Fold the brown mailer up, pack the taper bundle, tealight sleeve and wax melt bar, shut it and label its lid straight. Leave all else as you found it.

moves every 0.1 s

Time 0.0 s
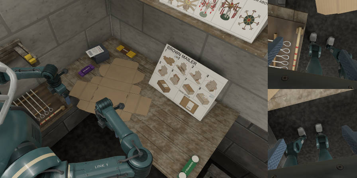C553 R468743370500600500575500433110e504675305 L397742417500600499575500433110e324702425

R500500500500500500460 L500500500500500500460
R508497504500501500460 L500490500500500500460e501492505
R521493510500502500460 L500473500500500500460e503480513
R536489516500503500460 L500465500500500500460e504472517
R547487521500503500460 L500467500500500500460e504471516
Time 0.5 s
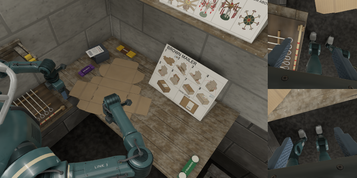C553 R477740374500600500573500431082e505673305 L397733417500600500575500433082e325695429

R552485523500504500460 L499478500500500500460e502479510
R554483524500504500460 L499490500500500500460e501490504
R546486521500503500460 L499498501499500500460
R533489517500502499460 L499501501499500500460
R519494510500502499460 L499501502500500500460
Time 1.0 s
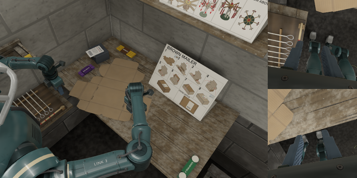C553 R502733384499600500569500427037e504669310 L397727416500600499574500433037e326690432

R507498504500501499463 L499501501500500500463
R500500501
R499500501
hold
R499500501500500500500
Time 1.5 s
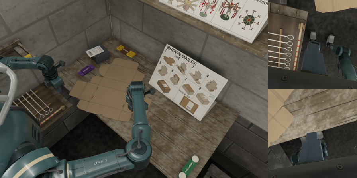C553 R503732385500600500568500427000e503669311 L397727416500600499574500433000e326690432

B500500501
B502497505
L499501502 B506491514
B511485524
B515480533
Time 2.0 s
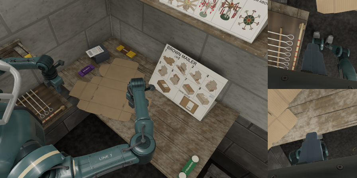C553 R504732390500600500571500429000e507669315 L397727417500600499577500436000e325690429

B518475540
B521471547
B523469551
B525467555
B526466557
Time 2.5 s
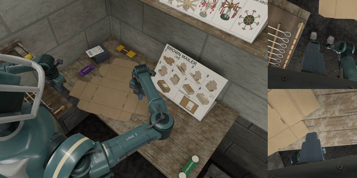C553 R509732412500600500583500445000e524669337 L398727418500600499588499453000e325690418

B527465559
B526465558
L500500500 B525467555
R500500500 B523470551
B520474544
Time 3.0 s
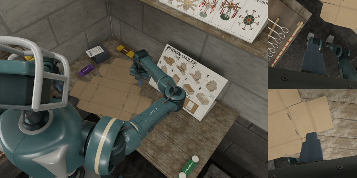C553 R508732436500600500593500463000e539669366 L399727419500600499596500471000e328690404

B516477537
B513482529
B509488520
B505494511
hold
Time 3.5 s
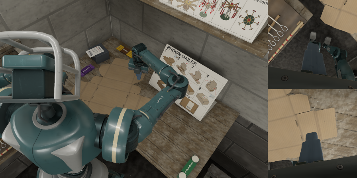C553 R507732446500600500595500470000e544669381 L399728420500600499598500479000e330690397

hold
hold
hold
hold
R500502500 L500502500
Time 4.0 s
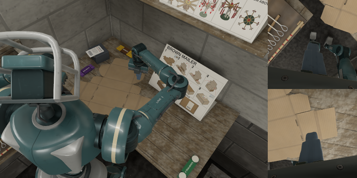C553 R507732446500600500595500470000e544669381 L399727420500600499598500479000e330690397

R500507500e500507500 L500507500e500507500
R500514500e500514500 L500514500e500514500
R500520500e500520500 L500520500e500520500
R500525500e500523500 L500525500e500522499
R500526500e499523500 L500525500e500522499
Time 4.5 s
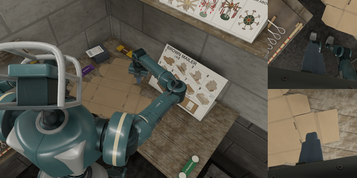C553 R507742445500600500595500470000e544677381 L399738420500600499598500479000e330698397

R500522500e500521500 L500522500e500520499
R500519500e500519500 L500519500e500519500
R500518500e500518500 L500518500e500519500
R500518500e500518500 L500518500e500519501
R500520500e500521500 L500520500e500521500
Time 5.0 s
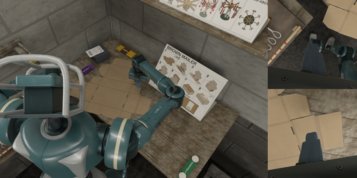C553 R507752446500600500595500470000e544687381 L399747420500600499598500479000e329708397

R500520500e500521500 L500520500e500521500
R500520500e500520500 L500520500e500520500
R500520500e500520500 L500520500e500520500
R500518500e500519500 L500518500e500519501
R500511500e501515500 L500511500e501516502
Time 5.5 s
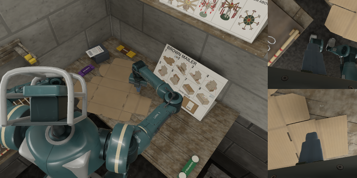C553 R507763446500600500595500470000e544698381 L399758420500600499598500479000e329719397

L500504500
R500500500
hold
hold
hold
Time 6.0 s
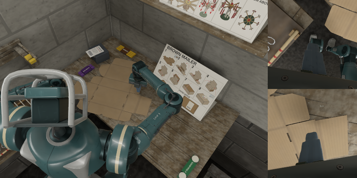C553 R507763446500600500595500470000e544700381 L399759420500600499598500479000e330721397

R500501502
R501501504
hold
hold
hold
L500500501
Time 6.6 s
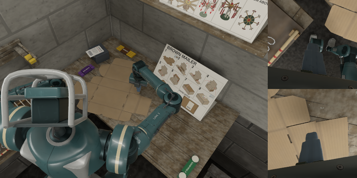C553 R507764447500600500595500470000e543700382 L399759420500600499598500479000e330721397

L502500505
L505500513501500499500
L508500522502500499500
L511499531503500498500e515506510
L513499537503500498500e520508512
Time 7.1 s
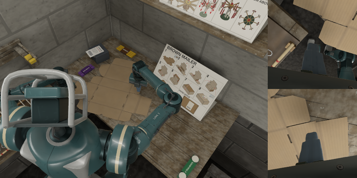C553 R507764447500600500595500470000e543700382 L403759431502600502598498479000e334722401

L515500542503500498500e524506515
L517500545503500498500e527506516
L518500546503501499500e531506516
L518500545e534505516
L517501543501501500500e535503515
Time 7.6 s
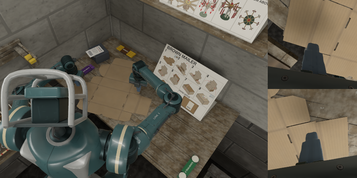C553 R507764447500600500595500470000e543700382 L412759454504600505598497478000e349726409

L517503539500502500500e535502514
L517504533500503501500e534500512
L516505527499503502500e533499510
L515505521499503502500e531498508
L513506516498503502500e527497506
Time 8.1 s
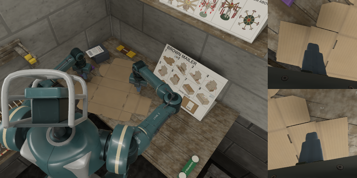C553 R507764447500600500595500470000e543700382 L420762469502600502596499473000e368725415

L511505512498502502500e523498503
L508504508499502501500e518499503
L506503504499502501500
L503502502
hold
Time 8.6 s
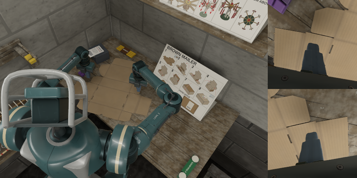C553 R507764447500600500595500470000e543700382 L423763472500600500596500470000e376724417

hold
R492504506500500501500 L499505505
R483508514501500502500 L497511509
R474511521501500503500 L497516514
R471512524501500503500 L496519516
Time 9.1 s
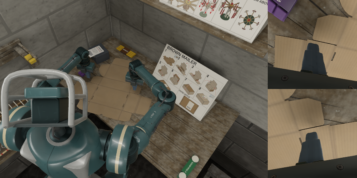C553 R499767453497600500595503470000e537702386 L422769477500600500596500470000e378724417

R469514525501500503500 L496520516501500500500
R469518524502500503500 L496522514
R474524520502500503500 L497524512
R481529516 L498524509
R490525509501500501500 L500518505
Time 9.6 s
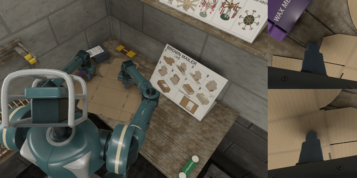C553 R486779464492600502595508470000e519709394 L421781483500600500596500470000e384723418

R496517504 L500511502
R499513501 L500506501
hold
hold
L506503498
L511500496
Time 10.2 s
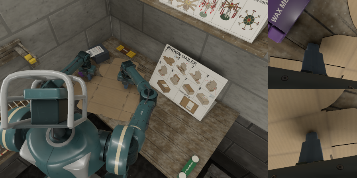C553 R486779464493600503595508470000e517710395 L422781482500600501596500470000e385723417

L511497496
L509492497
R498513501 L510487497
L513483497
L517481495
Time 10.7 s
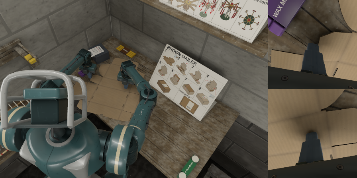C553 R486779464493600502595507470000e517710395 L423775482498600502596502471000e385722418

L521481494
L527484492
L531489490
L535497489498501497500
L531501492498500497500
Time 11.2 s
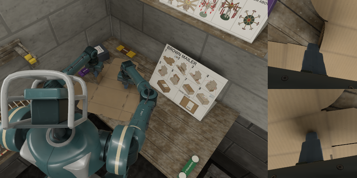C553 R486779464493600503595508470000e517710395 L435767478500600501595500470000e391720418

R499513500500500501500 L530506493498500495500
L527513493498500492500
L522520494497501491500
R501511500 L517525496497501491500
R510501497500500500500 L511525499497500493500
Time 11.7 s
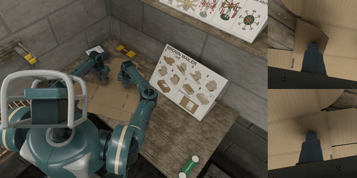C553 R486779464492600503595508471000e518710395 L449776473515599496594485470000e397722416

R524490492499500498500 L504521501
R543488486499500496500 L500511500500500499500
R551492483499500496500 L499501499501500500500
R552504483498500496500 L494487501501500504500
R545511485499500497500 L489475502502500507500
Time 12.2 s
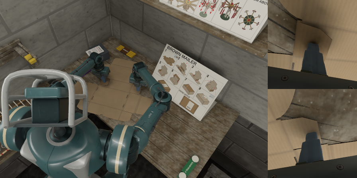C553 R506776457498600501595502470000e533707388 L449777474514599496594485470000e397724416

R527512490499500498500 L491480492502500505500e485501503
R509510496 L494495479501500503500
L496512473
R499503500 L497522476
L499526486499500501500
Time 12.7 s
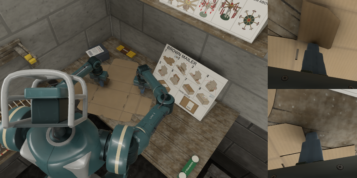C553 R513780455500600500595500470000e536708385 L445778464509600498595491470000e388731413

L500523496
R500503500500500500500 L501515500
L500513500
hold
hold
R494503502
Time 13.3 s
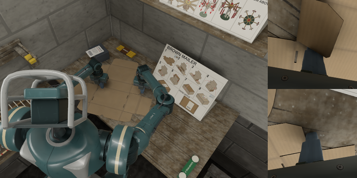C553 R513780455500600500596500470000e536708385 L445780464508600498595492470000e388732412

R489502504
R488498504500499500500
R491494504
R489487504
R486482504
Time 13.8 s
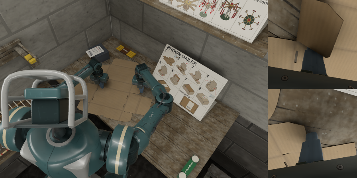C553 R512777455502600500595498470000e535707386 L445780464507600498595492470000e388732412

R483480505
R478480507
R472482509
R467487510500499503500
R463495511500499503500
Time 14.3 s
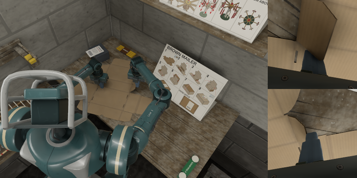C553 R505766457502600500595498470000e531702390 L445780464507600499595493471000e388732412

R465503511500500504500
R470506510502500506500
R474513509503500508500
R478520508503500509500
R482524506502500509500 L501508498
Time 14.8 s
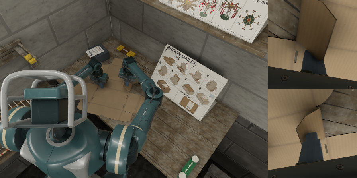C553 R488769462492600503595509471000e523706393 L445780464508600498595492470000e388732412

R490523504502500507500 L499499492
R496520502 L497490482
R500511500 L491488466
R501502499 L485494452
R506489498499500497500 L483504445500499500500e464525479
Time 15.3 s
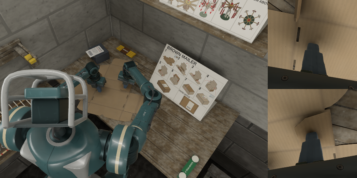C553 R484777464484599505594517472000e522711393 L441777450508600498595492470000e379739408

R513474494497500493500 L485509448e464515484
R523467487497500490500 L490513466e475507490
R529472477497500490500 L495515486
R525486461498500493500 L499511497
R516500446498500497500
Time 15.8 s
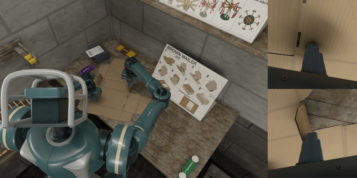C553 R495765453498600502596502471000e534702388 L437780436509600500595492471000e368744403

R511507438 L499511497
R509509436499500499500
R508510436
R506513438
R501523445
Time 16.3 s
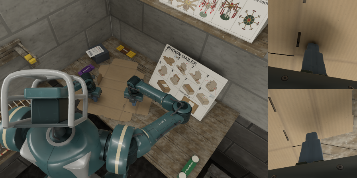C553 R500769420500600501596500471000e554703369 L437780436509600499595492471000e368744403

R496532455
R496527473e504508491
R498515491
R500506500499500500500
hold
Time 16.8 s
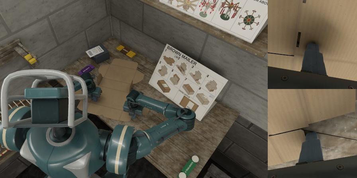C553 R499780408500600501596500471000e557707364 L437780436509600499595492471000e368744403

R500502501
hold
hold
R497502503
R494501505
R493498506
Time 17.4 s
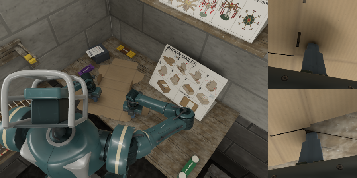C553 R498780408501600499596499471000e556707365 L437780436508600500595492471000e368744403

R495493505
R493486505
R490482505
R486479506501499502500
R481479508
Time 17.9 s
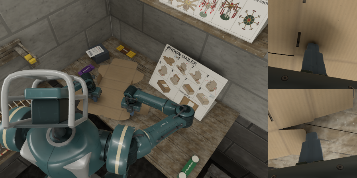C553 R496772409502600499596498471000e556704367 L437780436508600500595492471000e368744403

R475481510
R470485511
R466493512
R468500511501500503500
R470506510502500506500
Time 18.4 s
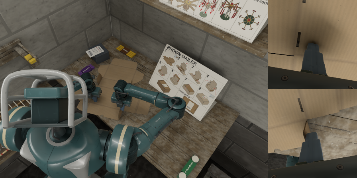C553 R481766414498600500596502472000e548703377 L437780436508600499595492471000e368744403

R472512509503500509500
R477519507503500509500
R483524505503500509500 L498509497
R490524503502500507500 L488499497e488497500
R496519502501500504500 L474489497499500502500e474486505
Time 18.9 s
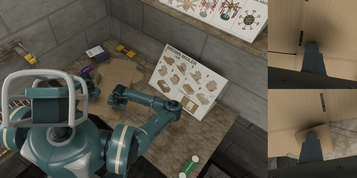C553 R472777417484599505595517472000e545711378 L434779435508600498595492471000e366743403

R499511501 L457487500501500504500e458476506
R502501500 L447494500501500505500e453478498
R507488498499500496500 L446506500501499504500
R511475499498500493500 L454512500500499503500
R508480508498500494500 L472512500500500502500
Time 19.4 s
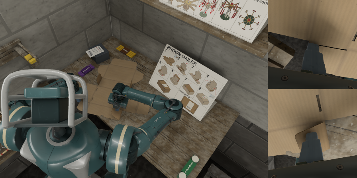C553 R474773416488599504595512472000e545709378 L410779435501600500596499472000e344735400

R504495519 L490510501
R502512522499500499500 L499507501500500501500
R501522520500500499500
R500525511 L500500500
R500522503
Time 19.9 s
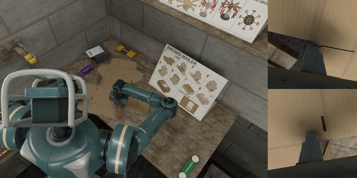C553 R475778425491600502596509472000e540711382 L408782435500600500596500472000e343735399

R500513499
hold
hold
hold
hold
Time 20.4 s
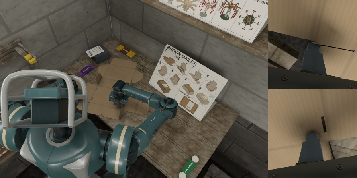C553 R475779425491600503596509472000e540711381 L407782435500600501596500472000e343735399

hold
L501501501
hold
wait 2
L502500498
L505499494
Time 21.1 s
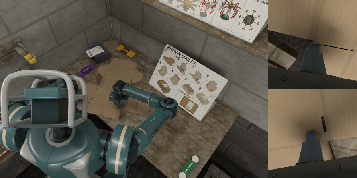C553 R475779425491600503596509472000e540711381 L408782435500600501596500472000e343735399

L505497495
L505493496
L507487497499500499500
L510483497
L514481496e506491511
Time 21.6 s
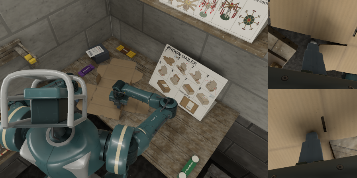C553 R475779425492600503596509472000e540711382 L409775433499600501596502473000e344735400

L519481495e507486515
L525483493e511484517
L530487491e515484518
L534495490499501497500e518489516
L532500491499500497500e519497511
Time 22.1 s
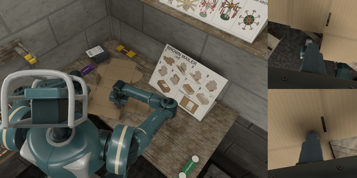C553 R475779425491600503596509472000e540711381 L421768430500600500596500472000e350727409

L530506492498500495500
L527513493498500492500
L522520494497500491500
L517524496497500491500
L511524498498500493500
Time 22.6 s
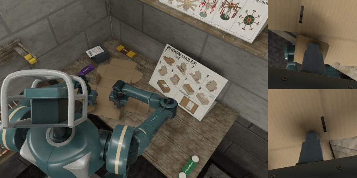C553 R475779425491600503596509472000e540711381 L434776426514599496595485473000e355732408

L504520500499500496500
L500512501
L498503501
L493490503501500504500
L486475504502500508500
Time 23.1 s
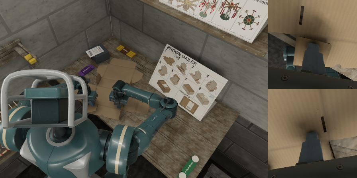C553 R475779425491600503596509472000e540711381 L433776426513599497595486472000e355733407

L478461507503500510500
L472459509503500511500e492471513
L480473507e493475510
L493490503500500503500e497490504
L499500501
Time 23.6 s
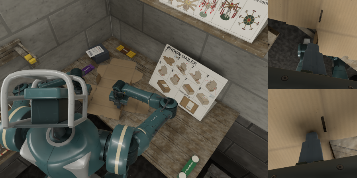C553 R475779425491600503596509472000e540711381 L424762428502600500596498472000e352723412

hold
L500501501
hold
hold
R500504500499500500540 L500500500499507500540
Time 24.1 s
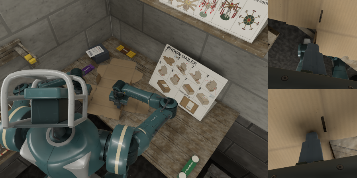C553 R475779425491600503596509472000e540711381 L424762429501600500596499471000e352723412

R499499502499500500540 L500500500499515499540
R499494507500500499540 L500500499498522499540
R499490512500500498540 L501499498498527499540
R498490517500500498540 L501498498498529499540
R497495520500500498540 L500499498497529499540
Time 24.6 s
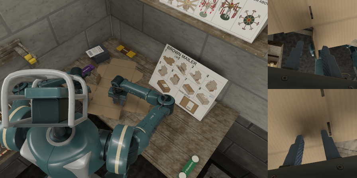C553 R474775431494600502596506472039e537709385 L424762428502600496573495432040e352721412

R497499521500500498540 L499500497497529499540
R496499521499500498540 L500499497498529499540
R497498521499500498540 L499499498498529499537
R497499521500500498540 L500499498498529499500
R497502520500500498535 L500499498498529499500
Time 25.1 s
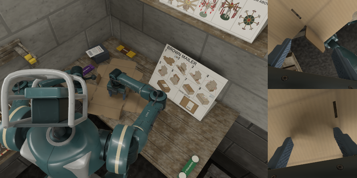C553 R473775441497600500596503472079e528708390 L424761427501600491533491406080e352720413

R497504519500500498500 L500499498498529499500
R498510515500500498500 L499499498498529500500e501488505
R499516509 L499501498498528500500e500484506
R500516504 L499512498498524499500
R500512502 L499525499498519499500
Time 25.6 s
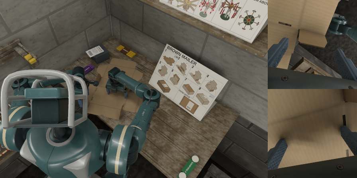C553 R472779448500600500596500472105e521710393 L424762425497599488482487402090e353715415

R500512501 L499535500499511500500
L501536502499504500500
L502524507498501500500
L503510511496500501500
L503500510491499503500
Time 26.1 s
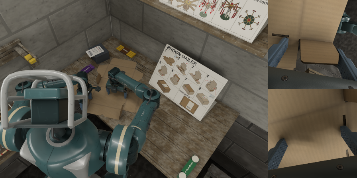C553 R472779448500600500596500472105e521710393 L424776427495599484472483406091e355721414

L502498509487499504500
L503497509484500504500e521495508
L503495510484500505500e524490510
L505490514489499504500e522485510
L506486519495499502500e517485508
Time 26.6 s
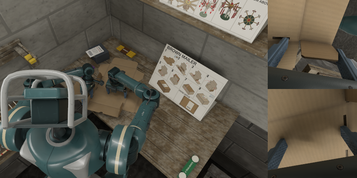C553 R471779448500600500596500471105e520710393 L425773431488590459475457413091e366717419

L507483524504499499500e509485506
L508483529512500496500
L510485533517500494500
L510490535520499494500
L510497535521499494500
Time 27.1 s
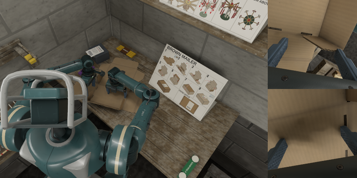C553 R471779448500600501596500471105e520710393 L430763446495598481472480406092e368710421

L508504532519499495500
L505508521513499497500
hold
hold
hold
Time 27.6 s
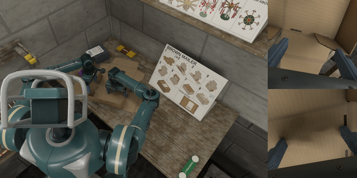C553 R471779448500600501596500471105e520710393 L432763453499600494472494404090e367709421

R503500498499499500460 L499501500
R508488497499499500460 L500493500
R524481495500499501460 L506486497503501500500
R539481492500500501460 L514484493504501499500
R549490490500501501460 L522495491504501499500
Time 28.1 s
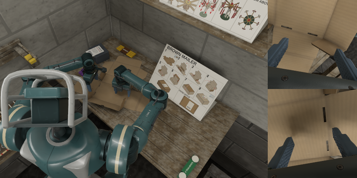C553 R481773446500600500596500472076e529707390 L435758451499600497471496404090e368707421

R551495492500501500460 L524509491503501499500
R548498502501501501460 L518522492502502499500e510507500
R544499515502501502460 L509529496
R533500532504501503460 L503532499501500500500
R521501545506501503460 L501534500
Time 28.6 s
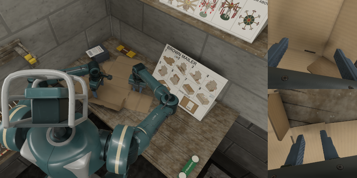C553 R506771454496600505595505470026e540705383 L443771448500600500470500405090e373711421

R514502551506501504500 L500534501
R511502552506500504500 L500533500
R500503544505500503500 L500522500
R489503535504500502500 L500515501
R482503529503500501500 L499513501
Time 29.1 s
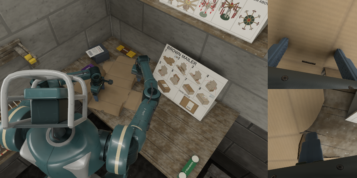C553 R507772474490599512594513470000e520707394 L443780448500600500469500405091e374717420

R478503521
R477503512 L499513501
R484502499
R492501489
R495499484
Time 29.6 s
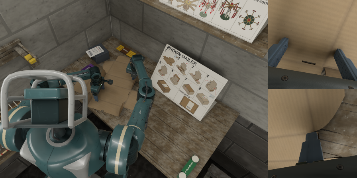C553 R499772477490598515594514470000e514707396 L443780448500600500469500405091e374717420

R493496484500500500500
R493494484502501499500
R493492484504501497500
R493489483504501495500
R492487480504501494500
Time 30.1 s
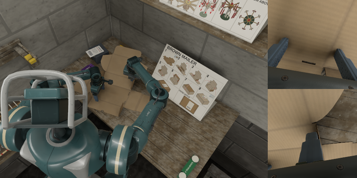C553 R496765469497598522595510470000e529704391 L443780448500600500469500405091e374717420

R492487477505501494500
R492490474506500494500
R492493474506500494500
R491498474505500494500e511492493
R491502476504501495500e508492495
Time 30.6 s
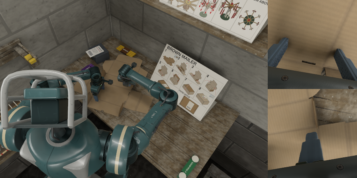C553 R491760455508594533595502470000e539699385 L443780448500600500469500405091e374717420

R493505480503500496500e504498497
R496507487501500498500
R498507494
R499509497
R499507499
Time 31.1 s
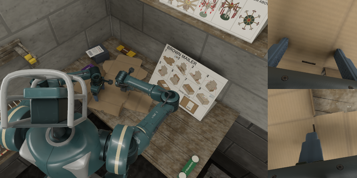C553 R490763449511593535595500470000e541699383 L443780448500600500469500405091e374717420

hold
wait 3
R501502502
R501503503
hold
hold
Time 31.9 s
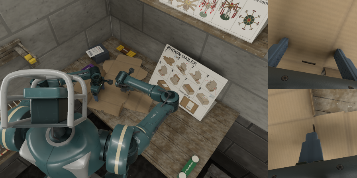C553 R490764449511593534595500470000e541700384 L443780448500600500469500405091e374717420

R500499502
R500489502 L499509501
R501480505 L500504502
R507479518499500502500 L501498503501500500500
R514485531498501504500 L502492506
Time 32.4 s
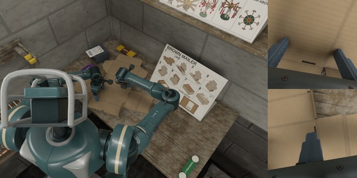C553 R491757452510594534595501470000e541697384 L443780448500600500469500405091e374716420

R517493539498501505500 L505492511501502500500
R518498542498501506500 L507497513500503500500
R519501543498501506500 L506507511500502499500
R519501542498502505500 L504513507500501499500
R516504538498501505500 L501513503500501500500
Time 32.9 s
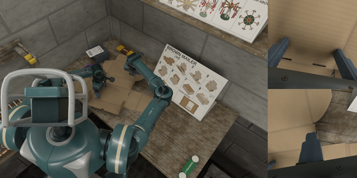C553 R500755474501596529594509467000e531698390 L445780454500600499466499406091e379716420

R514507535499501505500 L501511502
R511520526499501503500 L500513501
R506536513
R502541504500500500500
R501535500
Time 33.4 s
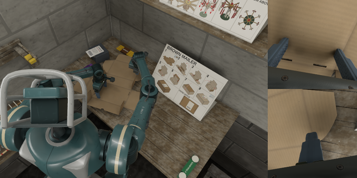C553 R505767484496596527593514466000e517704396 L445780454500600500466500406091e380716420

R499522500
R500512501
hold
hold
hold
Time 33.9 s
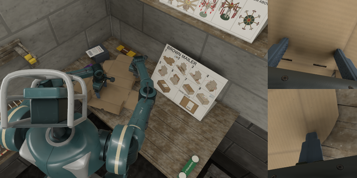C553 R505773484496596528593514466000e516707396 L445780454500600500466500406091e380716420

R498502494499500501500
R496501486498500501500
R495499483497500501500
R495496484497500501500
R495491488498500500500
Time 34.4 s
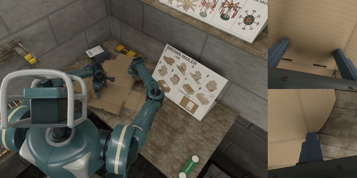C553 R502770477495597525593514465000e525706392 L445780454500600500465499406091e380716420

R496488489498500498500
R494486486498500497500
R492486482499500496500
R490488477501500495500
R489492473502500494500 L500513501501499500500
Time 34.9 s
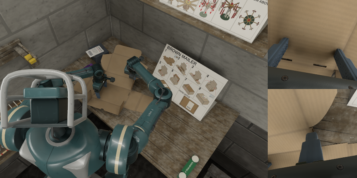C553 R499761468503596529593508465000e533700389 L446780454500600500464500407091e380716420

R488498470502500493500
R488503470502500494500
R490509472501500495500
R491512476501500496500
R494515484
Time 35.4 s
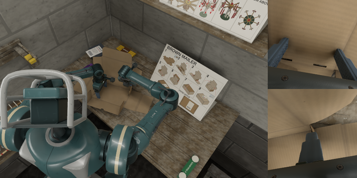C553 R494760455513593535594500465000e540698384 L446780454500600500464500407091e380716420

R497515492
R500515497
R501516499
hold
R502515502
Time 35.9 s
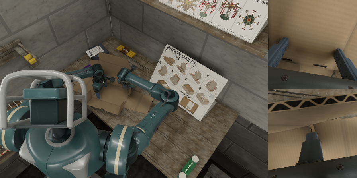C553 R493761452512593534594500465000e541698384 L446780454500600500464500407091e380716420

hold
hold
hold
Le498516495
Le499524492
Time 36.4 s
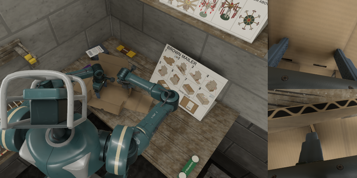C553 R493761452512593534594500465000e541698384 L446780454500600500464500407091e380718420

Le501526490
Le502524489
Le502521490
hold
hold
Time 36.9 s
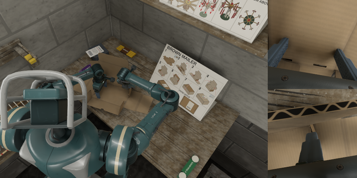C553 R493761452512593534594500465000e541699384 L445780454500600500464500407091e382726416

L500500500
L499486498
L495472490505499498500
L489467480509500497500
L483479469512500495500
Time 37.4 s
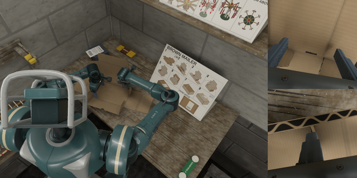C553 R493761453512593534594500465000e541699384 L442769447503600509465510407090e374725416

L479490463515500494500
L474497463515501495500
L471500470512501496500
L471503486507500497500
L475505502
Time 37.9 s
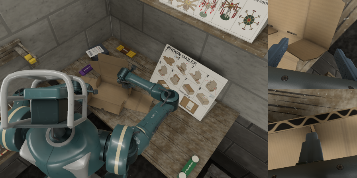C553 R493761453512593534594500465000e541699384 L428767433511595530467532412090e350729408

L488504513
L501502517
L507499520498500501500
L508497520496500502500
L508495520493500503500
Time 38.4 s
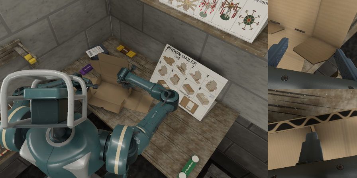C553 R493761453512593534594500465000e541699384 L428767441510596527466529411091e351727409

L508495520492500503500
L508495521492500503500
L508496521494500502500
L509497522497500501500
L509499522
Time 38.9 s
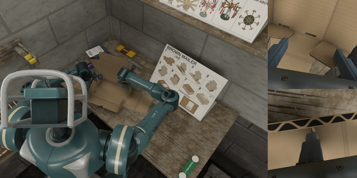C553 R493761453512593534594501465000e541699384 L433764453506599515465516408090e361723415

L508501520
L507503518499500500500
L505506514496500502500
L504508509493500503500
L502509505491500504500
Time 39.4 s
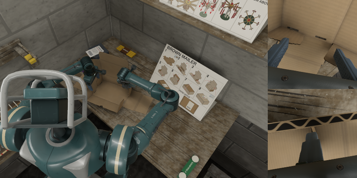C553 R493761453512593535594501465000e540699384 L435765459504599510465511407089e369721417

L501513503490500504500
hold
L501516502
L501516502496500501500
hold
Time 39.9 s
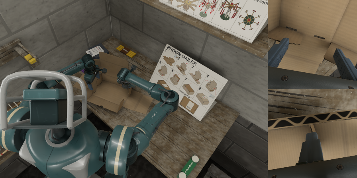C553 R493761453512593535594501465000e540699384 L435764459501600504465504406088e372720418

hold
L500506501498502501500
L499495497500504500500
L495485489502505498500
L489479480506505497500
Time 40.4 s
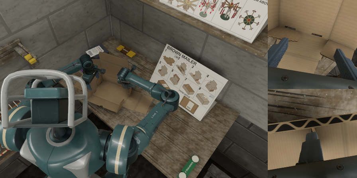C553 R493761453512593535594501465000e541699384 L434760456503600508460509409090e369720418

L484485473509505496500
L482495469509505495500
L483508470508504496500
L486517476507503497500
L492524488504502498500
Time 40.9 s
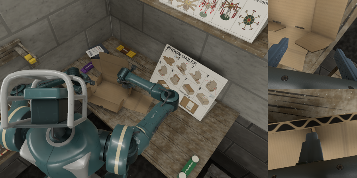C553 R493761453512593534594501465000e541699384 L426760442511597523455525414090e350724410

L498525498
L501517501
hold
hold
hold
L504497509499501500500
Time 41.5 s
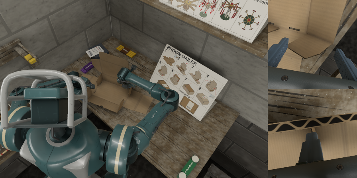C553 R493761453512593534594500465000e541699384 L425766441512596524455526415090e348726408

L507493517499502500500
L508491519497502501500
L507491518495500503500
L508492518495500503500
L509493519496500502500
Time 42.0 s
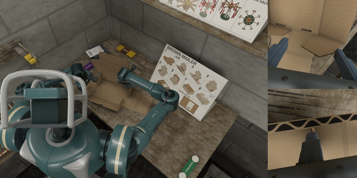C553 R493761453512593535594501465000e541699384 L429762450510598517453520414091e356723413

L509495520497500502500
L509497521498500501500
L509499521
L509501521500500500500
L509504519500500501500
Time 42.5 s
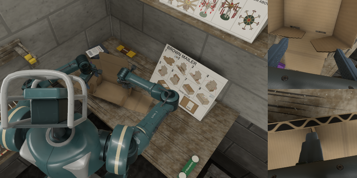C553 R493761453512593535594501465000e541699384 L433759460508599513452515413091e365719417

L508507516499500501500
L506510512496500502500
L504513507493500504500
L503515503493499505500
L502516501493498504500
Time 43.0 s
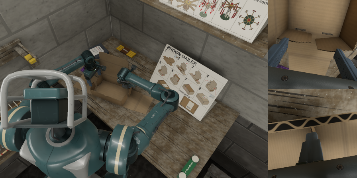C553 R493761453512593535594501465000e541699384 L436761465503600505452506413090e375717420

L501515500
hold
L500513499500499500500
hold
hold
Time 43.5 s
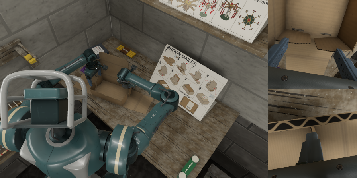C553 R493761453512593535594501465000e541699384 L436762465499600499453498412090e378716420

R497511503499500500540 L502512499502497499484
R493508505498500500540 L504513498502495499500
R496496503498500500540 L505513498501495499500
R505485498498500501540 L505512498501496499500
R523486486495501502540
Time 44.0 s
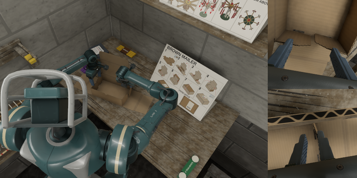C553 R492758453512594533594500465026e540697385 L437763465500600500459500409074e378717420

R540500474491502504539
R549509468489502504500
R549511467489501504500
R548511467489502505500
R548512467489502505500
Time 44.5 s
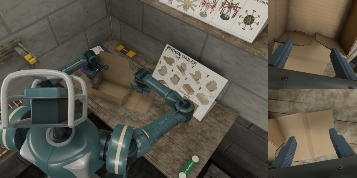C553 R516761437506599515592500462065e556697368 L438763465500600501459501409074e378717420

R548515467489502504500
R544520469490502503500
R532534478493501503500
R517545489496500502500e501513495
R507538496498500500500e498509502
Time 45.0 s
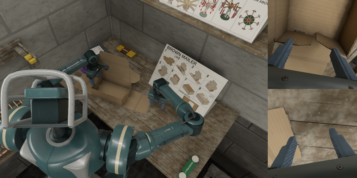C553 R535775423499600501592501460065e563701356 L438763465500600501459501409074e378717420

R502523500
R500510501
hold
hold
R494505503 L500510497499500500508
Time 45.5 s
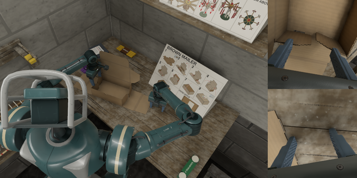C553 R536780423500600500592500460065e562702357 L438763465500600501459501409074e378717420

R489502504
R489499504
R493494503 L500512498
R493485504
R491478505
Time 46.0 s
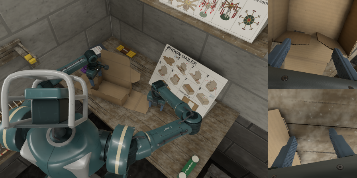C553 R534777423501600500591499459063e562702358 L438763464500600500459500409081e378717420

R488475506
R486475507
R485478508
R486483507
R497500502
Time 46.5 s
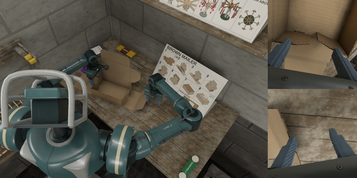C553 R529765426501600500591499460064e561698360 L438763464500600500459500409081e378717420

R509517497
R515530494
R513533495
R507527497
R502519500
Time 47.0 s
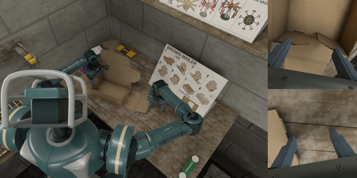C553 R534778423500600500592500460065e562702357 L438763464501600500459500409081e378717420

R497510502
R494502504
R493494504
R492486504
R491481505
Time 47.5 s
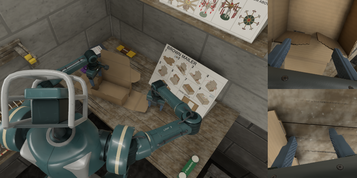C553 R533778424501600500591499460064e561702358 L438763464500600500459500409081e378717420

R490481505
R488482506e498491506
R486482507
R483480509
R479478510
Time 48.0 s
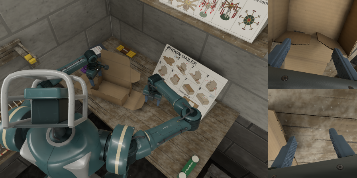C553 R527766426500600500592500460064e560698361 L438763464500600500459500409081e378717420

R473474513
R468473515
R463474518
R460478519
R459483519
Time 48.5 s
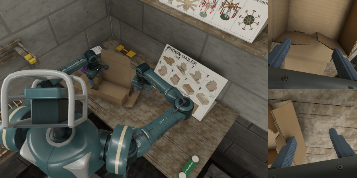C553 R509753434500600500592500460064e552694373 L438763465501600500459501409081e378717420

R460489519
R461499518
R463507517
R468515515e475503520
R473521513 Le498503499
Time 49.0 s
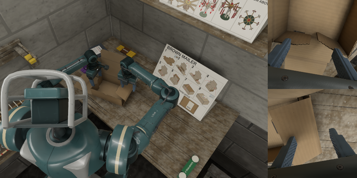C553 R489753443500600500592500460064e538694386 L438763464501600500459501409081e378717420

R482526509
R491528505501500500500
R498531504505500498500
R502529505510500495500
R505526505514500493500
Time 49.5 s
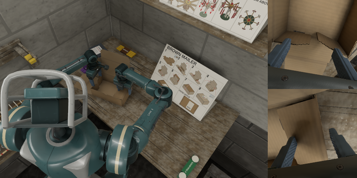C553 R485767446504600508591500460065e534699389 L438763464501600500459500409081e378716420

R506521505516500493500
R508517505517500493500
R510513504517500493500
R511509504517500492500
R509505504515500493500
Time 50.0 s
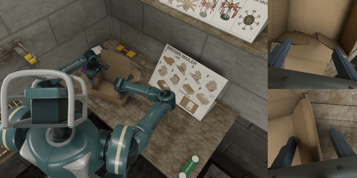C553 R489775448517591538592500460065e538702386 L438763464501600500459500409081e378716420

R505502503510500496500
hold
hold
hold
R501501501499500499460
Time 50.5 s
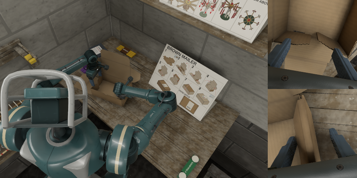C553 R490775448520587546592501460065e539703385 L438763464501600500459500409081e378716420

R501501501500500499460
R500501501500500500460
R500501501500500500460
R501501500499501500460
R504502500499501499465
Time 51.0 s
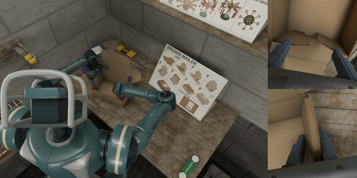C553 R489775449519587546591501460026e538703385 L438763464501600500459501409081e378716420

R505502500
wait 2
R498502502
R498501502
R498500502
R497499502
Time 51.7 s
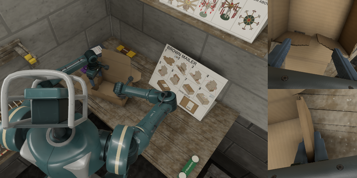C553 R491774448521587546591500459008e539702385 L438763464501600500459501409081e378716420

hold
hold
hold
R497505502500499501509
R497511502
R497514501
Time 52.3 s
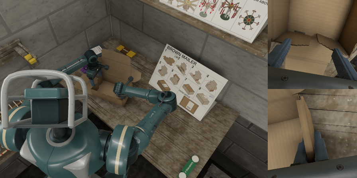C553 R491775448521586546591499459010e538703385 L438763464501600500459501409081e378716420

R497517501500500501509 L499512498
R497517501 L503511496
R498517501 L508508494
L507498495
R498517501 L503487498
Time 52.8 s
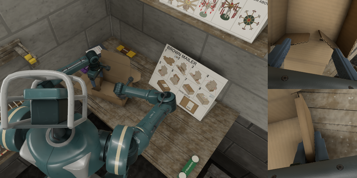C553 R491776448520587545591500459010e538703385 L440763463500600500459500409082e380716420

L501486501
hold
L500501502
hold
hold
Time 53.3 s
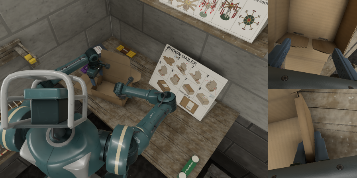C553 R491776448520587545591500459010e538703385 L440758462500600500459500409082e380715421

hold
L500503502
hold
L500503503
hold
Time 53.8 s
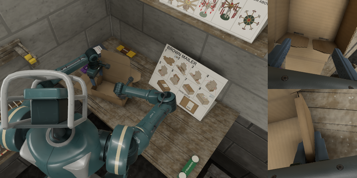C553 R491776448520587545591500459010e538703385 L440759463500600500459500409082e380715421

L501502502
hold
R498517502501499499514 L496500504500495500483
L487497507500488500500
L476498512500479500500
L467504517499471500500
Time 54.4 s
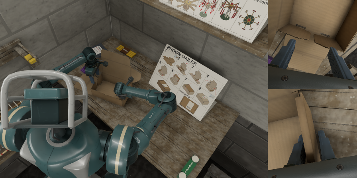C553 R490776448519588544592501460024e539703385 L435757465500600501475501403065e376715420

R500516502502501498500 L462509519499466500500
L460510520500463500500
L461509520500464500500
L461510520499464500500
R500515501 L460510521500464500500
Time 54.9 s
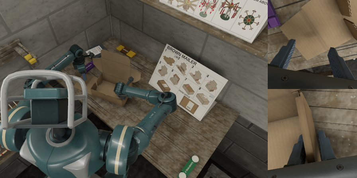C553 R490776448518588545592501460024e539703385 L414761474500600500540500408065e366717418

R500513501 L460510520500464500500e485499497
L460511519500464500500e487498498
R500512502 L460512520500464500500
L467524517500470500500
L477542512500480500500
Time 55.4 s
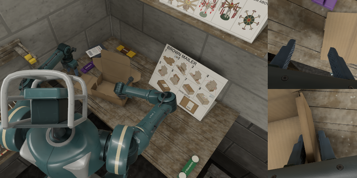C553 R490776448518588545592501460024e539703385 L393768484500600500587500451065e361718417

L488546507500489500500
L496534503
L501517502
hold
L501506501
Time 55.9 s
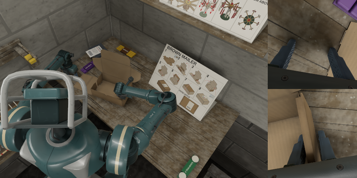C553 R490776448518587545592501460024e539703385 L390781485500600500592500460065e363722416

hold
hold
L505505498
L510503496
L510499496
L506494498
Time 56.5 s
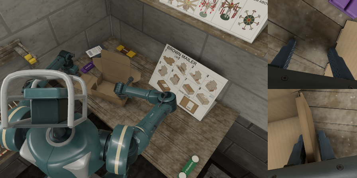C553 R490776448518588545592501460024e539703385 L392781484499600501592501460064e363723416

L507486498
L509480498
L511477496
L513476495
L515479494
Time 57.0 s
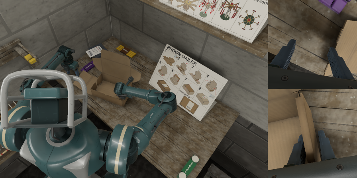C553 R490776448518588545592501460024e539703385 L395769483500600501592501460064e361720416

L513485495
L503502500
R500513501 L491519506
L486531508
L487533508
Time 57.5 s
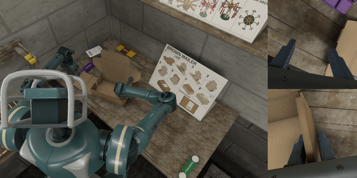C553 R490776448518588545592501460024e539703385 L392775484500600500592500460065e362721416

L492528505
L498519502
L503510500
L507503499
L507495498e497496501
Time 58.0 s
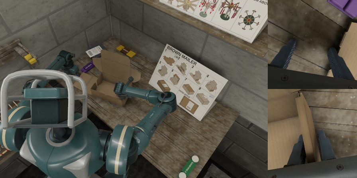C553 R490776448518588545592501460024e539703385 L392781484500600501592500460064e363723415

L507487498
L509482497
L510481496
L511483496
L513483495
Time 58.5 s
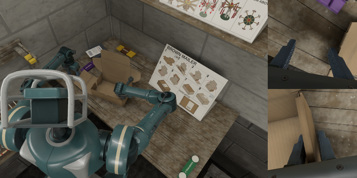C553 R490776448518588545592501460024e539703385 L396772483500600501591500460064e361720416

L517481493
L521479491
L527476489
L532474486
L537475484
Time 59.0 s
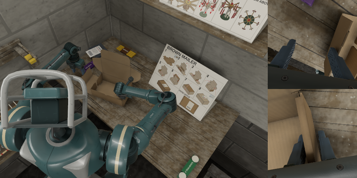C553 R490776448518588545592501460024e539703385 L410758476500600501591500460064e364718418

L540479483
L541485483
L540490484e519493505
L538500485e517492505
L536508485
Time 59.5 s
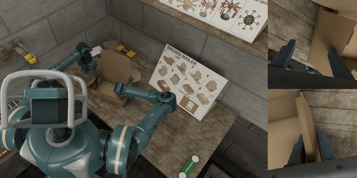C553 R490776448518588545592501460024e539703385 L431752467500600501591500459065e374715420

L532516487
L527522489
L518526494
L510529498500500500500
L504530502505500498500
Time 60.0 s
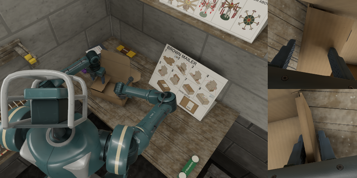C553 R490776448518588545592501460024e539703385 L441764462501600501591500459065e381720419

L501531506510500496500
L500527508514500494500
L501522509516500493500
L498517510517500492500
L495514511517500492500
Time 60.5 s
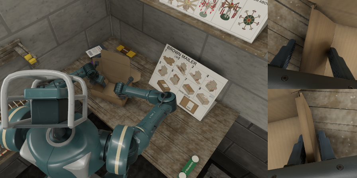C553 R490776448518588545592501460024e539703385 L441774466512596525591500459065e371730414

L495510512517500493500
L496506511516500493500
L498503507511500495500
hold
L500501502
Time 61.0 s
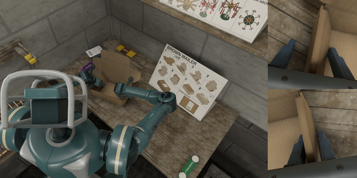C553 R490776448518588545592501460024e539703385 L440777469521586546591500459065e363735409

hold
L500501502499500501460
L500501502500500501460
L500501502500500500460
L499501501500500500460
L498501502500499500460
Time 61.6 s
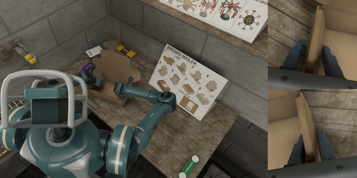C553 R490776449518588545592501460024e538703385 L440776469521586546591500459040e363735409

L497501503500499501465
hold
hold
hold
L503503499
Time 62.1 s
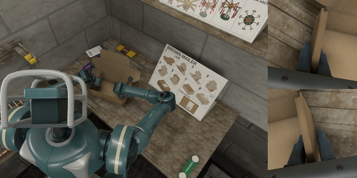C553 R489776449519588544592501460024e538703385 L439776470520587546592500460009e362734409

L503502499
L503501499
L504500499
hold
L504500499
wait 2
L504506499499501499509
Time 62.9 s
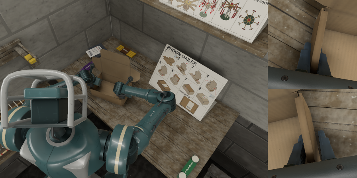C553 R490776449519588544591501460024e538703385 L439775470519587546592501460009e363734409

L504512499
L503515499
L503518499499501500509
L503519499
L503519499
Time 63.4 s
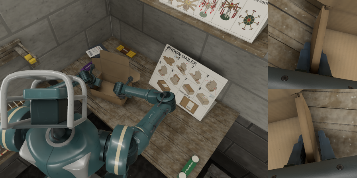C553 R490776449519587544591501459024e538703385 L439777470520587546592500460010e363735409

hold
hold
L503518499
hold
hold
R502513500502500498476 L503518499500501499516
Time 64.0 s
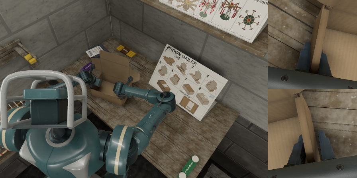C553 R490776449519588544591501459024e538703385 L439777470520587545592500460010e363735409

L503517499
hold
hold
R501513500 L502516500502500500500
hold
hold
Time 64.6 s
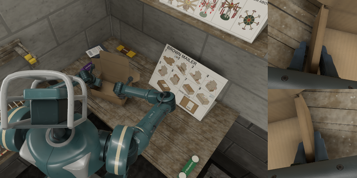C553 R490776449520587544591500459009e538703385 L439778469520587544591500459026e363735409

hold
R501510500 L502511500
R501504500 L502502500
R504501496 L505497496
R508500490 L510497490
R516500479 L517499479
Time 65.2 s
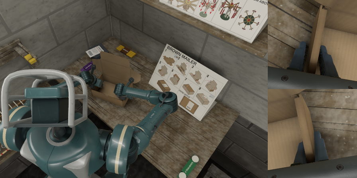C553 R492776446520587545591500459009e540703384 L442777466520587545591500459026e364735409

R523501468 L524500468
R529501461 L528501461
R530502458500500500500 L530501458
R530501458 L530501459
R530501458 L530501459
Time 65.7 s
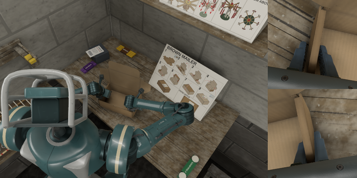C553 R508776425520587546591500459009e556701368 L457776446520587546591500459026e372741406

R530501459 L530501459e526508496
R529501459 L530501459e527507495
R526501465 L526501464
R519501473 L519501473
R510501485 L511501485
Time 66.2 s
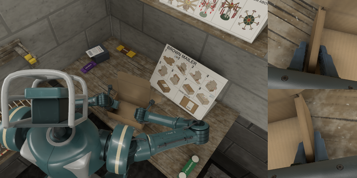C553 R520776408520587546591500460009e567699345 L469776428520587546591500459026e385745403

R504501494
hold
hold
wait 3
L500500499
hold
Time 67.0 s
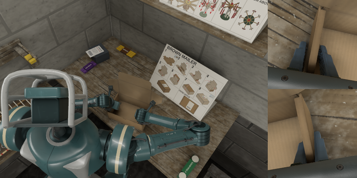C553 R521776406520587545591500459009e567699343 L470776427520587545591500459026e386745403

L500500499
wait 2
R501501501501500500540 L500500500500500500540
R501501501501500500540 L500500500500500500540
R500501500500500500540 L500500500500500500540
R500502500500500499540 L500501500500500500537
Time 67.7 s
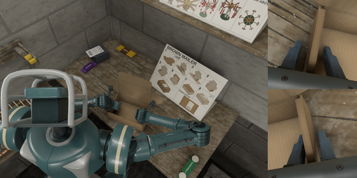C553 R521776406520587545591500459029e567699343 L470776427520587546591500459047e386745403

R500502500500500499540
R500502500501500500540
R500502500501500500540
R500502500500500500540
R500502500500500500540
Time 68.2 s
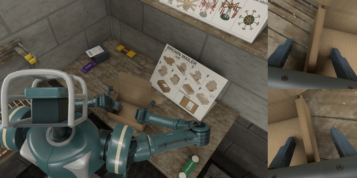C553 R521776406520587545591500459070e567699343 L470776426520587546591500459075e386745403

R500501500501500500536
hold
R500502500
hold
hold
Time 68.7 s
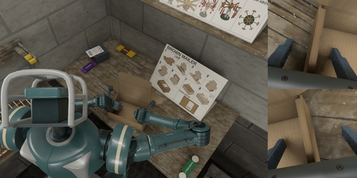C553 R521776406520587546591500459110e567699343 L470776427520587546591500459075e386745403

hold
hold
R499494500499499500500 L500493500499500501500
R498479500496499501500 L498480499496500502500
R498461499492500503500 L497465497492500503500
R498449496488501505500 L497454496489500505500e517478516
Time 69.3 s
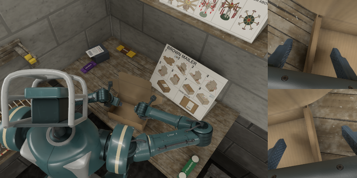C553 R520767406518590540592500460110e568695341 L470768426518590540591500459075e389743405

R499443489487504507500 L493451497488500506500e513466524
R502444481488508507500 L486452499491500504500e499458528
R505457469489514507500 L473467504495499502500e478459526
R508480458489521508500 L460494508e455471518
R510499452489525509500 L458512509e448482509
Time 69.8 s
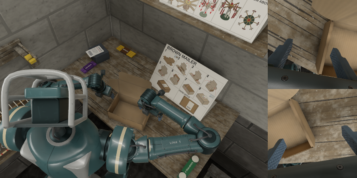C553 R523744391509598515579502438110e570688330 L456751427513595528592500460075e382724417

R509510450489526509500 L468516507e460490502
R508513455490523508500 L481511504e477496499
R506512466492518506500
R504508480494511504500
hold
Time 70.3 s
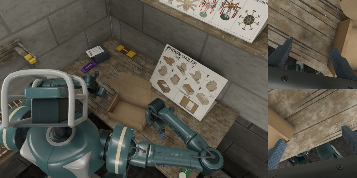C553 R526749373500600500555500416110e569693312 L449755429513595528591500460075e370722417

hold
R500500500
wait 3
R500499499
hold
hold
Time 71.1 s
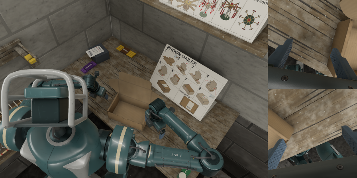C553 R526749372500600500555500417110e569693312 L450755429513595528592500460075e370722417

hold
R500498500 L500497500
R500492500e500493499 L500492500e500491500
R500487500e500486499 L500487500e500486500
R500488500e500485499 L500487500e500486500
R500494500
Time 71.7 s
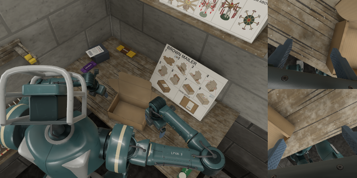C553 R526745372500600500555500417110e569688311 L450750429513595528592500460075e370718417

L500499500
hold
hold
hold
hold
B500502506
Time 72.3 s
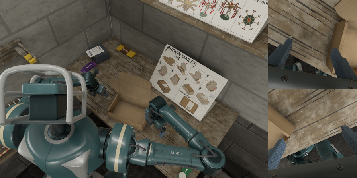C553 R526744373500600500555500417110e569688312 L450750429513595528592500460075e370717417

B499506519
B498511534
B498515547
B498518557
B497521565
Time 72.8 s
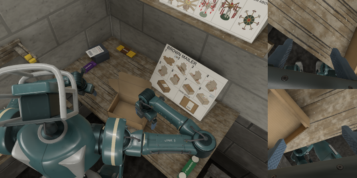C553 R512744385500600500566500425110e563688330 L429750430509595530596500472075e352717408

B496523571
B496523574
B496523574
B496522569
R500500499 B497520563
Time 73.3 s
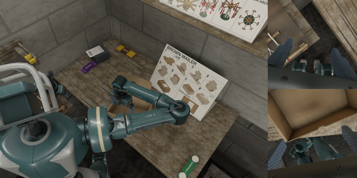C553 R483744402500600500582500443110e544688364 L392750426502595531600500497075e320717383

B498516553
B498513542
B499509529
B500504515
B502500509
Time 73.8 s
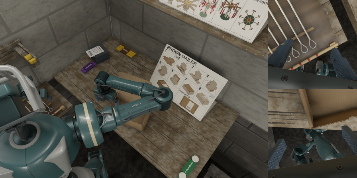C553 R462744409501600500590499457110e531688379 L368750417497595531599499513075e306717367

B507497515
B514494530
B521492546
B526491558
B530490567
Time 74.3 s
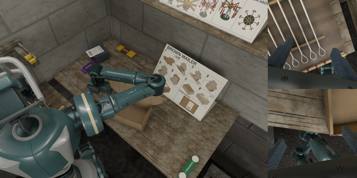C553 R453744421500600500594500467110e523688403 L358750420493595530597500523075e301717362

B533489572
B534489574
B533489572
B530490567
B526491559
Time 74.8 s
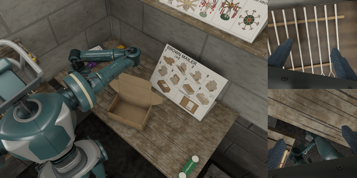C553 R423744447500600500600500493110e495688448 L332750421486595527588500548075e292717350

B522492549
B516494536
B509497521
hold
hold
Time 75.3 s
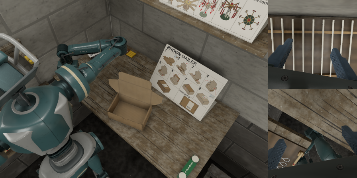C553 R405744457501600500600499507110e479688465 L318750418482595525580499560075e289717344

hold
hold
hold
R495500515500504500500
R489500532500509501500
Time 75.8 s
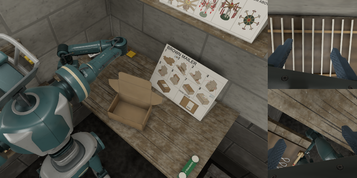C553 R404744459500600500600500504110e479688465 L318750418482595525580500559075e289717344

R486500547500515502500
R487500556500519502500
R494500561500523503500
R502500561500527504500
R512500556500529504500
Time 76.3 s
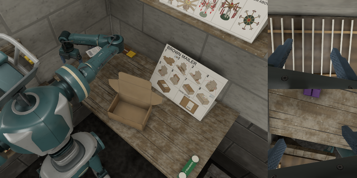C553 R400744488495600500594504468110e475687468 L318750418482595525580500559075e289717344

R520500550500530503500
R527500544500529503500
R531500541501529503500
R534500539501530504500
R534500539500530504500
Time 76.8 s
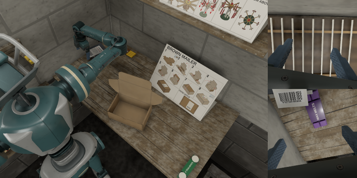C553 R414744512490599503563509423110e480688464 L318750418482595525580500559075e289717344

R534500538500529503500
R534500538500529503500
R534500538500529503500
R534500537500529503500
R536501536500529503500
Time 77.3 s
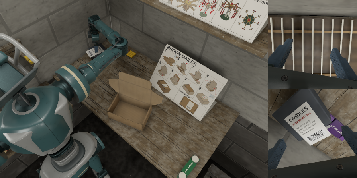C553 R431744530487599508519510402110e480688464 L318750418482595525580500559075e289717344

R539504534500529503500
R544509529500529503500
R549514523501529503500
R553521514501527503500
R555526505500523503500
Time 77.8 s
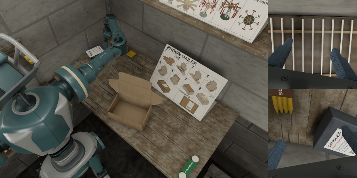C553 R454749545486598515465509407110e480688464 L318750418482595525580500559075e289717344

R556529496500520502500
R552530490500516501500e513505488 Le500500500
R541525489500512501500
R527517492500507501500
R515509495500503500500
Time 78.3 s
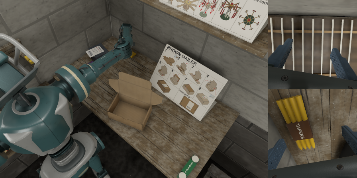C553 R480763542488598518438507422110e485690460 L318750418482595525580500559075e289717344

hold
hold
hold
R503508503500501500500
R507517506
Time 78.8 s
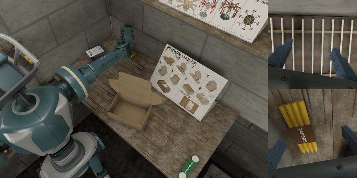C553 R483765542488598519436507423110e484690460 L318750418482595525580500559075e289717344

R508526507499501500500
R507531506500501500500
R504526504
R502518502
R500509501
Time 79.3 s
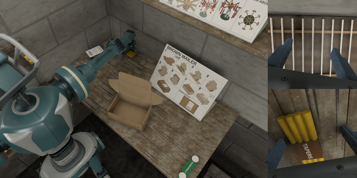C553 R486778545488598519436507424110e474694468 L318750418482595525580500559075e289717344

R500504500
R500504500500500499500
hold
R500504500
R500504500500500499460
R500504500500500499460
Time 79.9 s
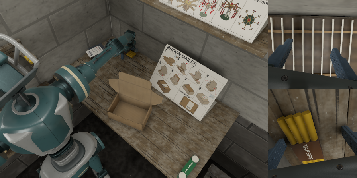C553 R485778544488598518435505424106e473694469 L318750418482595525580499559075e289717344

R501504502501500499460
R502503503502500499460
R502503503502500498463
hold
hold
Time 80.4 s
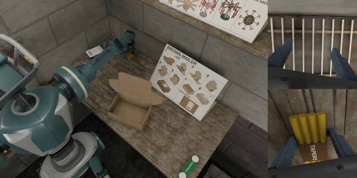C553 R485778544488598518435506424061e473694469 L318750418482595525580499559075e289717344

hold
hold
hold
R498488498 L509500493
R492472494501500500500 L518500485e498497497
R481456493 L526500476e495491497
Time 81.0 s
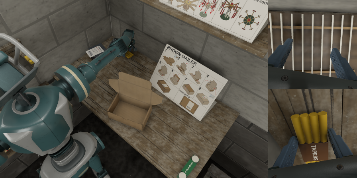C553 R484773543489598518435507424059e480691464 L322750415482595525581500559075e289717344

R474446494 L529500473e493483500
R471444497e517495484 L525501477e494483502
R469446495500500500500 L518500484e496485503
R462456487 L509501492e498491502
R454464479 L503500497
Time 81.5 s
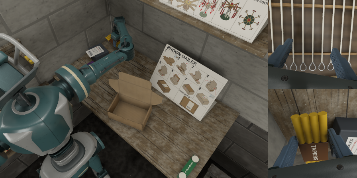C553 R468746539489597519435507424059e489688455 L333750405482595525580500559075e286710344

R451472472
R449476469 L500500500
R449478468
R451477468
R456470470e495501505
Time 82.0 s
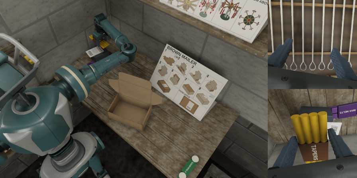C553 R442732523489597520435508424059e492687452 L333750405482595525580500559075e286710344

R464461474e492502509
R477450479e490501511
R488443483
R492443480
R492448474499500500500
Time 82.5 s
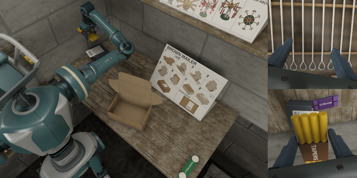C553 R431709513488597519435507424059e487687457 L333750405482595525580500559075e286710344

R490465469
R489481465
R489490463
R487497456e506497494 Le500500500
R484505447e508498492
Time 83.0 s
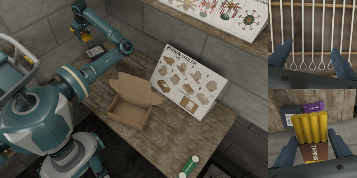C553 R425695493489597520435508425059e487686458 L333750405482595525580500559075e286710344

R486510451
R490509464
R494506480
R497503492
hold
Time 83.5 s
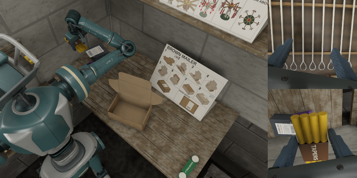C553 R421698477489597519435507424059e489686456 L333750405482595525580499559075e286710344

hold
hold
B498501495
B495502484
B490504471
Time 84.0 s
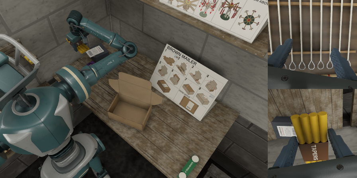C553 R423699476489598519434507426059e491686453 L335750406483595525582499558075e286710346

B486507459
B482509448
B480510439
R500499500 B478511431
B476512426
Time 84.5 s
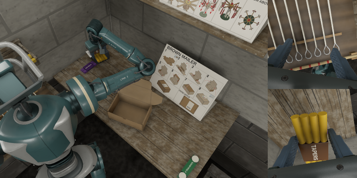C553 R455699457494598521418507442059e513686424 L353750408489595529593500538075e291710359

B475513423
B475513423
B476513425
B477512430
B480510437
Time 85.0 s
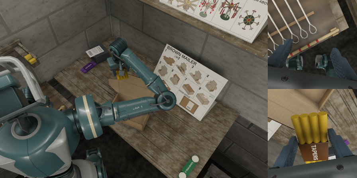C553 R486698424499598522406507467059e533686376 L374750406497595531599500511075e302710376

B482509444
B485507454
B489505467
B494503480
B498501491
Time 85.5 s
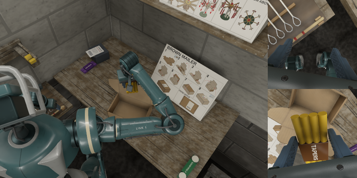C553 R497698407502598522402507480059e538686349 L384750403501595531600500498075e309710383

B501499492
B502497482
B504494468
B505492455
B506490444
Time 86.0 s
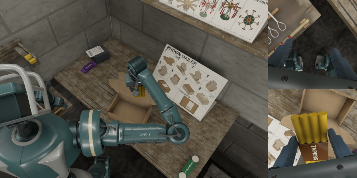C553 R508699399505598521401507490059e542686339 L395750408504595531599499487075e317710394

B507489436
B508488430
B508487425
B508486423
B509486423
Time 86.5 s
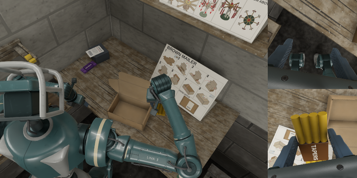C553 R530698377510598520401507514059e548686308 L423750412512595529593499464075e346710419

R500500500 B508487427
B508488431
B507489438
B506491447
B505493457
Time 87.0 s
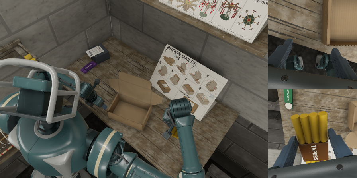C553 R547699348514598517408507539059e547686279 L452750410518595525581500441075e378710436

B503495469
B502497483
hold
hold
hold
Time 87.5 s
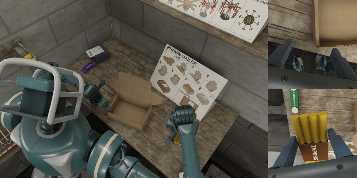C553 R549699343515598516410507543059e546686272 L457750409520595524578500437075e386710439

hold
hold
Le499505499
Le500516495
Le501526490
Le502530488
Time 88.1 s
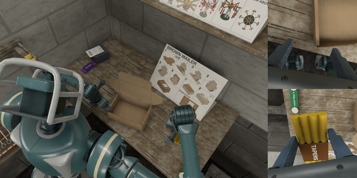C553 R549699343515598516410507543059e546686272 L457750409520595524578499437075e386716437

Le503530486
Le503526486
hold
hold
hold
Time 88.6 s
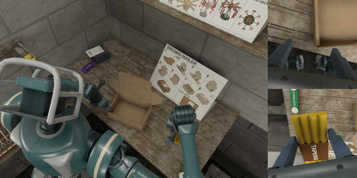C553 R549699343515598516410507543059e546686271 L457750409520595524578500437075e387726432

R492509511500492500500 L497501504
R482519523500484500500 L492502508e487494505
R473528534500477500500 L488504513499501501500e479488509
R469533540500472500500 L486505516e474483510
R467536542501469500500 L485505518e472482509
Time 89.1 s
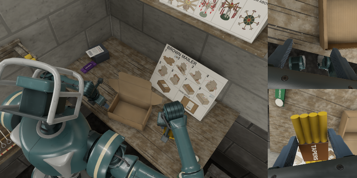C553 R541708353511598518402507519059e550685278 L454751413519595523578500437075e379722435

R466537543501469501500 L485505517e473487505
R465536543501469501500 L485504517499500500500
R465536543501469500500 L485504517499501501500
R465536543501469500500 L485505517499501501500
R467536542501470500500 L485505516
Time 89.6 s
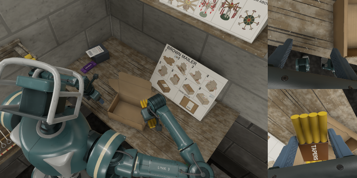C553 R522727376499598521408507463059e557689302 L445754422519596522577500436075e366717436

R467536542501470501500 L485505516
R466536542501470501500 L485505517499501501500
R467536542501470500500e493518555 L485505517
R468535541501470500500e489517553 L486504516
R474528533501476500500 L488503513
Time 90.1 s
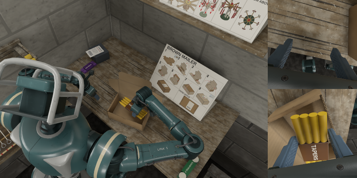C553 R503749401486598517446507416059e555699331 L437757432518596521576500435075e354715433

R482519522501483500500 L492502509
R492509512501491500500 L496501504
R498503504
hold
L500500500
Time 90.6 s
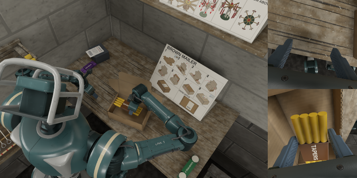C553 R498754407484598515460507409059e553702339 L435757434518596521576500435075e351715433

R500501500
R502508501500497500500
R505518501500494500500
R505528501500494500500
R504535501500496500500
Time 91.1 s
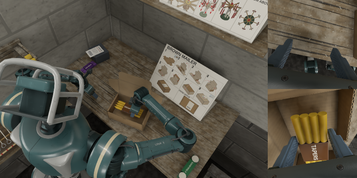C553 R500763407483598513467507406059e552705338 L435757434518596521576500435075e351715433

R502537501
R501535501
R501526501
R500515501
R500505500
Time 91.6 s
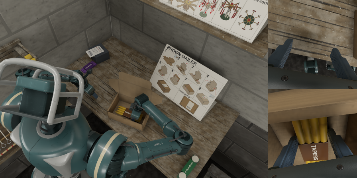C553 R500777408483598513467507406059e550712338 L435757434518596521576500435075e351715433

hold
hold
hold
R500500500500499500517
hold
hold
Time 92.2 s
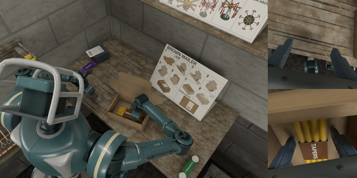C553 R500777408483598513468507405073e550712338 L435757434518596521576500435075e351715433

hold
hold
hold
R500495500
R500486499
R499473499
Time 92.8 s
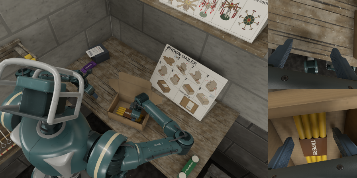C553 R500773407483598513468507405076e551711338 L435757434518596521576500435075e351715433

R499461498
R499457497
R499460497e504480501
R499471498
R500486500
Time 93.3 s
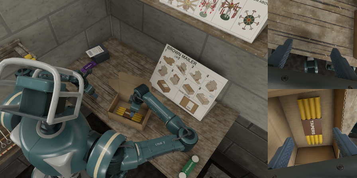C553 R500755406483598513468507405076e553702338 L435757434518596521576500435075e351714433

hold
hold
hold
R510498489500496499492
R522495477500490498500
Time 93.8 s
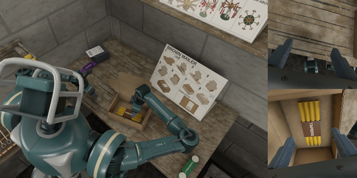C553 R503753403483598512472507404069e554701336 L434757434518596521576500435075e351714433

R532491466500485497500
R538490459500482497500
R541491456499481496500
R542493455499481496500
R542496455499480496500
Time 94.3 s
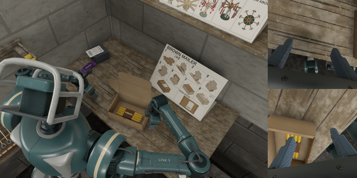C553 R524749381486599507506508400068e558695310 L435757434518596521576500435075e351714433

R542499456499480496500
R543503456499480496500
R542507456500480496500
R542511456500480496500
R541515457499481495500
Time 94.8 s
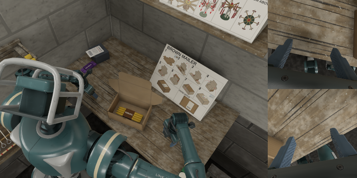C553 R546752357492600503541506409068e552688283 L434757434518596521576500435075e351714433

R541518458499481495500
R540521458499481496500
R540522458500481496500e486493477
R538521461500482496500
R531517469500486497500
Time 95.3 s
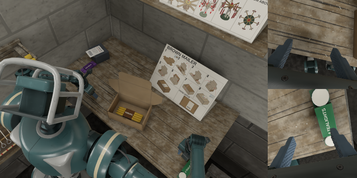C553 R567763336498600500569502428068e544683269 L435757434518596521576500435075e351714433

R521513478499490498500
R510506489
R503501496500498499500
hold
hold
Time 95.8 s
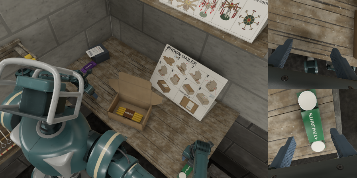C553 R571765331500600500574500433068e543682268 L435757434518596521576500435075e351714433

hold
hold
R500500501
R500500502
hold
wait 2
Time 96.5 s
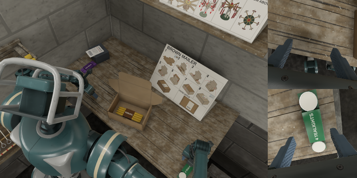C553 R571765332500600500574500433068e543682268 L435757434518596521576500435075e351714433

R502508500500501500500
R504516501
R504524501500501500500
R503528500
R501524500
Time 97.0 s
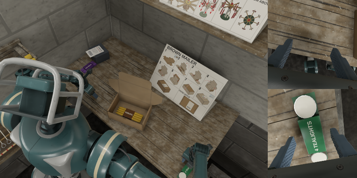C553 R572776332500600500573500432068e546684272 L435757434518596521576500435075e351714433

R500515500
R500507500
hold
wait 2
R500500500500500500466
hold
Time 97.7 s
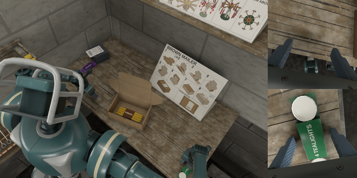C553 R572779332500600500573500432068e547685273 L435757434518596521576500435075e351714433

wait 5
R500500500500500500493
hold
hold
hold
hold
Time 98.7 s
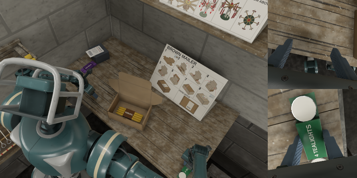C553 R572779332500600500573500432040e547685273 L435757434518596521576500435075e351714433

R499484501500501500500 L497503488498506503500
R495469505500502500500 L495506474496513506500
R482464517500508500500 L492508461495519508500
R469467530500514500500 L489510454494522509500
R461471538500517500500 L489510452493523510500
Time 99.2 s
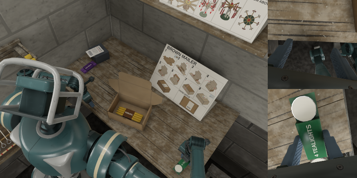C553 R567767337500600500567500426040e546684272 L432760422513598512561502421075e353716433

R458475541500518500500 L489510453493522510500
R457477542500519501500 L491508461495518509500e517505504
R457479542500519501500 L493506473496513506500e512502503
R457482542500520501500 L497502487498507503500e506502501
R455485543500520500500
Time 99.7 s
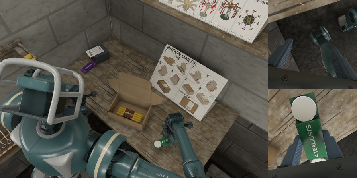C553 R543753361500600500535500406040e554690287 L427764402500600500532500405075e360719434

R455489544500520500500e514513558 L500500500
R454492544500520500500e510510563
R455496543500521500500
R455500543500521501500
R455504544501521501500
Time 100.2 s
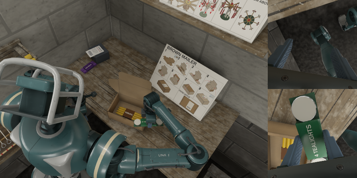C553 R520750382500600499502499400040e557697321 L427764402500600500531500405075e360719434

R455506544501520500500
R454508544501520500500
R456508543500520500500e475507559
R465507534500516500500e478505544
R476504523501511500500
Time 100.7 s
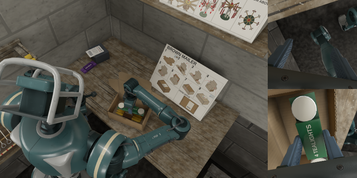C553 R495753407501600499464499407040e546702352 L427764402500600500532500405075e360719434

R488502511
hold
hold
hold
R500500500
hold
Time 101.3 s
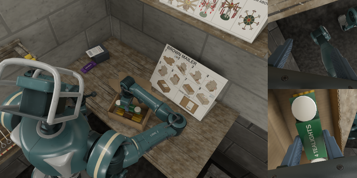C553 R492754410500600500460500408040e544703356 L427764402500600500532500405075e360719434

R501507501
R502519503500501500500
R502532504
R501543504
R501541502
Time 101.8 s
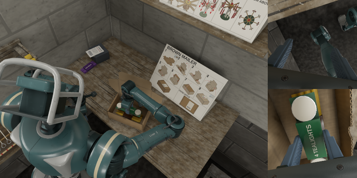C553 R493767411500600500459500409040e543708355 L427764402500600500532500405075e360719434

R500528501
R500513500
hold
hold
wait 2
R500500500500500500519
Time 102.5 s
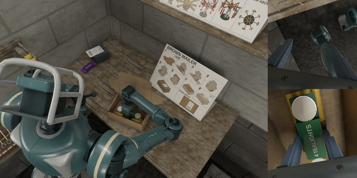C553 R493774411500600500459500409040e542712355 L427764402500600500532500405075e360719434

hold
hold
hold
hold
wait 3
R500495500
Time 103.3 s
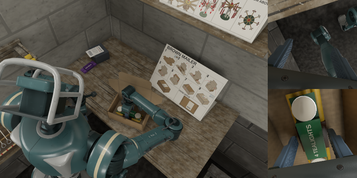C553 R493774411500600500459500409059e542712355 L427764402500600500532500405075e360719434

R500487500
R500476499
R499467497
R499463497
R499464498
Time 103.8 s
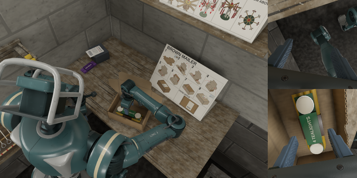C553 R493759410500600501459501409059e544706355 L427764402500600500532500405075e360719434

R499474498
R500487499
hold
hold
hold
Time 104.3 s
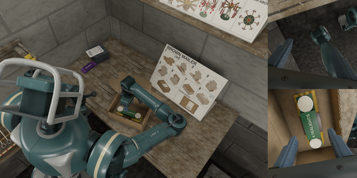C553 R493754410500600500459500409059e544703355 L427764402500600500532500405075e360719434

Le500505497
Le499515492
Le500522488
Le500524487
Le501524486
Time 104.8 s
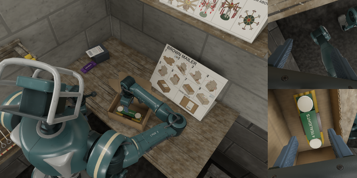C553 R493754410500600500459500409059e544703355 L427764402500600500532500405075e360727429

Le502522486
hold
hold
L500500500500500500500
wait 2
L498500515501498499503e489487505
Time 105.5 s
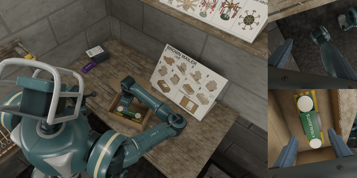C553 R493754410500600500459500409059e544703355 L427764402500600500532500405075e360733426

L496501531501496498500e478472511
L494501545502494497500e471467510
L493500553502492496500
L492499558503491495500
L492500558503492495500
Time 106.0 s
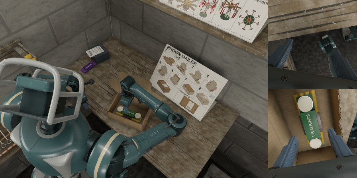C553 R493754410500600500459500409059e544703355 L424764425506600504543501410078e347720428

L492500559503492495500
L493500559503492495500
L493500558503492495500
L492500558504492495500
L492500558504491496500
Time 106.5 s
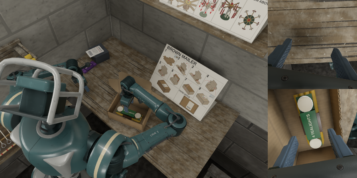C553 R493754410500600500459500409059e544703355 L420764457513599511556501417078e342716427

L492500559503491496500
L493500559503492495500
L493500558504492495500
L493500558504492496500
L494500556503492496500
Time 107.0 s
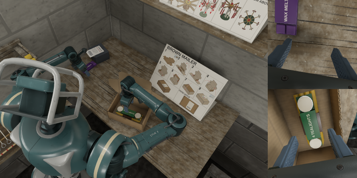C553 R493754410500600500459500409059e544703355 L415765485518597518567501426078e347715431

L495500545503493496500
L497500531502495497500
L499500516
hold
hold
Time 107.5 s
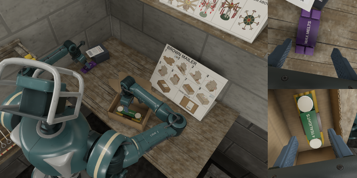C553 R493754410500600500459500409059e544703355 L413765503521595522573499432078e354715433

hold
L502507507501499500500
L503515514501497500500
L504525516500497500500
L503530514500497500500
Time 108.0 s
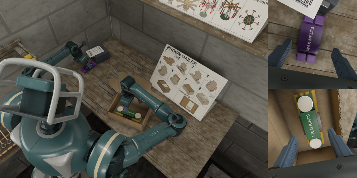C553 R493754410500600500459500409059e544703355 L414771507521595523575500434078e359717434

L502527509
L500519503
L500510500
L500504500
hold
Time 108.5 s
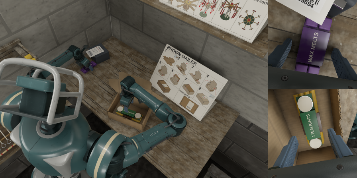C553 R493754410500600500459500409059e544703355 L415779510520595524576500435078e363719434

hold
L500499500500500500466
hold
hold
hold
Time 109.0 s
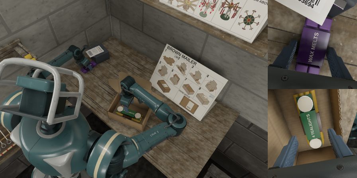C553 R493754410500600500459500409059e544703355 L415779510520595524576500435055e363719434

hold
hold
hold
L500500500500500500493
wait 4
R505497493500500500460 L494497492
R511494485500500500460 L488492482500501500500
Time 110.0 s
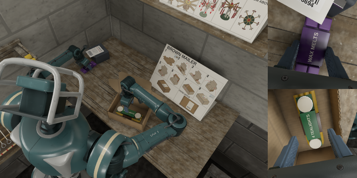C553 R493754409500600500459500409054e545703354 L414779509520595524576500435050e361720434

R518491477500500501460 L487486466500504500500
R522490474501500502460 L493482452500508500500
R526490475501500503464 L505482444499513500500
R529492477502500505500 L517483441499517500500e474492490
R531494481503500507500 L523485442499518500500
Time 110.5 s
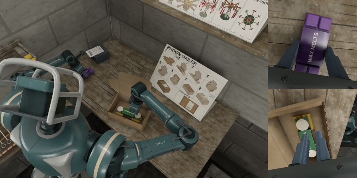C553 R506749396495600502459500409009e554700336 L414770484524595520563501423050e342718427

R532494483504500509500 L524485441499518501500
R531494485504500510500 L524485441499519501500
R532494486504500509500 L525485442499520500500
R534494490504500509500 L528485444499520500500
R535493495504500510500 L531484445500520500500
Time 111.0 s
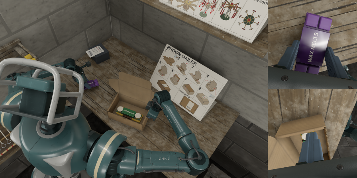C553 R521746389480598509459501409000e558697312 L425763456528595512537500407050e340717426

R534493503504500510500 L533483446500521500500
R533492511504500509500 L535484447499522500500
R531492518504500508500 L536484448499522500500
R529492522503500508500 L536484450500521500500
R527492525503500507500 L540486454500520500500e550503513
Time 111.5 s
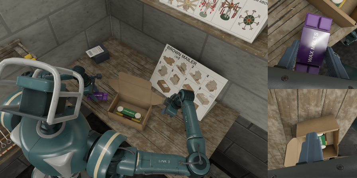C553 R540741395462591517459500409000e558697311 L446753425531595499495500400050e357721432

R525492526503500507500 L546491460500519500500
R520494522503500505500e499500520 L553497470500516500500
R513496515502500503500e499499514 L558501480500513500500
R506498507e500498508 L561504487500511500500
L560506491500510499500
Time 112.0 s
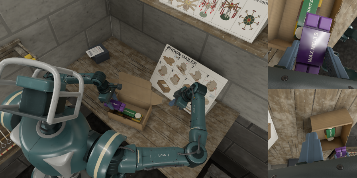C553 R549738404454587520460500408000e557697320 L474752410528595490467500406050e390722434

R501500500500501500500 L548505495500507499500
L533503497500504499500
L517502499500502499500
L505501501
hold
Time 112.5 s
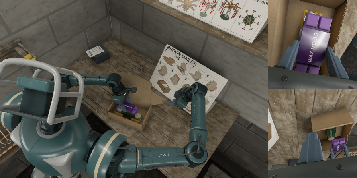C553 R549738404454587520459500409000e557697320 L490754408528595487459500409050e404720431

hold
hold
hold
L502510502
L504523504
L503535503
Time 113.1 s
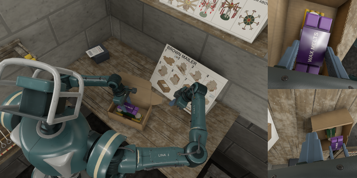C553 R549738404455587520459500409000e557697320 L490758409528595487459500409050e403722430

L501539503
L500530502
L500517501
L500506500
hold
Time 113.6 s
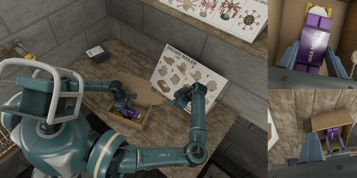C553 R549738404455587521459500409000e557697320 L491771410529595487459500409050e401728427

hold
L499503500500500501519
hold
hold
hold
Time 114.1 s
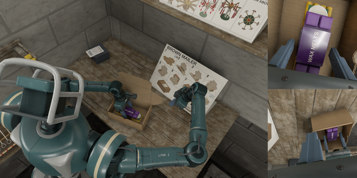C553 R549738404455587520459500409000e557697320 L490771410528595487459500409069e401728427

hold
hold
L500492499
L500480498
L499467497
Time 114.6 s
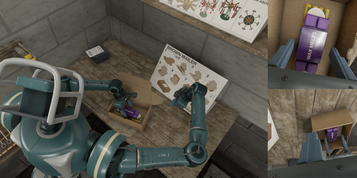C553 R549738404455587520459500409000e557697320 L490766410528595487459500409069e402726428

L499456497
L499463497
L499481498
L499496500
L500500500
hold
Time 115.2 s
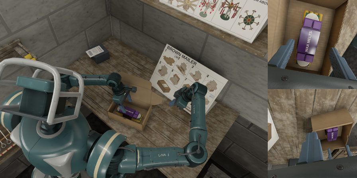C553 R549738404455587520459500409000e557697320 L490754409528595487459500409069e404721430

L501492500501500501460
L501476500502500504460
L502459500503500506460
L502445499504500508460e526456504
L502438499504500510460e527438504
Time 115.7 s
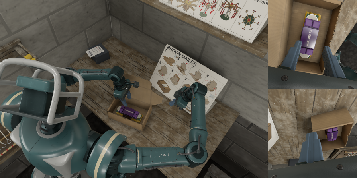C553 R549738404455587520459500409000e557697320 L491738409520597491459500409038e411709432

L502435500505500511462e524423501
Re500501501 L504436502505500510500e518416494
L505437506504499510500e514417485
L511449520503499508500e515432478
L519469539502500505500e518461477
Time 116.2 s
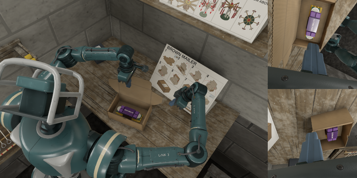C553 R549738404455587521459500409000e557697320 L494706413502600499460500409000e421669427

L521490546501500502500
L517500539
L510503524
L505502510
L502502503
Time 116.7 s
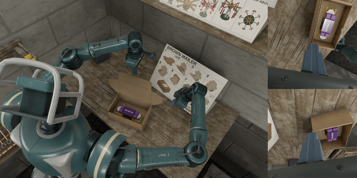C553 R549738404455587520459500409000e557697320 L501703428500600499459499409000e429666420

hold
hold
hold
L499509501
L499517501
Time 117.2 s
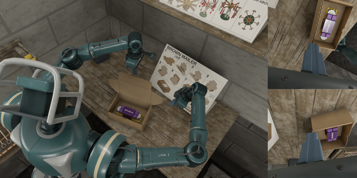C553 R549738404455587521459500409000e557697320 L501705429500600500460500409000e428667420

L499518501
L499513498
L495507488
L491504480
L491506481e490500508
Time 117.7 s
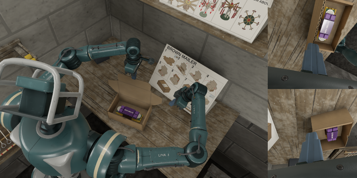C553 R549738404455587521459500409000e557697320 L499710424501600500460500409000e425670424

L493508486
L495511489
L495516490
R500501501 L495524489
L495533489
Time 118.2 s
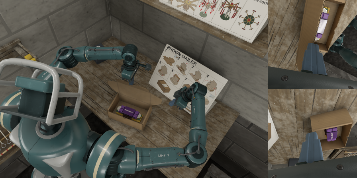C553 R549738404455587521459500409000e557697320 L496713417501600500460501409000e422671427

L496537491
L497533493
L498529497
L500523501
L500503501
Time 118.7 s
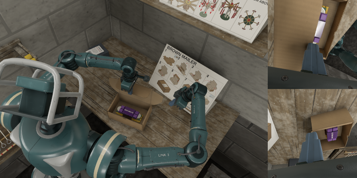C553 R549738404455587520459500409000e557697320 L494728414500600500459500409000e421680429

L499482499e500487498
L500467499
L501463502
L501467502
L500475500
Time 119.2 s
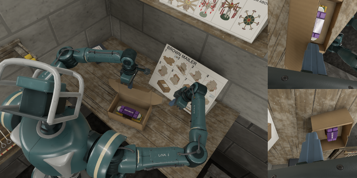C553 R549738404455587520459500409000e557697320 L494714414500600500460500409000e422672427

L500486500
L500495500
hold
hold
L500500500e499489498
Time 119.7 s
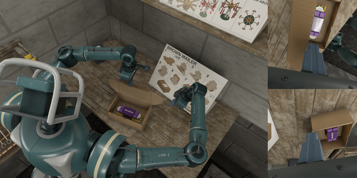C553 R549738404455587520459500409000e557697320 L494710414500600500459500409000e422670426

Le496478496
Le495469492
Le495467489
Le497468486
Le498470484
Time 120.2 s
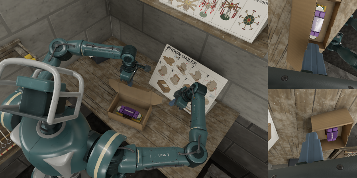C553 R549738404455587520459500409000e557697320 L494710414500600500459500409000e420655422

Le500472482
Le501473479
Le502475477
Le504478476
Le505480475
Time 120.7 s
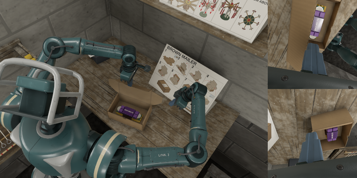C553 R549738404455587520459500409000e557697320 L494710414500600500459500409000e420641410

Le505484478
L500499500
hold
hold
hold
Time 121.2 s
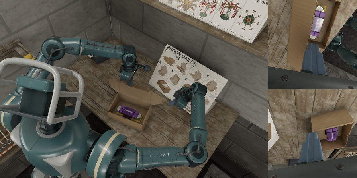C553 R549738404455587520459500409000e557697320 L494710414500600500459500409000e422637405

L498500501
L487500506499500497500e482497513
L473500511498500494500e461496529
L458499517496500491500e441501543
L449499521495500490500e429504541
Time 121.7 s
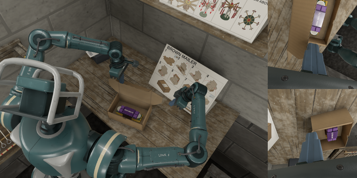C553 R549738404454587521459500409000e557697320 L481710420510599496460500409000e406636416

L446500522495500489500e426505531
L448501523495500489500e427508521
L451509526494500488500e430518518
L457520530494500488500e438528517
R498500503 L469532533494500488500e451543521
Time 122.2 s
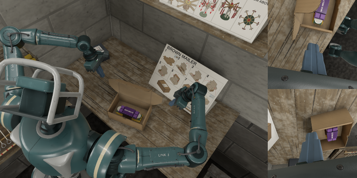C553 R549738404454587521459500409000e557697320 L456715434532594486460500408000e368644428

R496500506 L481541534495501489500e466549521
R493501510500499500500 L491548533495500490500e481546517
R492500511 L498548529496500491500e493540514
R493500509 L507538517498500494500e505527511
R495500506 L513525505
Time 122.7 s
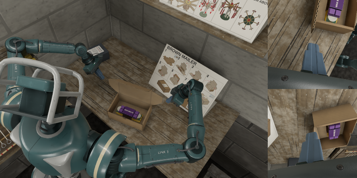C553 R546738409454587520460500408000e557697324 L454738447546586479459500409000e359666437

R498500502 L511511499
L505503499
hold
hold
hold
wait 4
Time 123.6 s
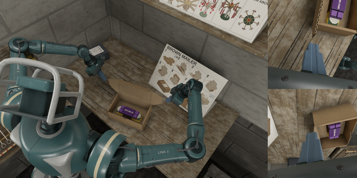C553 R545738409454587520460500408000e557697325 L456740447546587480459500409000e362667438

Le502496499
Le505488497
Le508483496
Le510480495
Le508484496
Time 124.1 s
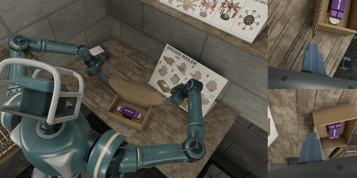C553 R545738409454587520460500408000e557698325 L456740447546587480459500409000e365661437

hold
hold
hold
R492500502 L507500497
R485500505 L513500494e507505503
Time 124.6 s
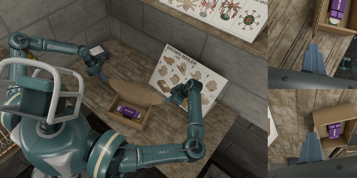C553 R544738410454587520460500408000e557697325 L457740446546587480459500409000e367659436

R487501505 L512500494e505507503
R492500502 L506500496e501506502
R493500495 L501500491e495505501
R490500489501498501500 L498500485e491507501
R488502485500497501500 L497501481499502499500e490507501
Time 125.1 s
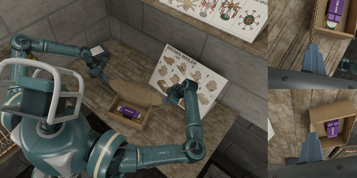C553 R540738409455587520460500409000e557698323 L459740443545587480460500409000e366662437

R486502484500497501500 L497502479499503499500e494504500
R481503484500496501500 L500502476500504499500
R477503485500495501500 L504503474500504500500
R473502491500495501500 L510502474499505500500
R473502497500496501500 L515501477499505500500
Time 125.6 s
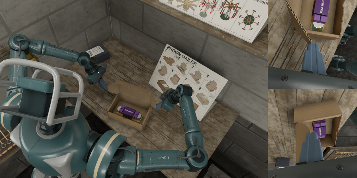C553 R532739401453587517466500406000e558698317 L459740431544587478455500411000e366662437

R474500502500496500500 L519500482500504500500
R475498506500496500500 L522498486500504500500
R476498509 L523498489e524497501
R481499509 L520499492e521496500
R496500502 L505500498e506497499
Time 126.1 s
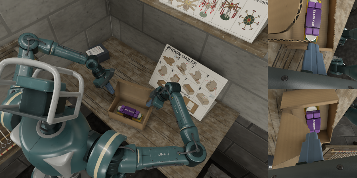C553 R518738404453587515471500404000e557699322 L470740423542587474449500414000e378661438

R512500494 L488500504
R525499493500503500500 L478499514500497499500
R532499497500505500500 L476499522500494499500
R532500500500507500500 L478500523500492500500
R526500501500508500500 L482501519500492500500
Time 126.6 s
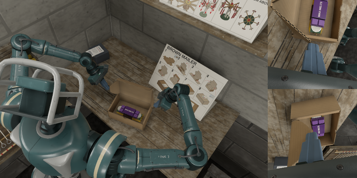C553 R528738402453587517466500406000e557698317 L461739430545586477454500411000e367662437

R515500500500506500500 L490500511500495500500
hold
R501501500 L500500501
hold
R501500502500500500540 L501500502500500500540
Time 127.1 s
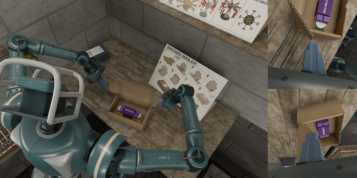C553 R534738402454587520460500408000e558698316 L458739434546586480460500409000e364662437

R507501514500499500540 L505501513500499500540
R512502525500499500540 L511501523500499500540
R503502524500499500540 L517502517500500500540
R488502517 L522503502
R477502513 L527502491
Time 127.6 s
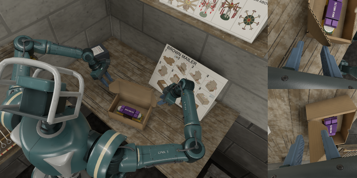C553 R535739411454587520461500408039e556699326 L465740440546587480460500408039e370665439

R471502513 L529502488e530495500
R471501513 L529501488
R474500512 L526500489
R479500509 L521500491
R486500506 L514500495
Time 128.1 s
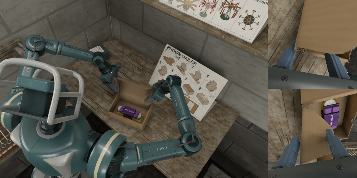C553 R521739417454587520461500408052e555701332 L478741434546587480460500408052e384664439

R492500503 L508500497
Re500497502
hold
hold
R501500501500501500460 L500500501500499500460
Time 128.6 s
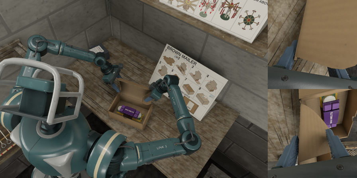C553 R519739418454587520461500408052e555700333 L480741433546587480460500408052e386664439

R501500502500501500460 L501500502500499500460
R502500504500500500460 L501500503500500500460
R502500505500500500467 L502500504500500500465
R502500504 L501500504
R501500502 L501500503
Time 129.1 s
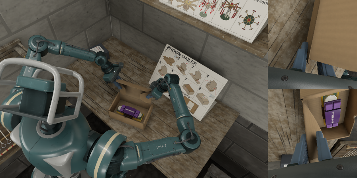C553 R520739420454587520461500408012e554700335 L481741435546587480461500408014e386665439

hold
hold
hold
R500500500500500500538 L500500499500500500538
R500500499 L499500499
R502500496 L496500498
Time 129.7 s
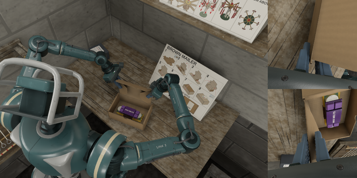C553 R520739420454587519461500408017e554700335 L481741435546587480460500408016e386665439

R504500493 L492500499
R512500490 L484500502
R521499488 L477499506e478496500
R528495486 L471495511e472496499
R532492485 L468491513e468498498
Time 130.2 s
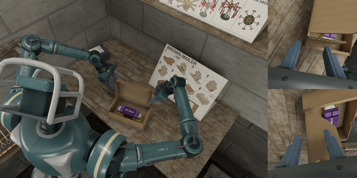C553 R528738414454587520461500408044e556699329 L471740437546587480460500408044e377664439

R530489488 L470490512e468498497
R523488491 L477488510
R513492494 L487492506
hold
hold
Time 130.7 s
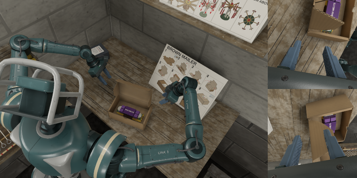C553 R538734410454587520461500408044e557697325 L461735441546587480460500408044e366663438

hold
R500500500
R501500498 L501499502500500500532
R502498485501500502500 L509493511501500502500
R501498470502500504500 L518485522502500504500
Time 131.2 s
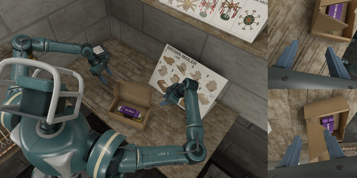C553 R538734406453586520461500408044e557697322 L464733445544588481460500408059e368663438

R492507460503500507500 L528476532503500506500e539492500
R480520460503499510500 L533472539503499508500e551493498
R470531474503499509500 L535471538503499508500e557494494
R465536492503499507500 L534474535504500508500
R469531501502499505500 L533476524505500509500
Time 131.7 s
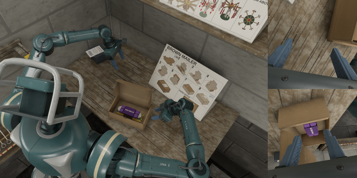C553 R527745393442578524462500408044e557699304 L479721462533593486461500408076e394661436

R479521503501500503500 L531481509504499509500
R486515502 L531483499505499510500
R490510502500500501500 L530486487505499510500
R495505501 L528493466505499511500
L524499449506499511500
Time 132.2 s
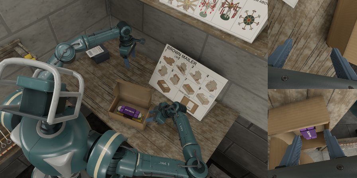C553 R520753394439576525462500407044e556702306 L497713455512599494462499408076e422663424

L519502442506500511500
L514504446504500509500
L510504458502500506500
L506502475501500503500
L503501489
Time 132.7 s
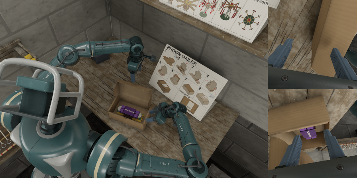C553 R520753394439576525462500407044e556702306 L503714433500600500462500408076e429658415

L501501497500500501500
hold
hold
R498512502 L497511494
R495522503 L494521486
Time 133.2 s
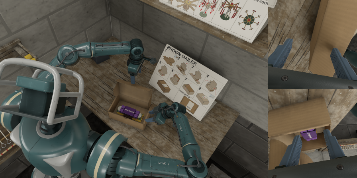C553 R519756394439576525462500407044e556703306 L502717431500600500462500408076e429658415

R494523503 L490523477e488491506
R496517502 L487519470e487486504
R498509501 L486519468e489488503
R499507500500500500500 L488522469e493494502
L489526473e496497500
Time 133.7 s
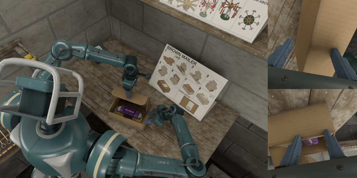C553 R518761395439575526462500407044e556705308 L495729415500600500462500408076e423653418

L490528475
L491529479
L493531483
L496531490
L499528496
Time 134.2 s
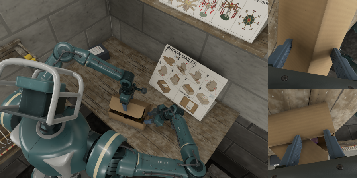C553 R518761395439575526462500407044e556705308 L491744405500600500462500408076e424656418

L501523502
L502518506e503514505
L503513508e502514506
L504510509
L503509507
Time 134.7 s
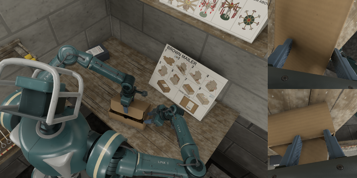C553 R518761395439575526462501407044e556705308 L492751407500600499462499408076e426663421

L502510504502500499500
L500511501506500498500e501501499
L499512499510499496500e502499497
L499512497514500495500e504496494
L498511495513500495500e505497494
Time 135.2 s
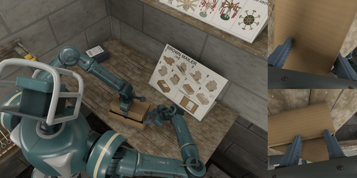C553 R518761395439575525462500407044e556705308 L492757406506599515462516409077e428663419

L496506489505500498500e501506502
L493502484495500502500e495513510
L494504484489500504500e494517512
L496508488488501505500
L498511492489501505500
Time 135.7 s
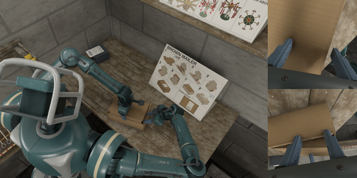C553 R518761395438575525462500407044e556706308 L489759401502600506462506408076e426669423

L499511496492500503500
L499509499495500502500
R499505499 L500506500
R501500499 L500497500
R503493498 L500487500
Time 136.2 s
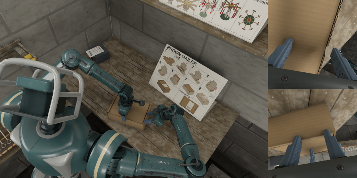C553 R518761395439575524462499407044e556705308 L489761400500600500462500408076e426673424

R505480497 L500472500
R507470497 L500464499e493478499
R505479498 L500474500
R502493499
hold
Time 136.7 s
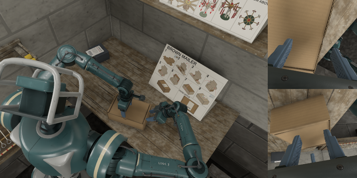C553 R520752394439575525462500407044e556702306 L489750400500600500462500408076e424666424

hold
L485500495
L468501489
L453501485
L446500483e471480509
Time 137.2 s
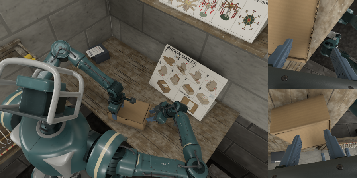C553 R520752394439575525462500407044e556702305 L474750395500600500462500408076e417662427

L453500485
L466500489
L483501494
L494501498
hold
hold
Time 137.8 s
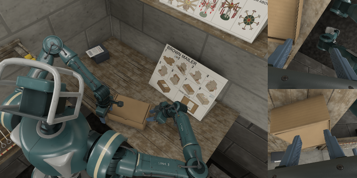C553 R520752394439575525462500407044e556702305 L462750391500600500462500408076e409657429

B500500503
B500501511
B500503522
B500505534
B500506544
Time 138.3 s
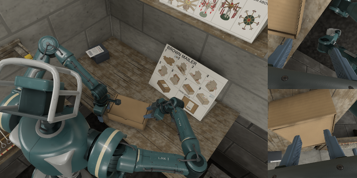C553 R515752400438575521468500405044e557702314 L458750394500600500467500405076e402657429

B500507554
B500508563
B499509570
B499509574
B500510577
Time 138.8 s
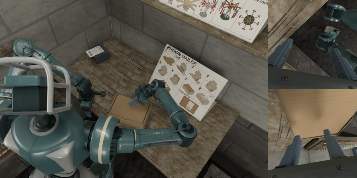C553 R492752421435575506491500400044e552702347 L437750401500600500491500400076e375657422

B500510579
B500510579
B499510577
B499509572
B499508567
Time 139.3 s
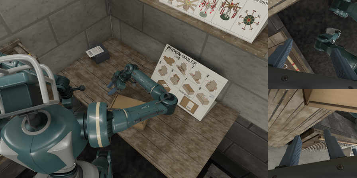C553 R457752438436575487520500402044e536702385 L411750404500600500519500402076e345657406

B500508560
B500507552
B500505542
B500504531
B500502519
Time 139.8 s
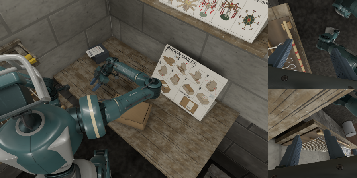C553 R434752444439575476537500407044e521702405 L394750402500600500537500407076e329657392

hold
hold
hold
hold
hold
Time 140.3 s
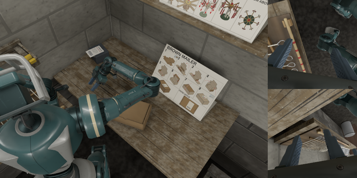C553 R433752444439575475538500407044e520702406 L393750401500600500538500407076e329657391

R488497499498506505486
R475493498496513510500
R468490500493518513500
R466487503491521515500
R469485508490522515500
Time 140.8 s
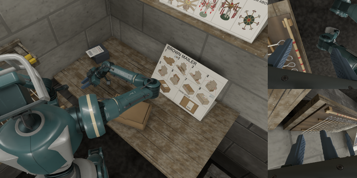C553 R418747445420559488511494401030e521704405 L393750401500600500538500407076e329657391

R472484513489521514500
R475485517488522514500
R477486521488522515500
R482486525488522514500
R485488528487522513500
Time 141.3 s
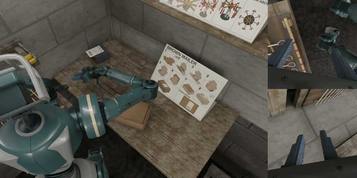C553 R406739456408536513476471408030e519708406 L393750401500600500538500407076e329657391

R488490530487521512500
R491492532487521512500
R493493534487522512500
R495495537486523512500
R498497539486523512500
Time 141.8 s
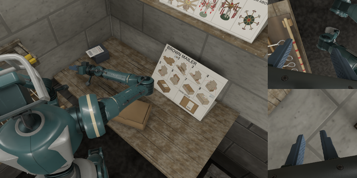C553 R402735474412522542453442434030e514707412 L393750401500600500538500407076e329657391

R501499541485524512500
R504503542485524511500
R506505541486524510500
R506507539487524510500
R507507536487523510500
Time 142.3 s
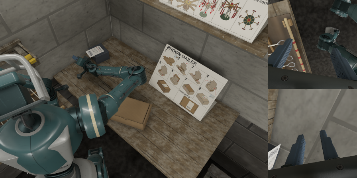C553 R404737495433521571448419475030e504700422 L393750401500600500538500407076e329657391

R508509536487524510500
R509511536487525510500
R509511532487524509500
R509510528488524509500
R509510525489524508500
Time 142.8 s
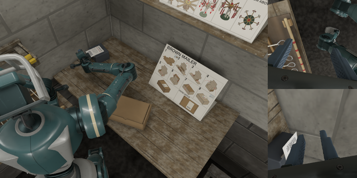C553 R409742513465530588462409516030e492701429 L393750401500600500538500407076e329657391

R509511521489524508500
R509511518489525508500
R508510516489527509500
R506509511490527508500
R505507506490526507500
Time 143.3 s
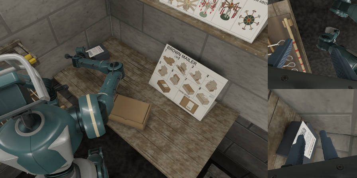C553 R413748521502546589491411546030e476704433 L393750401500600500538500407076e329657391

R503505501491525507500
R500503497491525507500
R497501490491527506500e460497502
R495499485491527506500
R495497486493521504500
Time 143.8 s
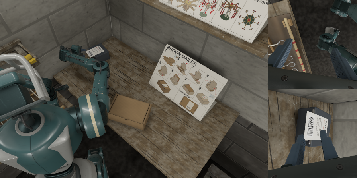C553 R412749517534562571527421556030e456704435 L393750401500600500538500407076e329657391

R496499490495513502500
hold
hold
R501499500500500500500
hold
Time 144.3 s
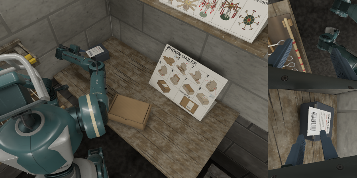C553 R412749515538564566532423556030e451703434 L393750401500600500538500407076e329657391

R500501501501500500500
R501506504506500497500
R503512508511500493500
R505518511517500490500
R505520514520500489500
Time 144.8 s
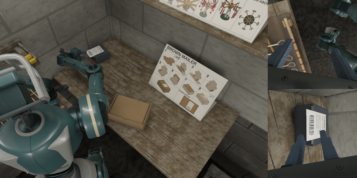C553 R414754519545546577523411540030e447708433 L393750401500600500538500407076e329657391

R507519517517500490500
R509515520513500493500
R510512520509499495500
R508508516
R506503510
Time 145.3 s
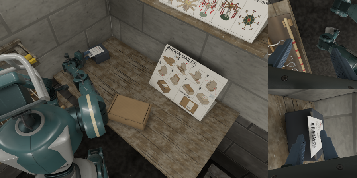C553 R418761528548527583513404524030e431717424 L393750401500600500538500407076e329657391

hold
hold
hold
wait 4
R501499501
hold
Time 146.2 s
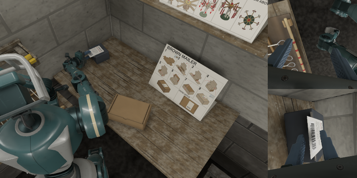C553 R419761528548528583514404524030e428717423 L393750401500600500538500407076e329657391

R500500500
hold
R500500500500500500470
R500500500
hold
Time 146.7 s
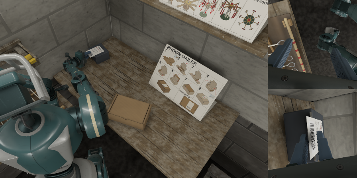C553 R419761529548528583514404524014e428717423 L393750401500600500538500407076e329657391

hold
hold
hold
hold
hold
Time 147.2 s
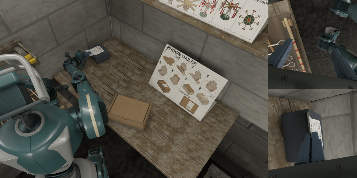C553 R419760529549526584515403522001e428717423 L393750401500600500538500407076e329657391

R499495501
R499484501
R498475499498498499500
R497474494498495499500
R500475491499494500500e543480517
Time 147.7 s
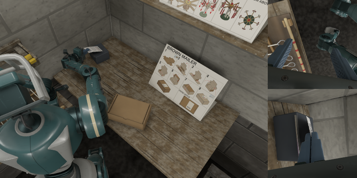C553 R418750527545527585513404524000e442711431 L393750401500600500538500407076e329657391

R501476489500494500500
R499480484501490500500
R497487476501484500500
R497492469501481501500
R496493463502478502500
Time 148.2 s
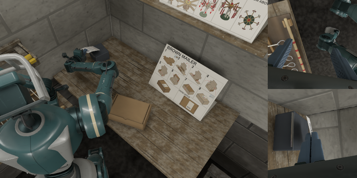C553 R417742517525526593509404525000e467704435 L393750401500600500538500407076e329657391

R495492458502475502500e554487493
R495491455502473501500
R494491453502473502500
R494491453502473502500
R494492452502473502500
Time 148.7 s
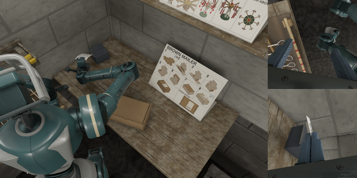C553 R414737491474522594499403523000e495698428 L393750401500600500538500407076e329657391

R494492452503472502500e542491476
R493492451503472502500
R494491450502472502500
R495491450502473502500
R496493460502478501500
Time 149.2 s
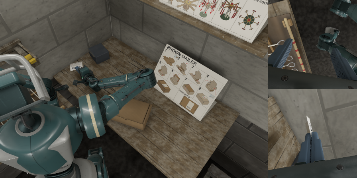C553 R411732465432517572493402517000e515695414 L393750401500600500538500407076e329657391

R497496471501484501500
R498498484500491500500
hold
hold
hold
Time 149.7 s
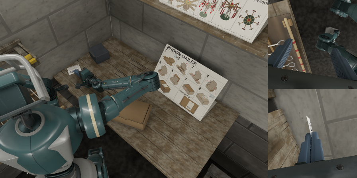C553 R410731459425517564491402515000e520695409 L393750401500600500538500407076e329657391

B500500498
B498500490
B496501479
B493502467
B491503456
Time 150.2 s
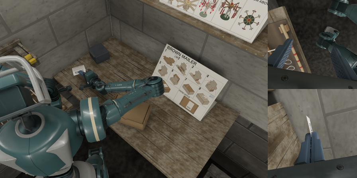C553 R420731457430517569492402516000e524695401 L399750400500600500531500405076e332657394

B490503446
B489503438
B487504432
B485505426
R500500499 B485505423
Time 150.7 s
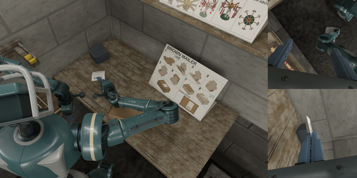C553 R451731443449517584496402517000e537695366 L416750394500600500507500400076e349657404

B485505421
B485505422
B486504423
B487504427
B487504434
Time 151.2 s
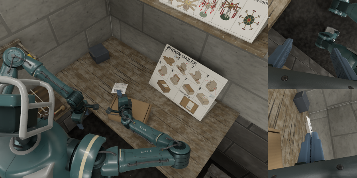C553 R481732419475517595501402518000e542695320 L434750382500600500478500402076e372657410

B488504441
B490503449
B493502460
B495501471
B497501483
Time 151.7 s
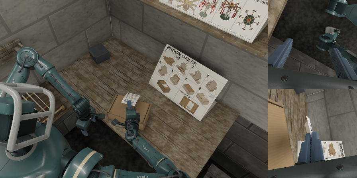C553 R493732404489517598504402517000e538695292 L441750373500600500464500407076e387657410

hold
hold
hold
hold
hold
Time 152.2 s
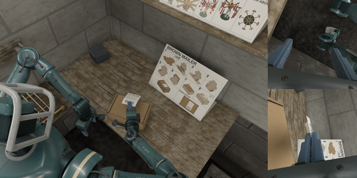C553 R494732402490517598504402517000e538695290 L441750373500600500463500407076e388657410

R501513498 L507497511500495498460
R502526497 L515493524499489495460
R502531496501501500500 L521490535499483493460
R501525497 L525488541498479492460e486501506
R501514498 L528487544498478492460e490501504
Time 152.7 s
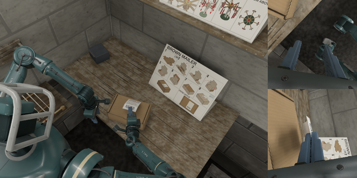C553 R494743401491516598504401516000e537700292 L451745388510599499490500401039e382658413

R501505499 L528486546499478491460e492503504
L528487545499478491465e495505504
L528487546499478491500e499506503
L528487546499478491500e502505501
L526487544499479491500e505504500
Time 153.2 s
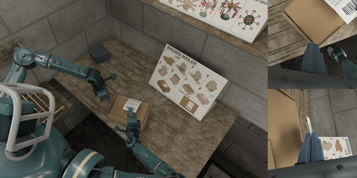C553 R495744401491516598504401516000e537701292 L466738413525597504530496405000e381661414

L521489535499483493500
L515492524500488495500
L507497512
L502499504
L500500500500500500500
hold
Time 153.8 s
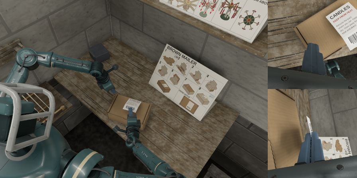C553 R495744401491516598504401516000e537701292 L471736422530595507543493410000e383662414

R501502501
R502510502 L500500500
R502518503
R501520502
R500518499
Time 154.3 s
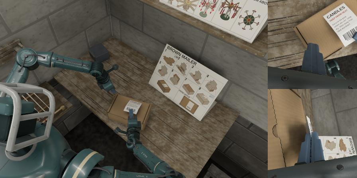C553 R495751402491516598504401516000e537704294 L471736422530595507543494410000e383662414

R498515497
R499513496e499504504
R499511497e500502503
R500508499e500501503
Re500501501
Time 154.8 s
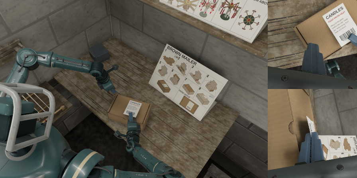C553 R495757400491516598504401516000e536706296 L471736422530595507543494410000e383662414

hold
hold
R500500500
L502501500
R500500502 L511506499
R500500503 L523512497
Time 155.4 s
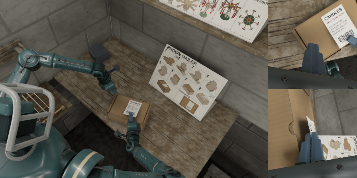C553 R495757401491516598504401516000e536706296 L474738422530595507543494410000e384663414

R501500503 L534519495
R501500501 L540523494e540521485
L543525493
L543525494
L536533495
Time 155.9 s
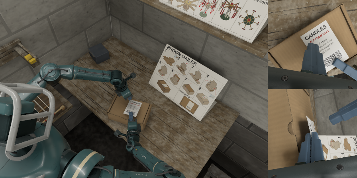C553 R495757401491516598504401516000e536706296 L495750419529595507543493410000e405677406

L526538497
L514531499
L505520500
L500510500
hold
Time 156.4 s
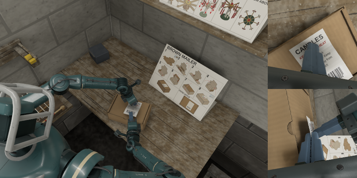C553 R495757401491516598504401516000e536706296 L501761418530595507543493410000e413689399

hold
hold
hold
R500500500500499500515
hold
hold
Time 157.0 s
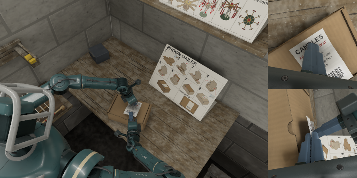C553 R495757401491516598504401516000e536706296 L501761418530595508543494410000e413689399

L500504500500500500500
hold
hold
R500500500
R500499499
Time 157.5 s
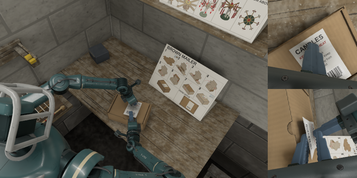C553 R495756401490516598504401516015e536706296 L501761418530595508543494410000e413688400

R500498497
R501497495
R501497490
R502498484
R503497476 L499500500
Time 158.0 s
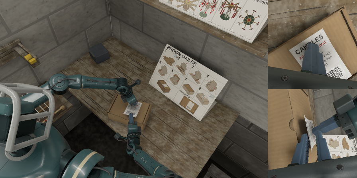C553 R495755395490516598504401516015e536705291 L501761418530595508543494410000e413688399

R504495469 L499493499
R504493464 L496489490e496483504
R503492464 L492491476
R502494473 L490501474
R501498487500500501500 L494512486
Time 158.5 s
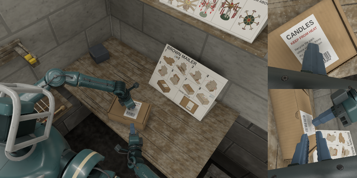C553 R497752379490516598504401517015e535698275 L498758410530595508543494410000e410681402

L498515497
L500509500
L499500499
L499493497
L496489489
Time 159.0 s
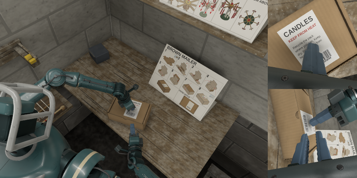C553 R497752379490516598505401517015e535698274 L497760408530595508543494410000e410682402

L491491475e497479500
L490501473e498486500
L494512485e500506502
L498515496e498515504
L500509500
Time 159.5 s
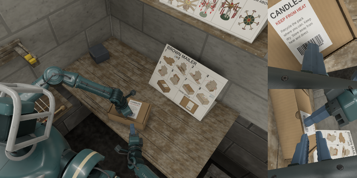C553 R497752379490516598505401516015e535698274 L494761400530595508543493410000e408679403

L500499500
L500489500
L500485500
L500490500
L500498500
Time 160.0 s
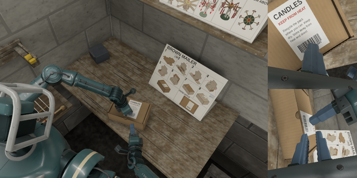C553 R497752379490516598505401516015e535698274 L494757400530595508543494410000e408678404

hold
hold
R500500500500500500540 L498485502500500500540
R500500500500500500540 L494470506500500500540
R500499500500500500540 L481464518500500500540e477475512
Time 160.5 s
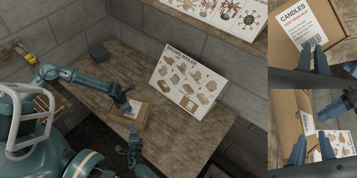C553 R497752379490516598505401516029e535698274 L492749402530595508543494410013e405674405

R500500500500500500535 L468468529500500500540e465476518
L460472538500500500540e457480521
L459477538499500500534e456487520
L466483531
L476489522500500501500
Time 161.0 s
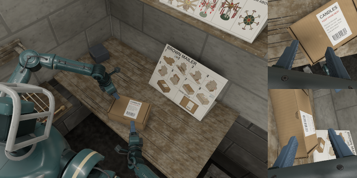C553 R497752379490516598505401516060e535698274 L474737419531595507543493410053e385665414

R500500500 L488495511
hold
hold
hold
R501493485
R503486470
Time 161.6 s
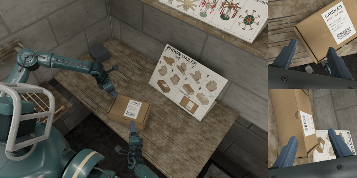C553 R497751377490516598505401517060e534696272 L471736421530595507543494410060e382665415

R503485466
R502488473
R501493485500500500500
hold
hold
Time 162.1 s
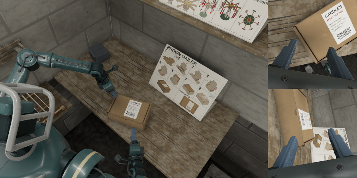C553 R498745365491516598504402517060e529689259 L471736421530595508543494410060e382665415

hold
hold
hold
hold
hold
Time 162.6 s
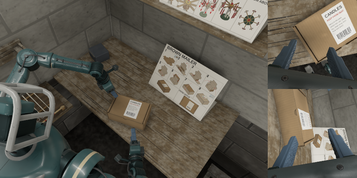C553 R498746365491516598504402517060e529689260 L471736421530595508543494410060e382665415

hold
hold
hold
hold
hold
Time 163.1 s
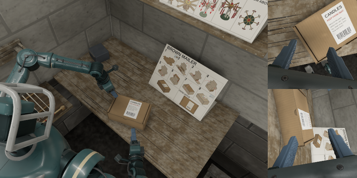C553 R498746365491516598504401517060e529689260 L471736421530595508543494410060e382665415

done
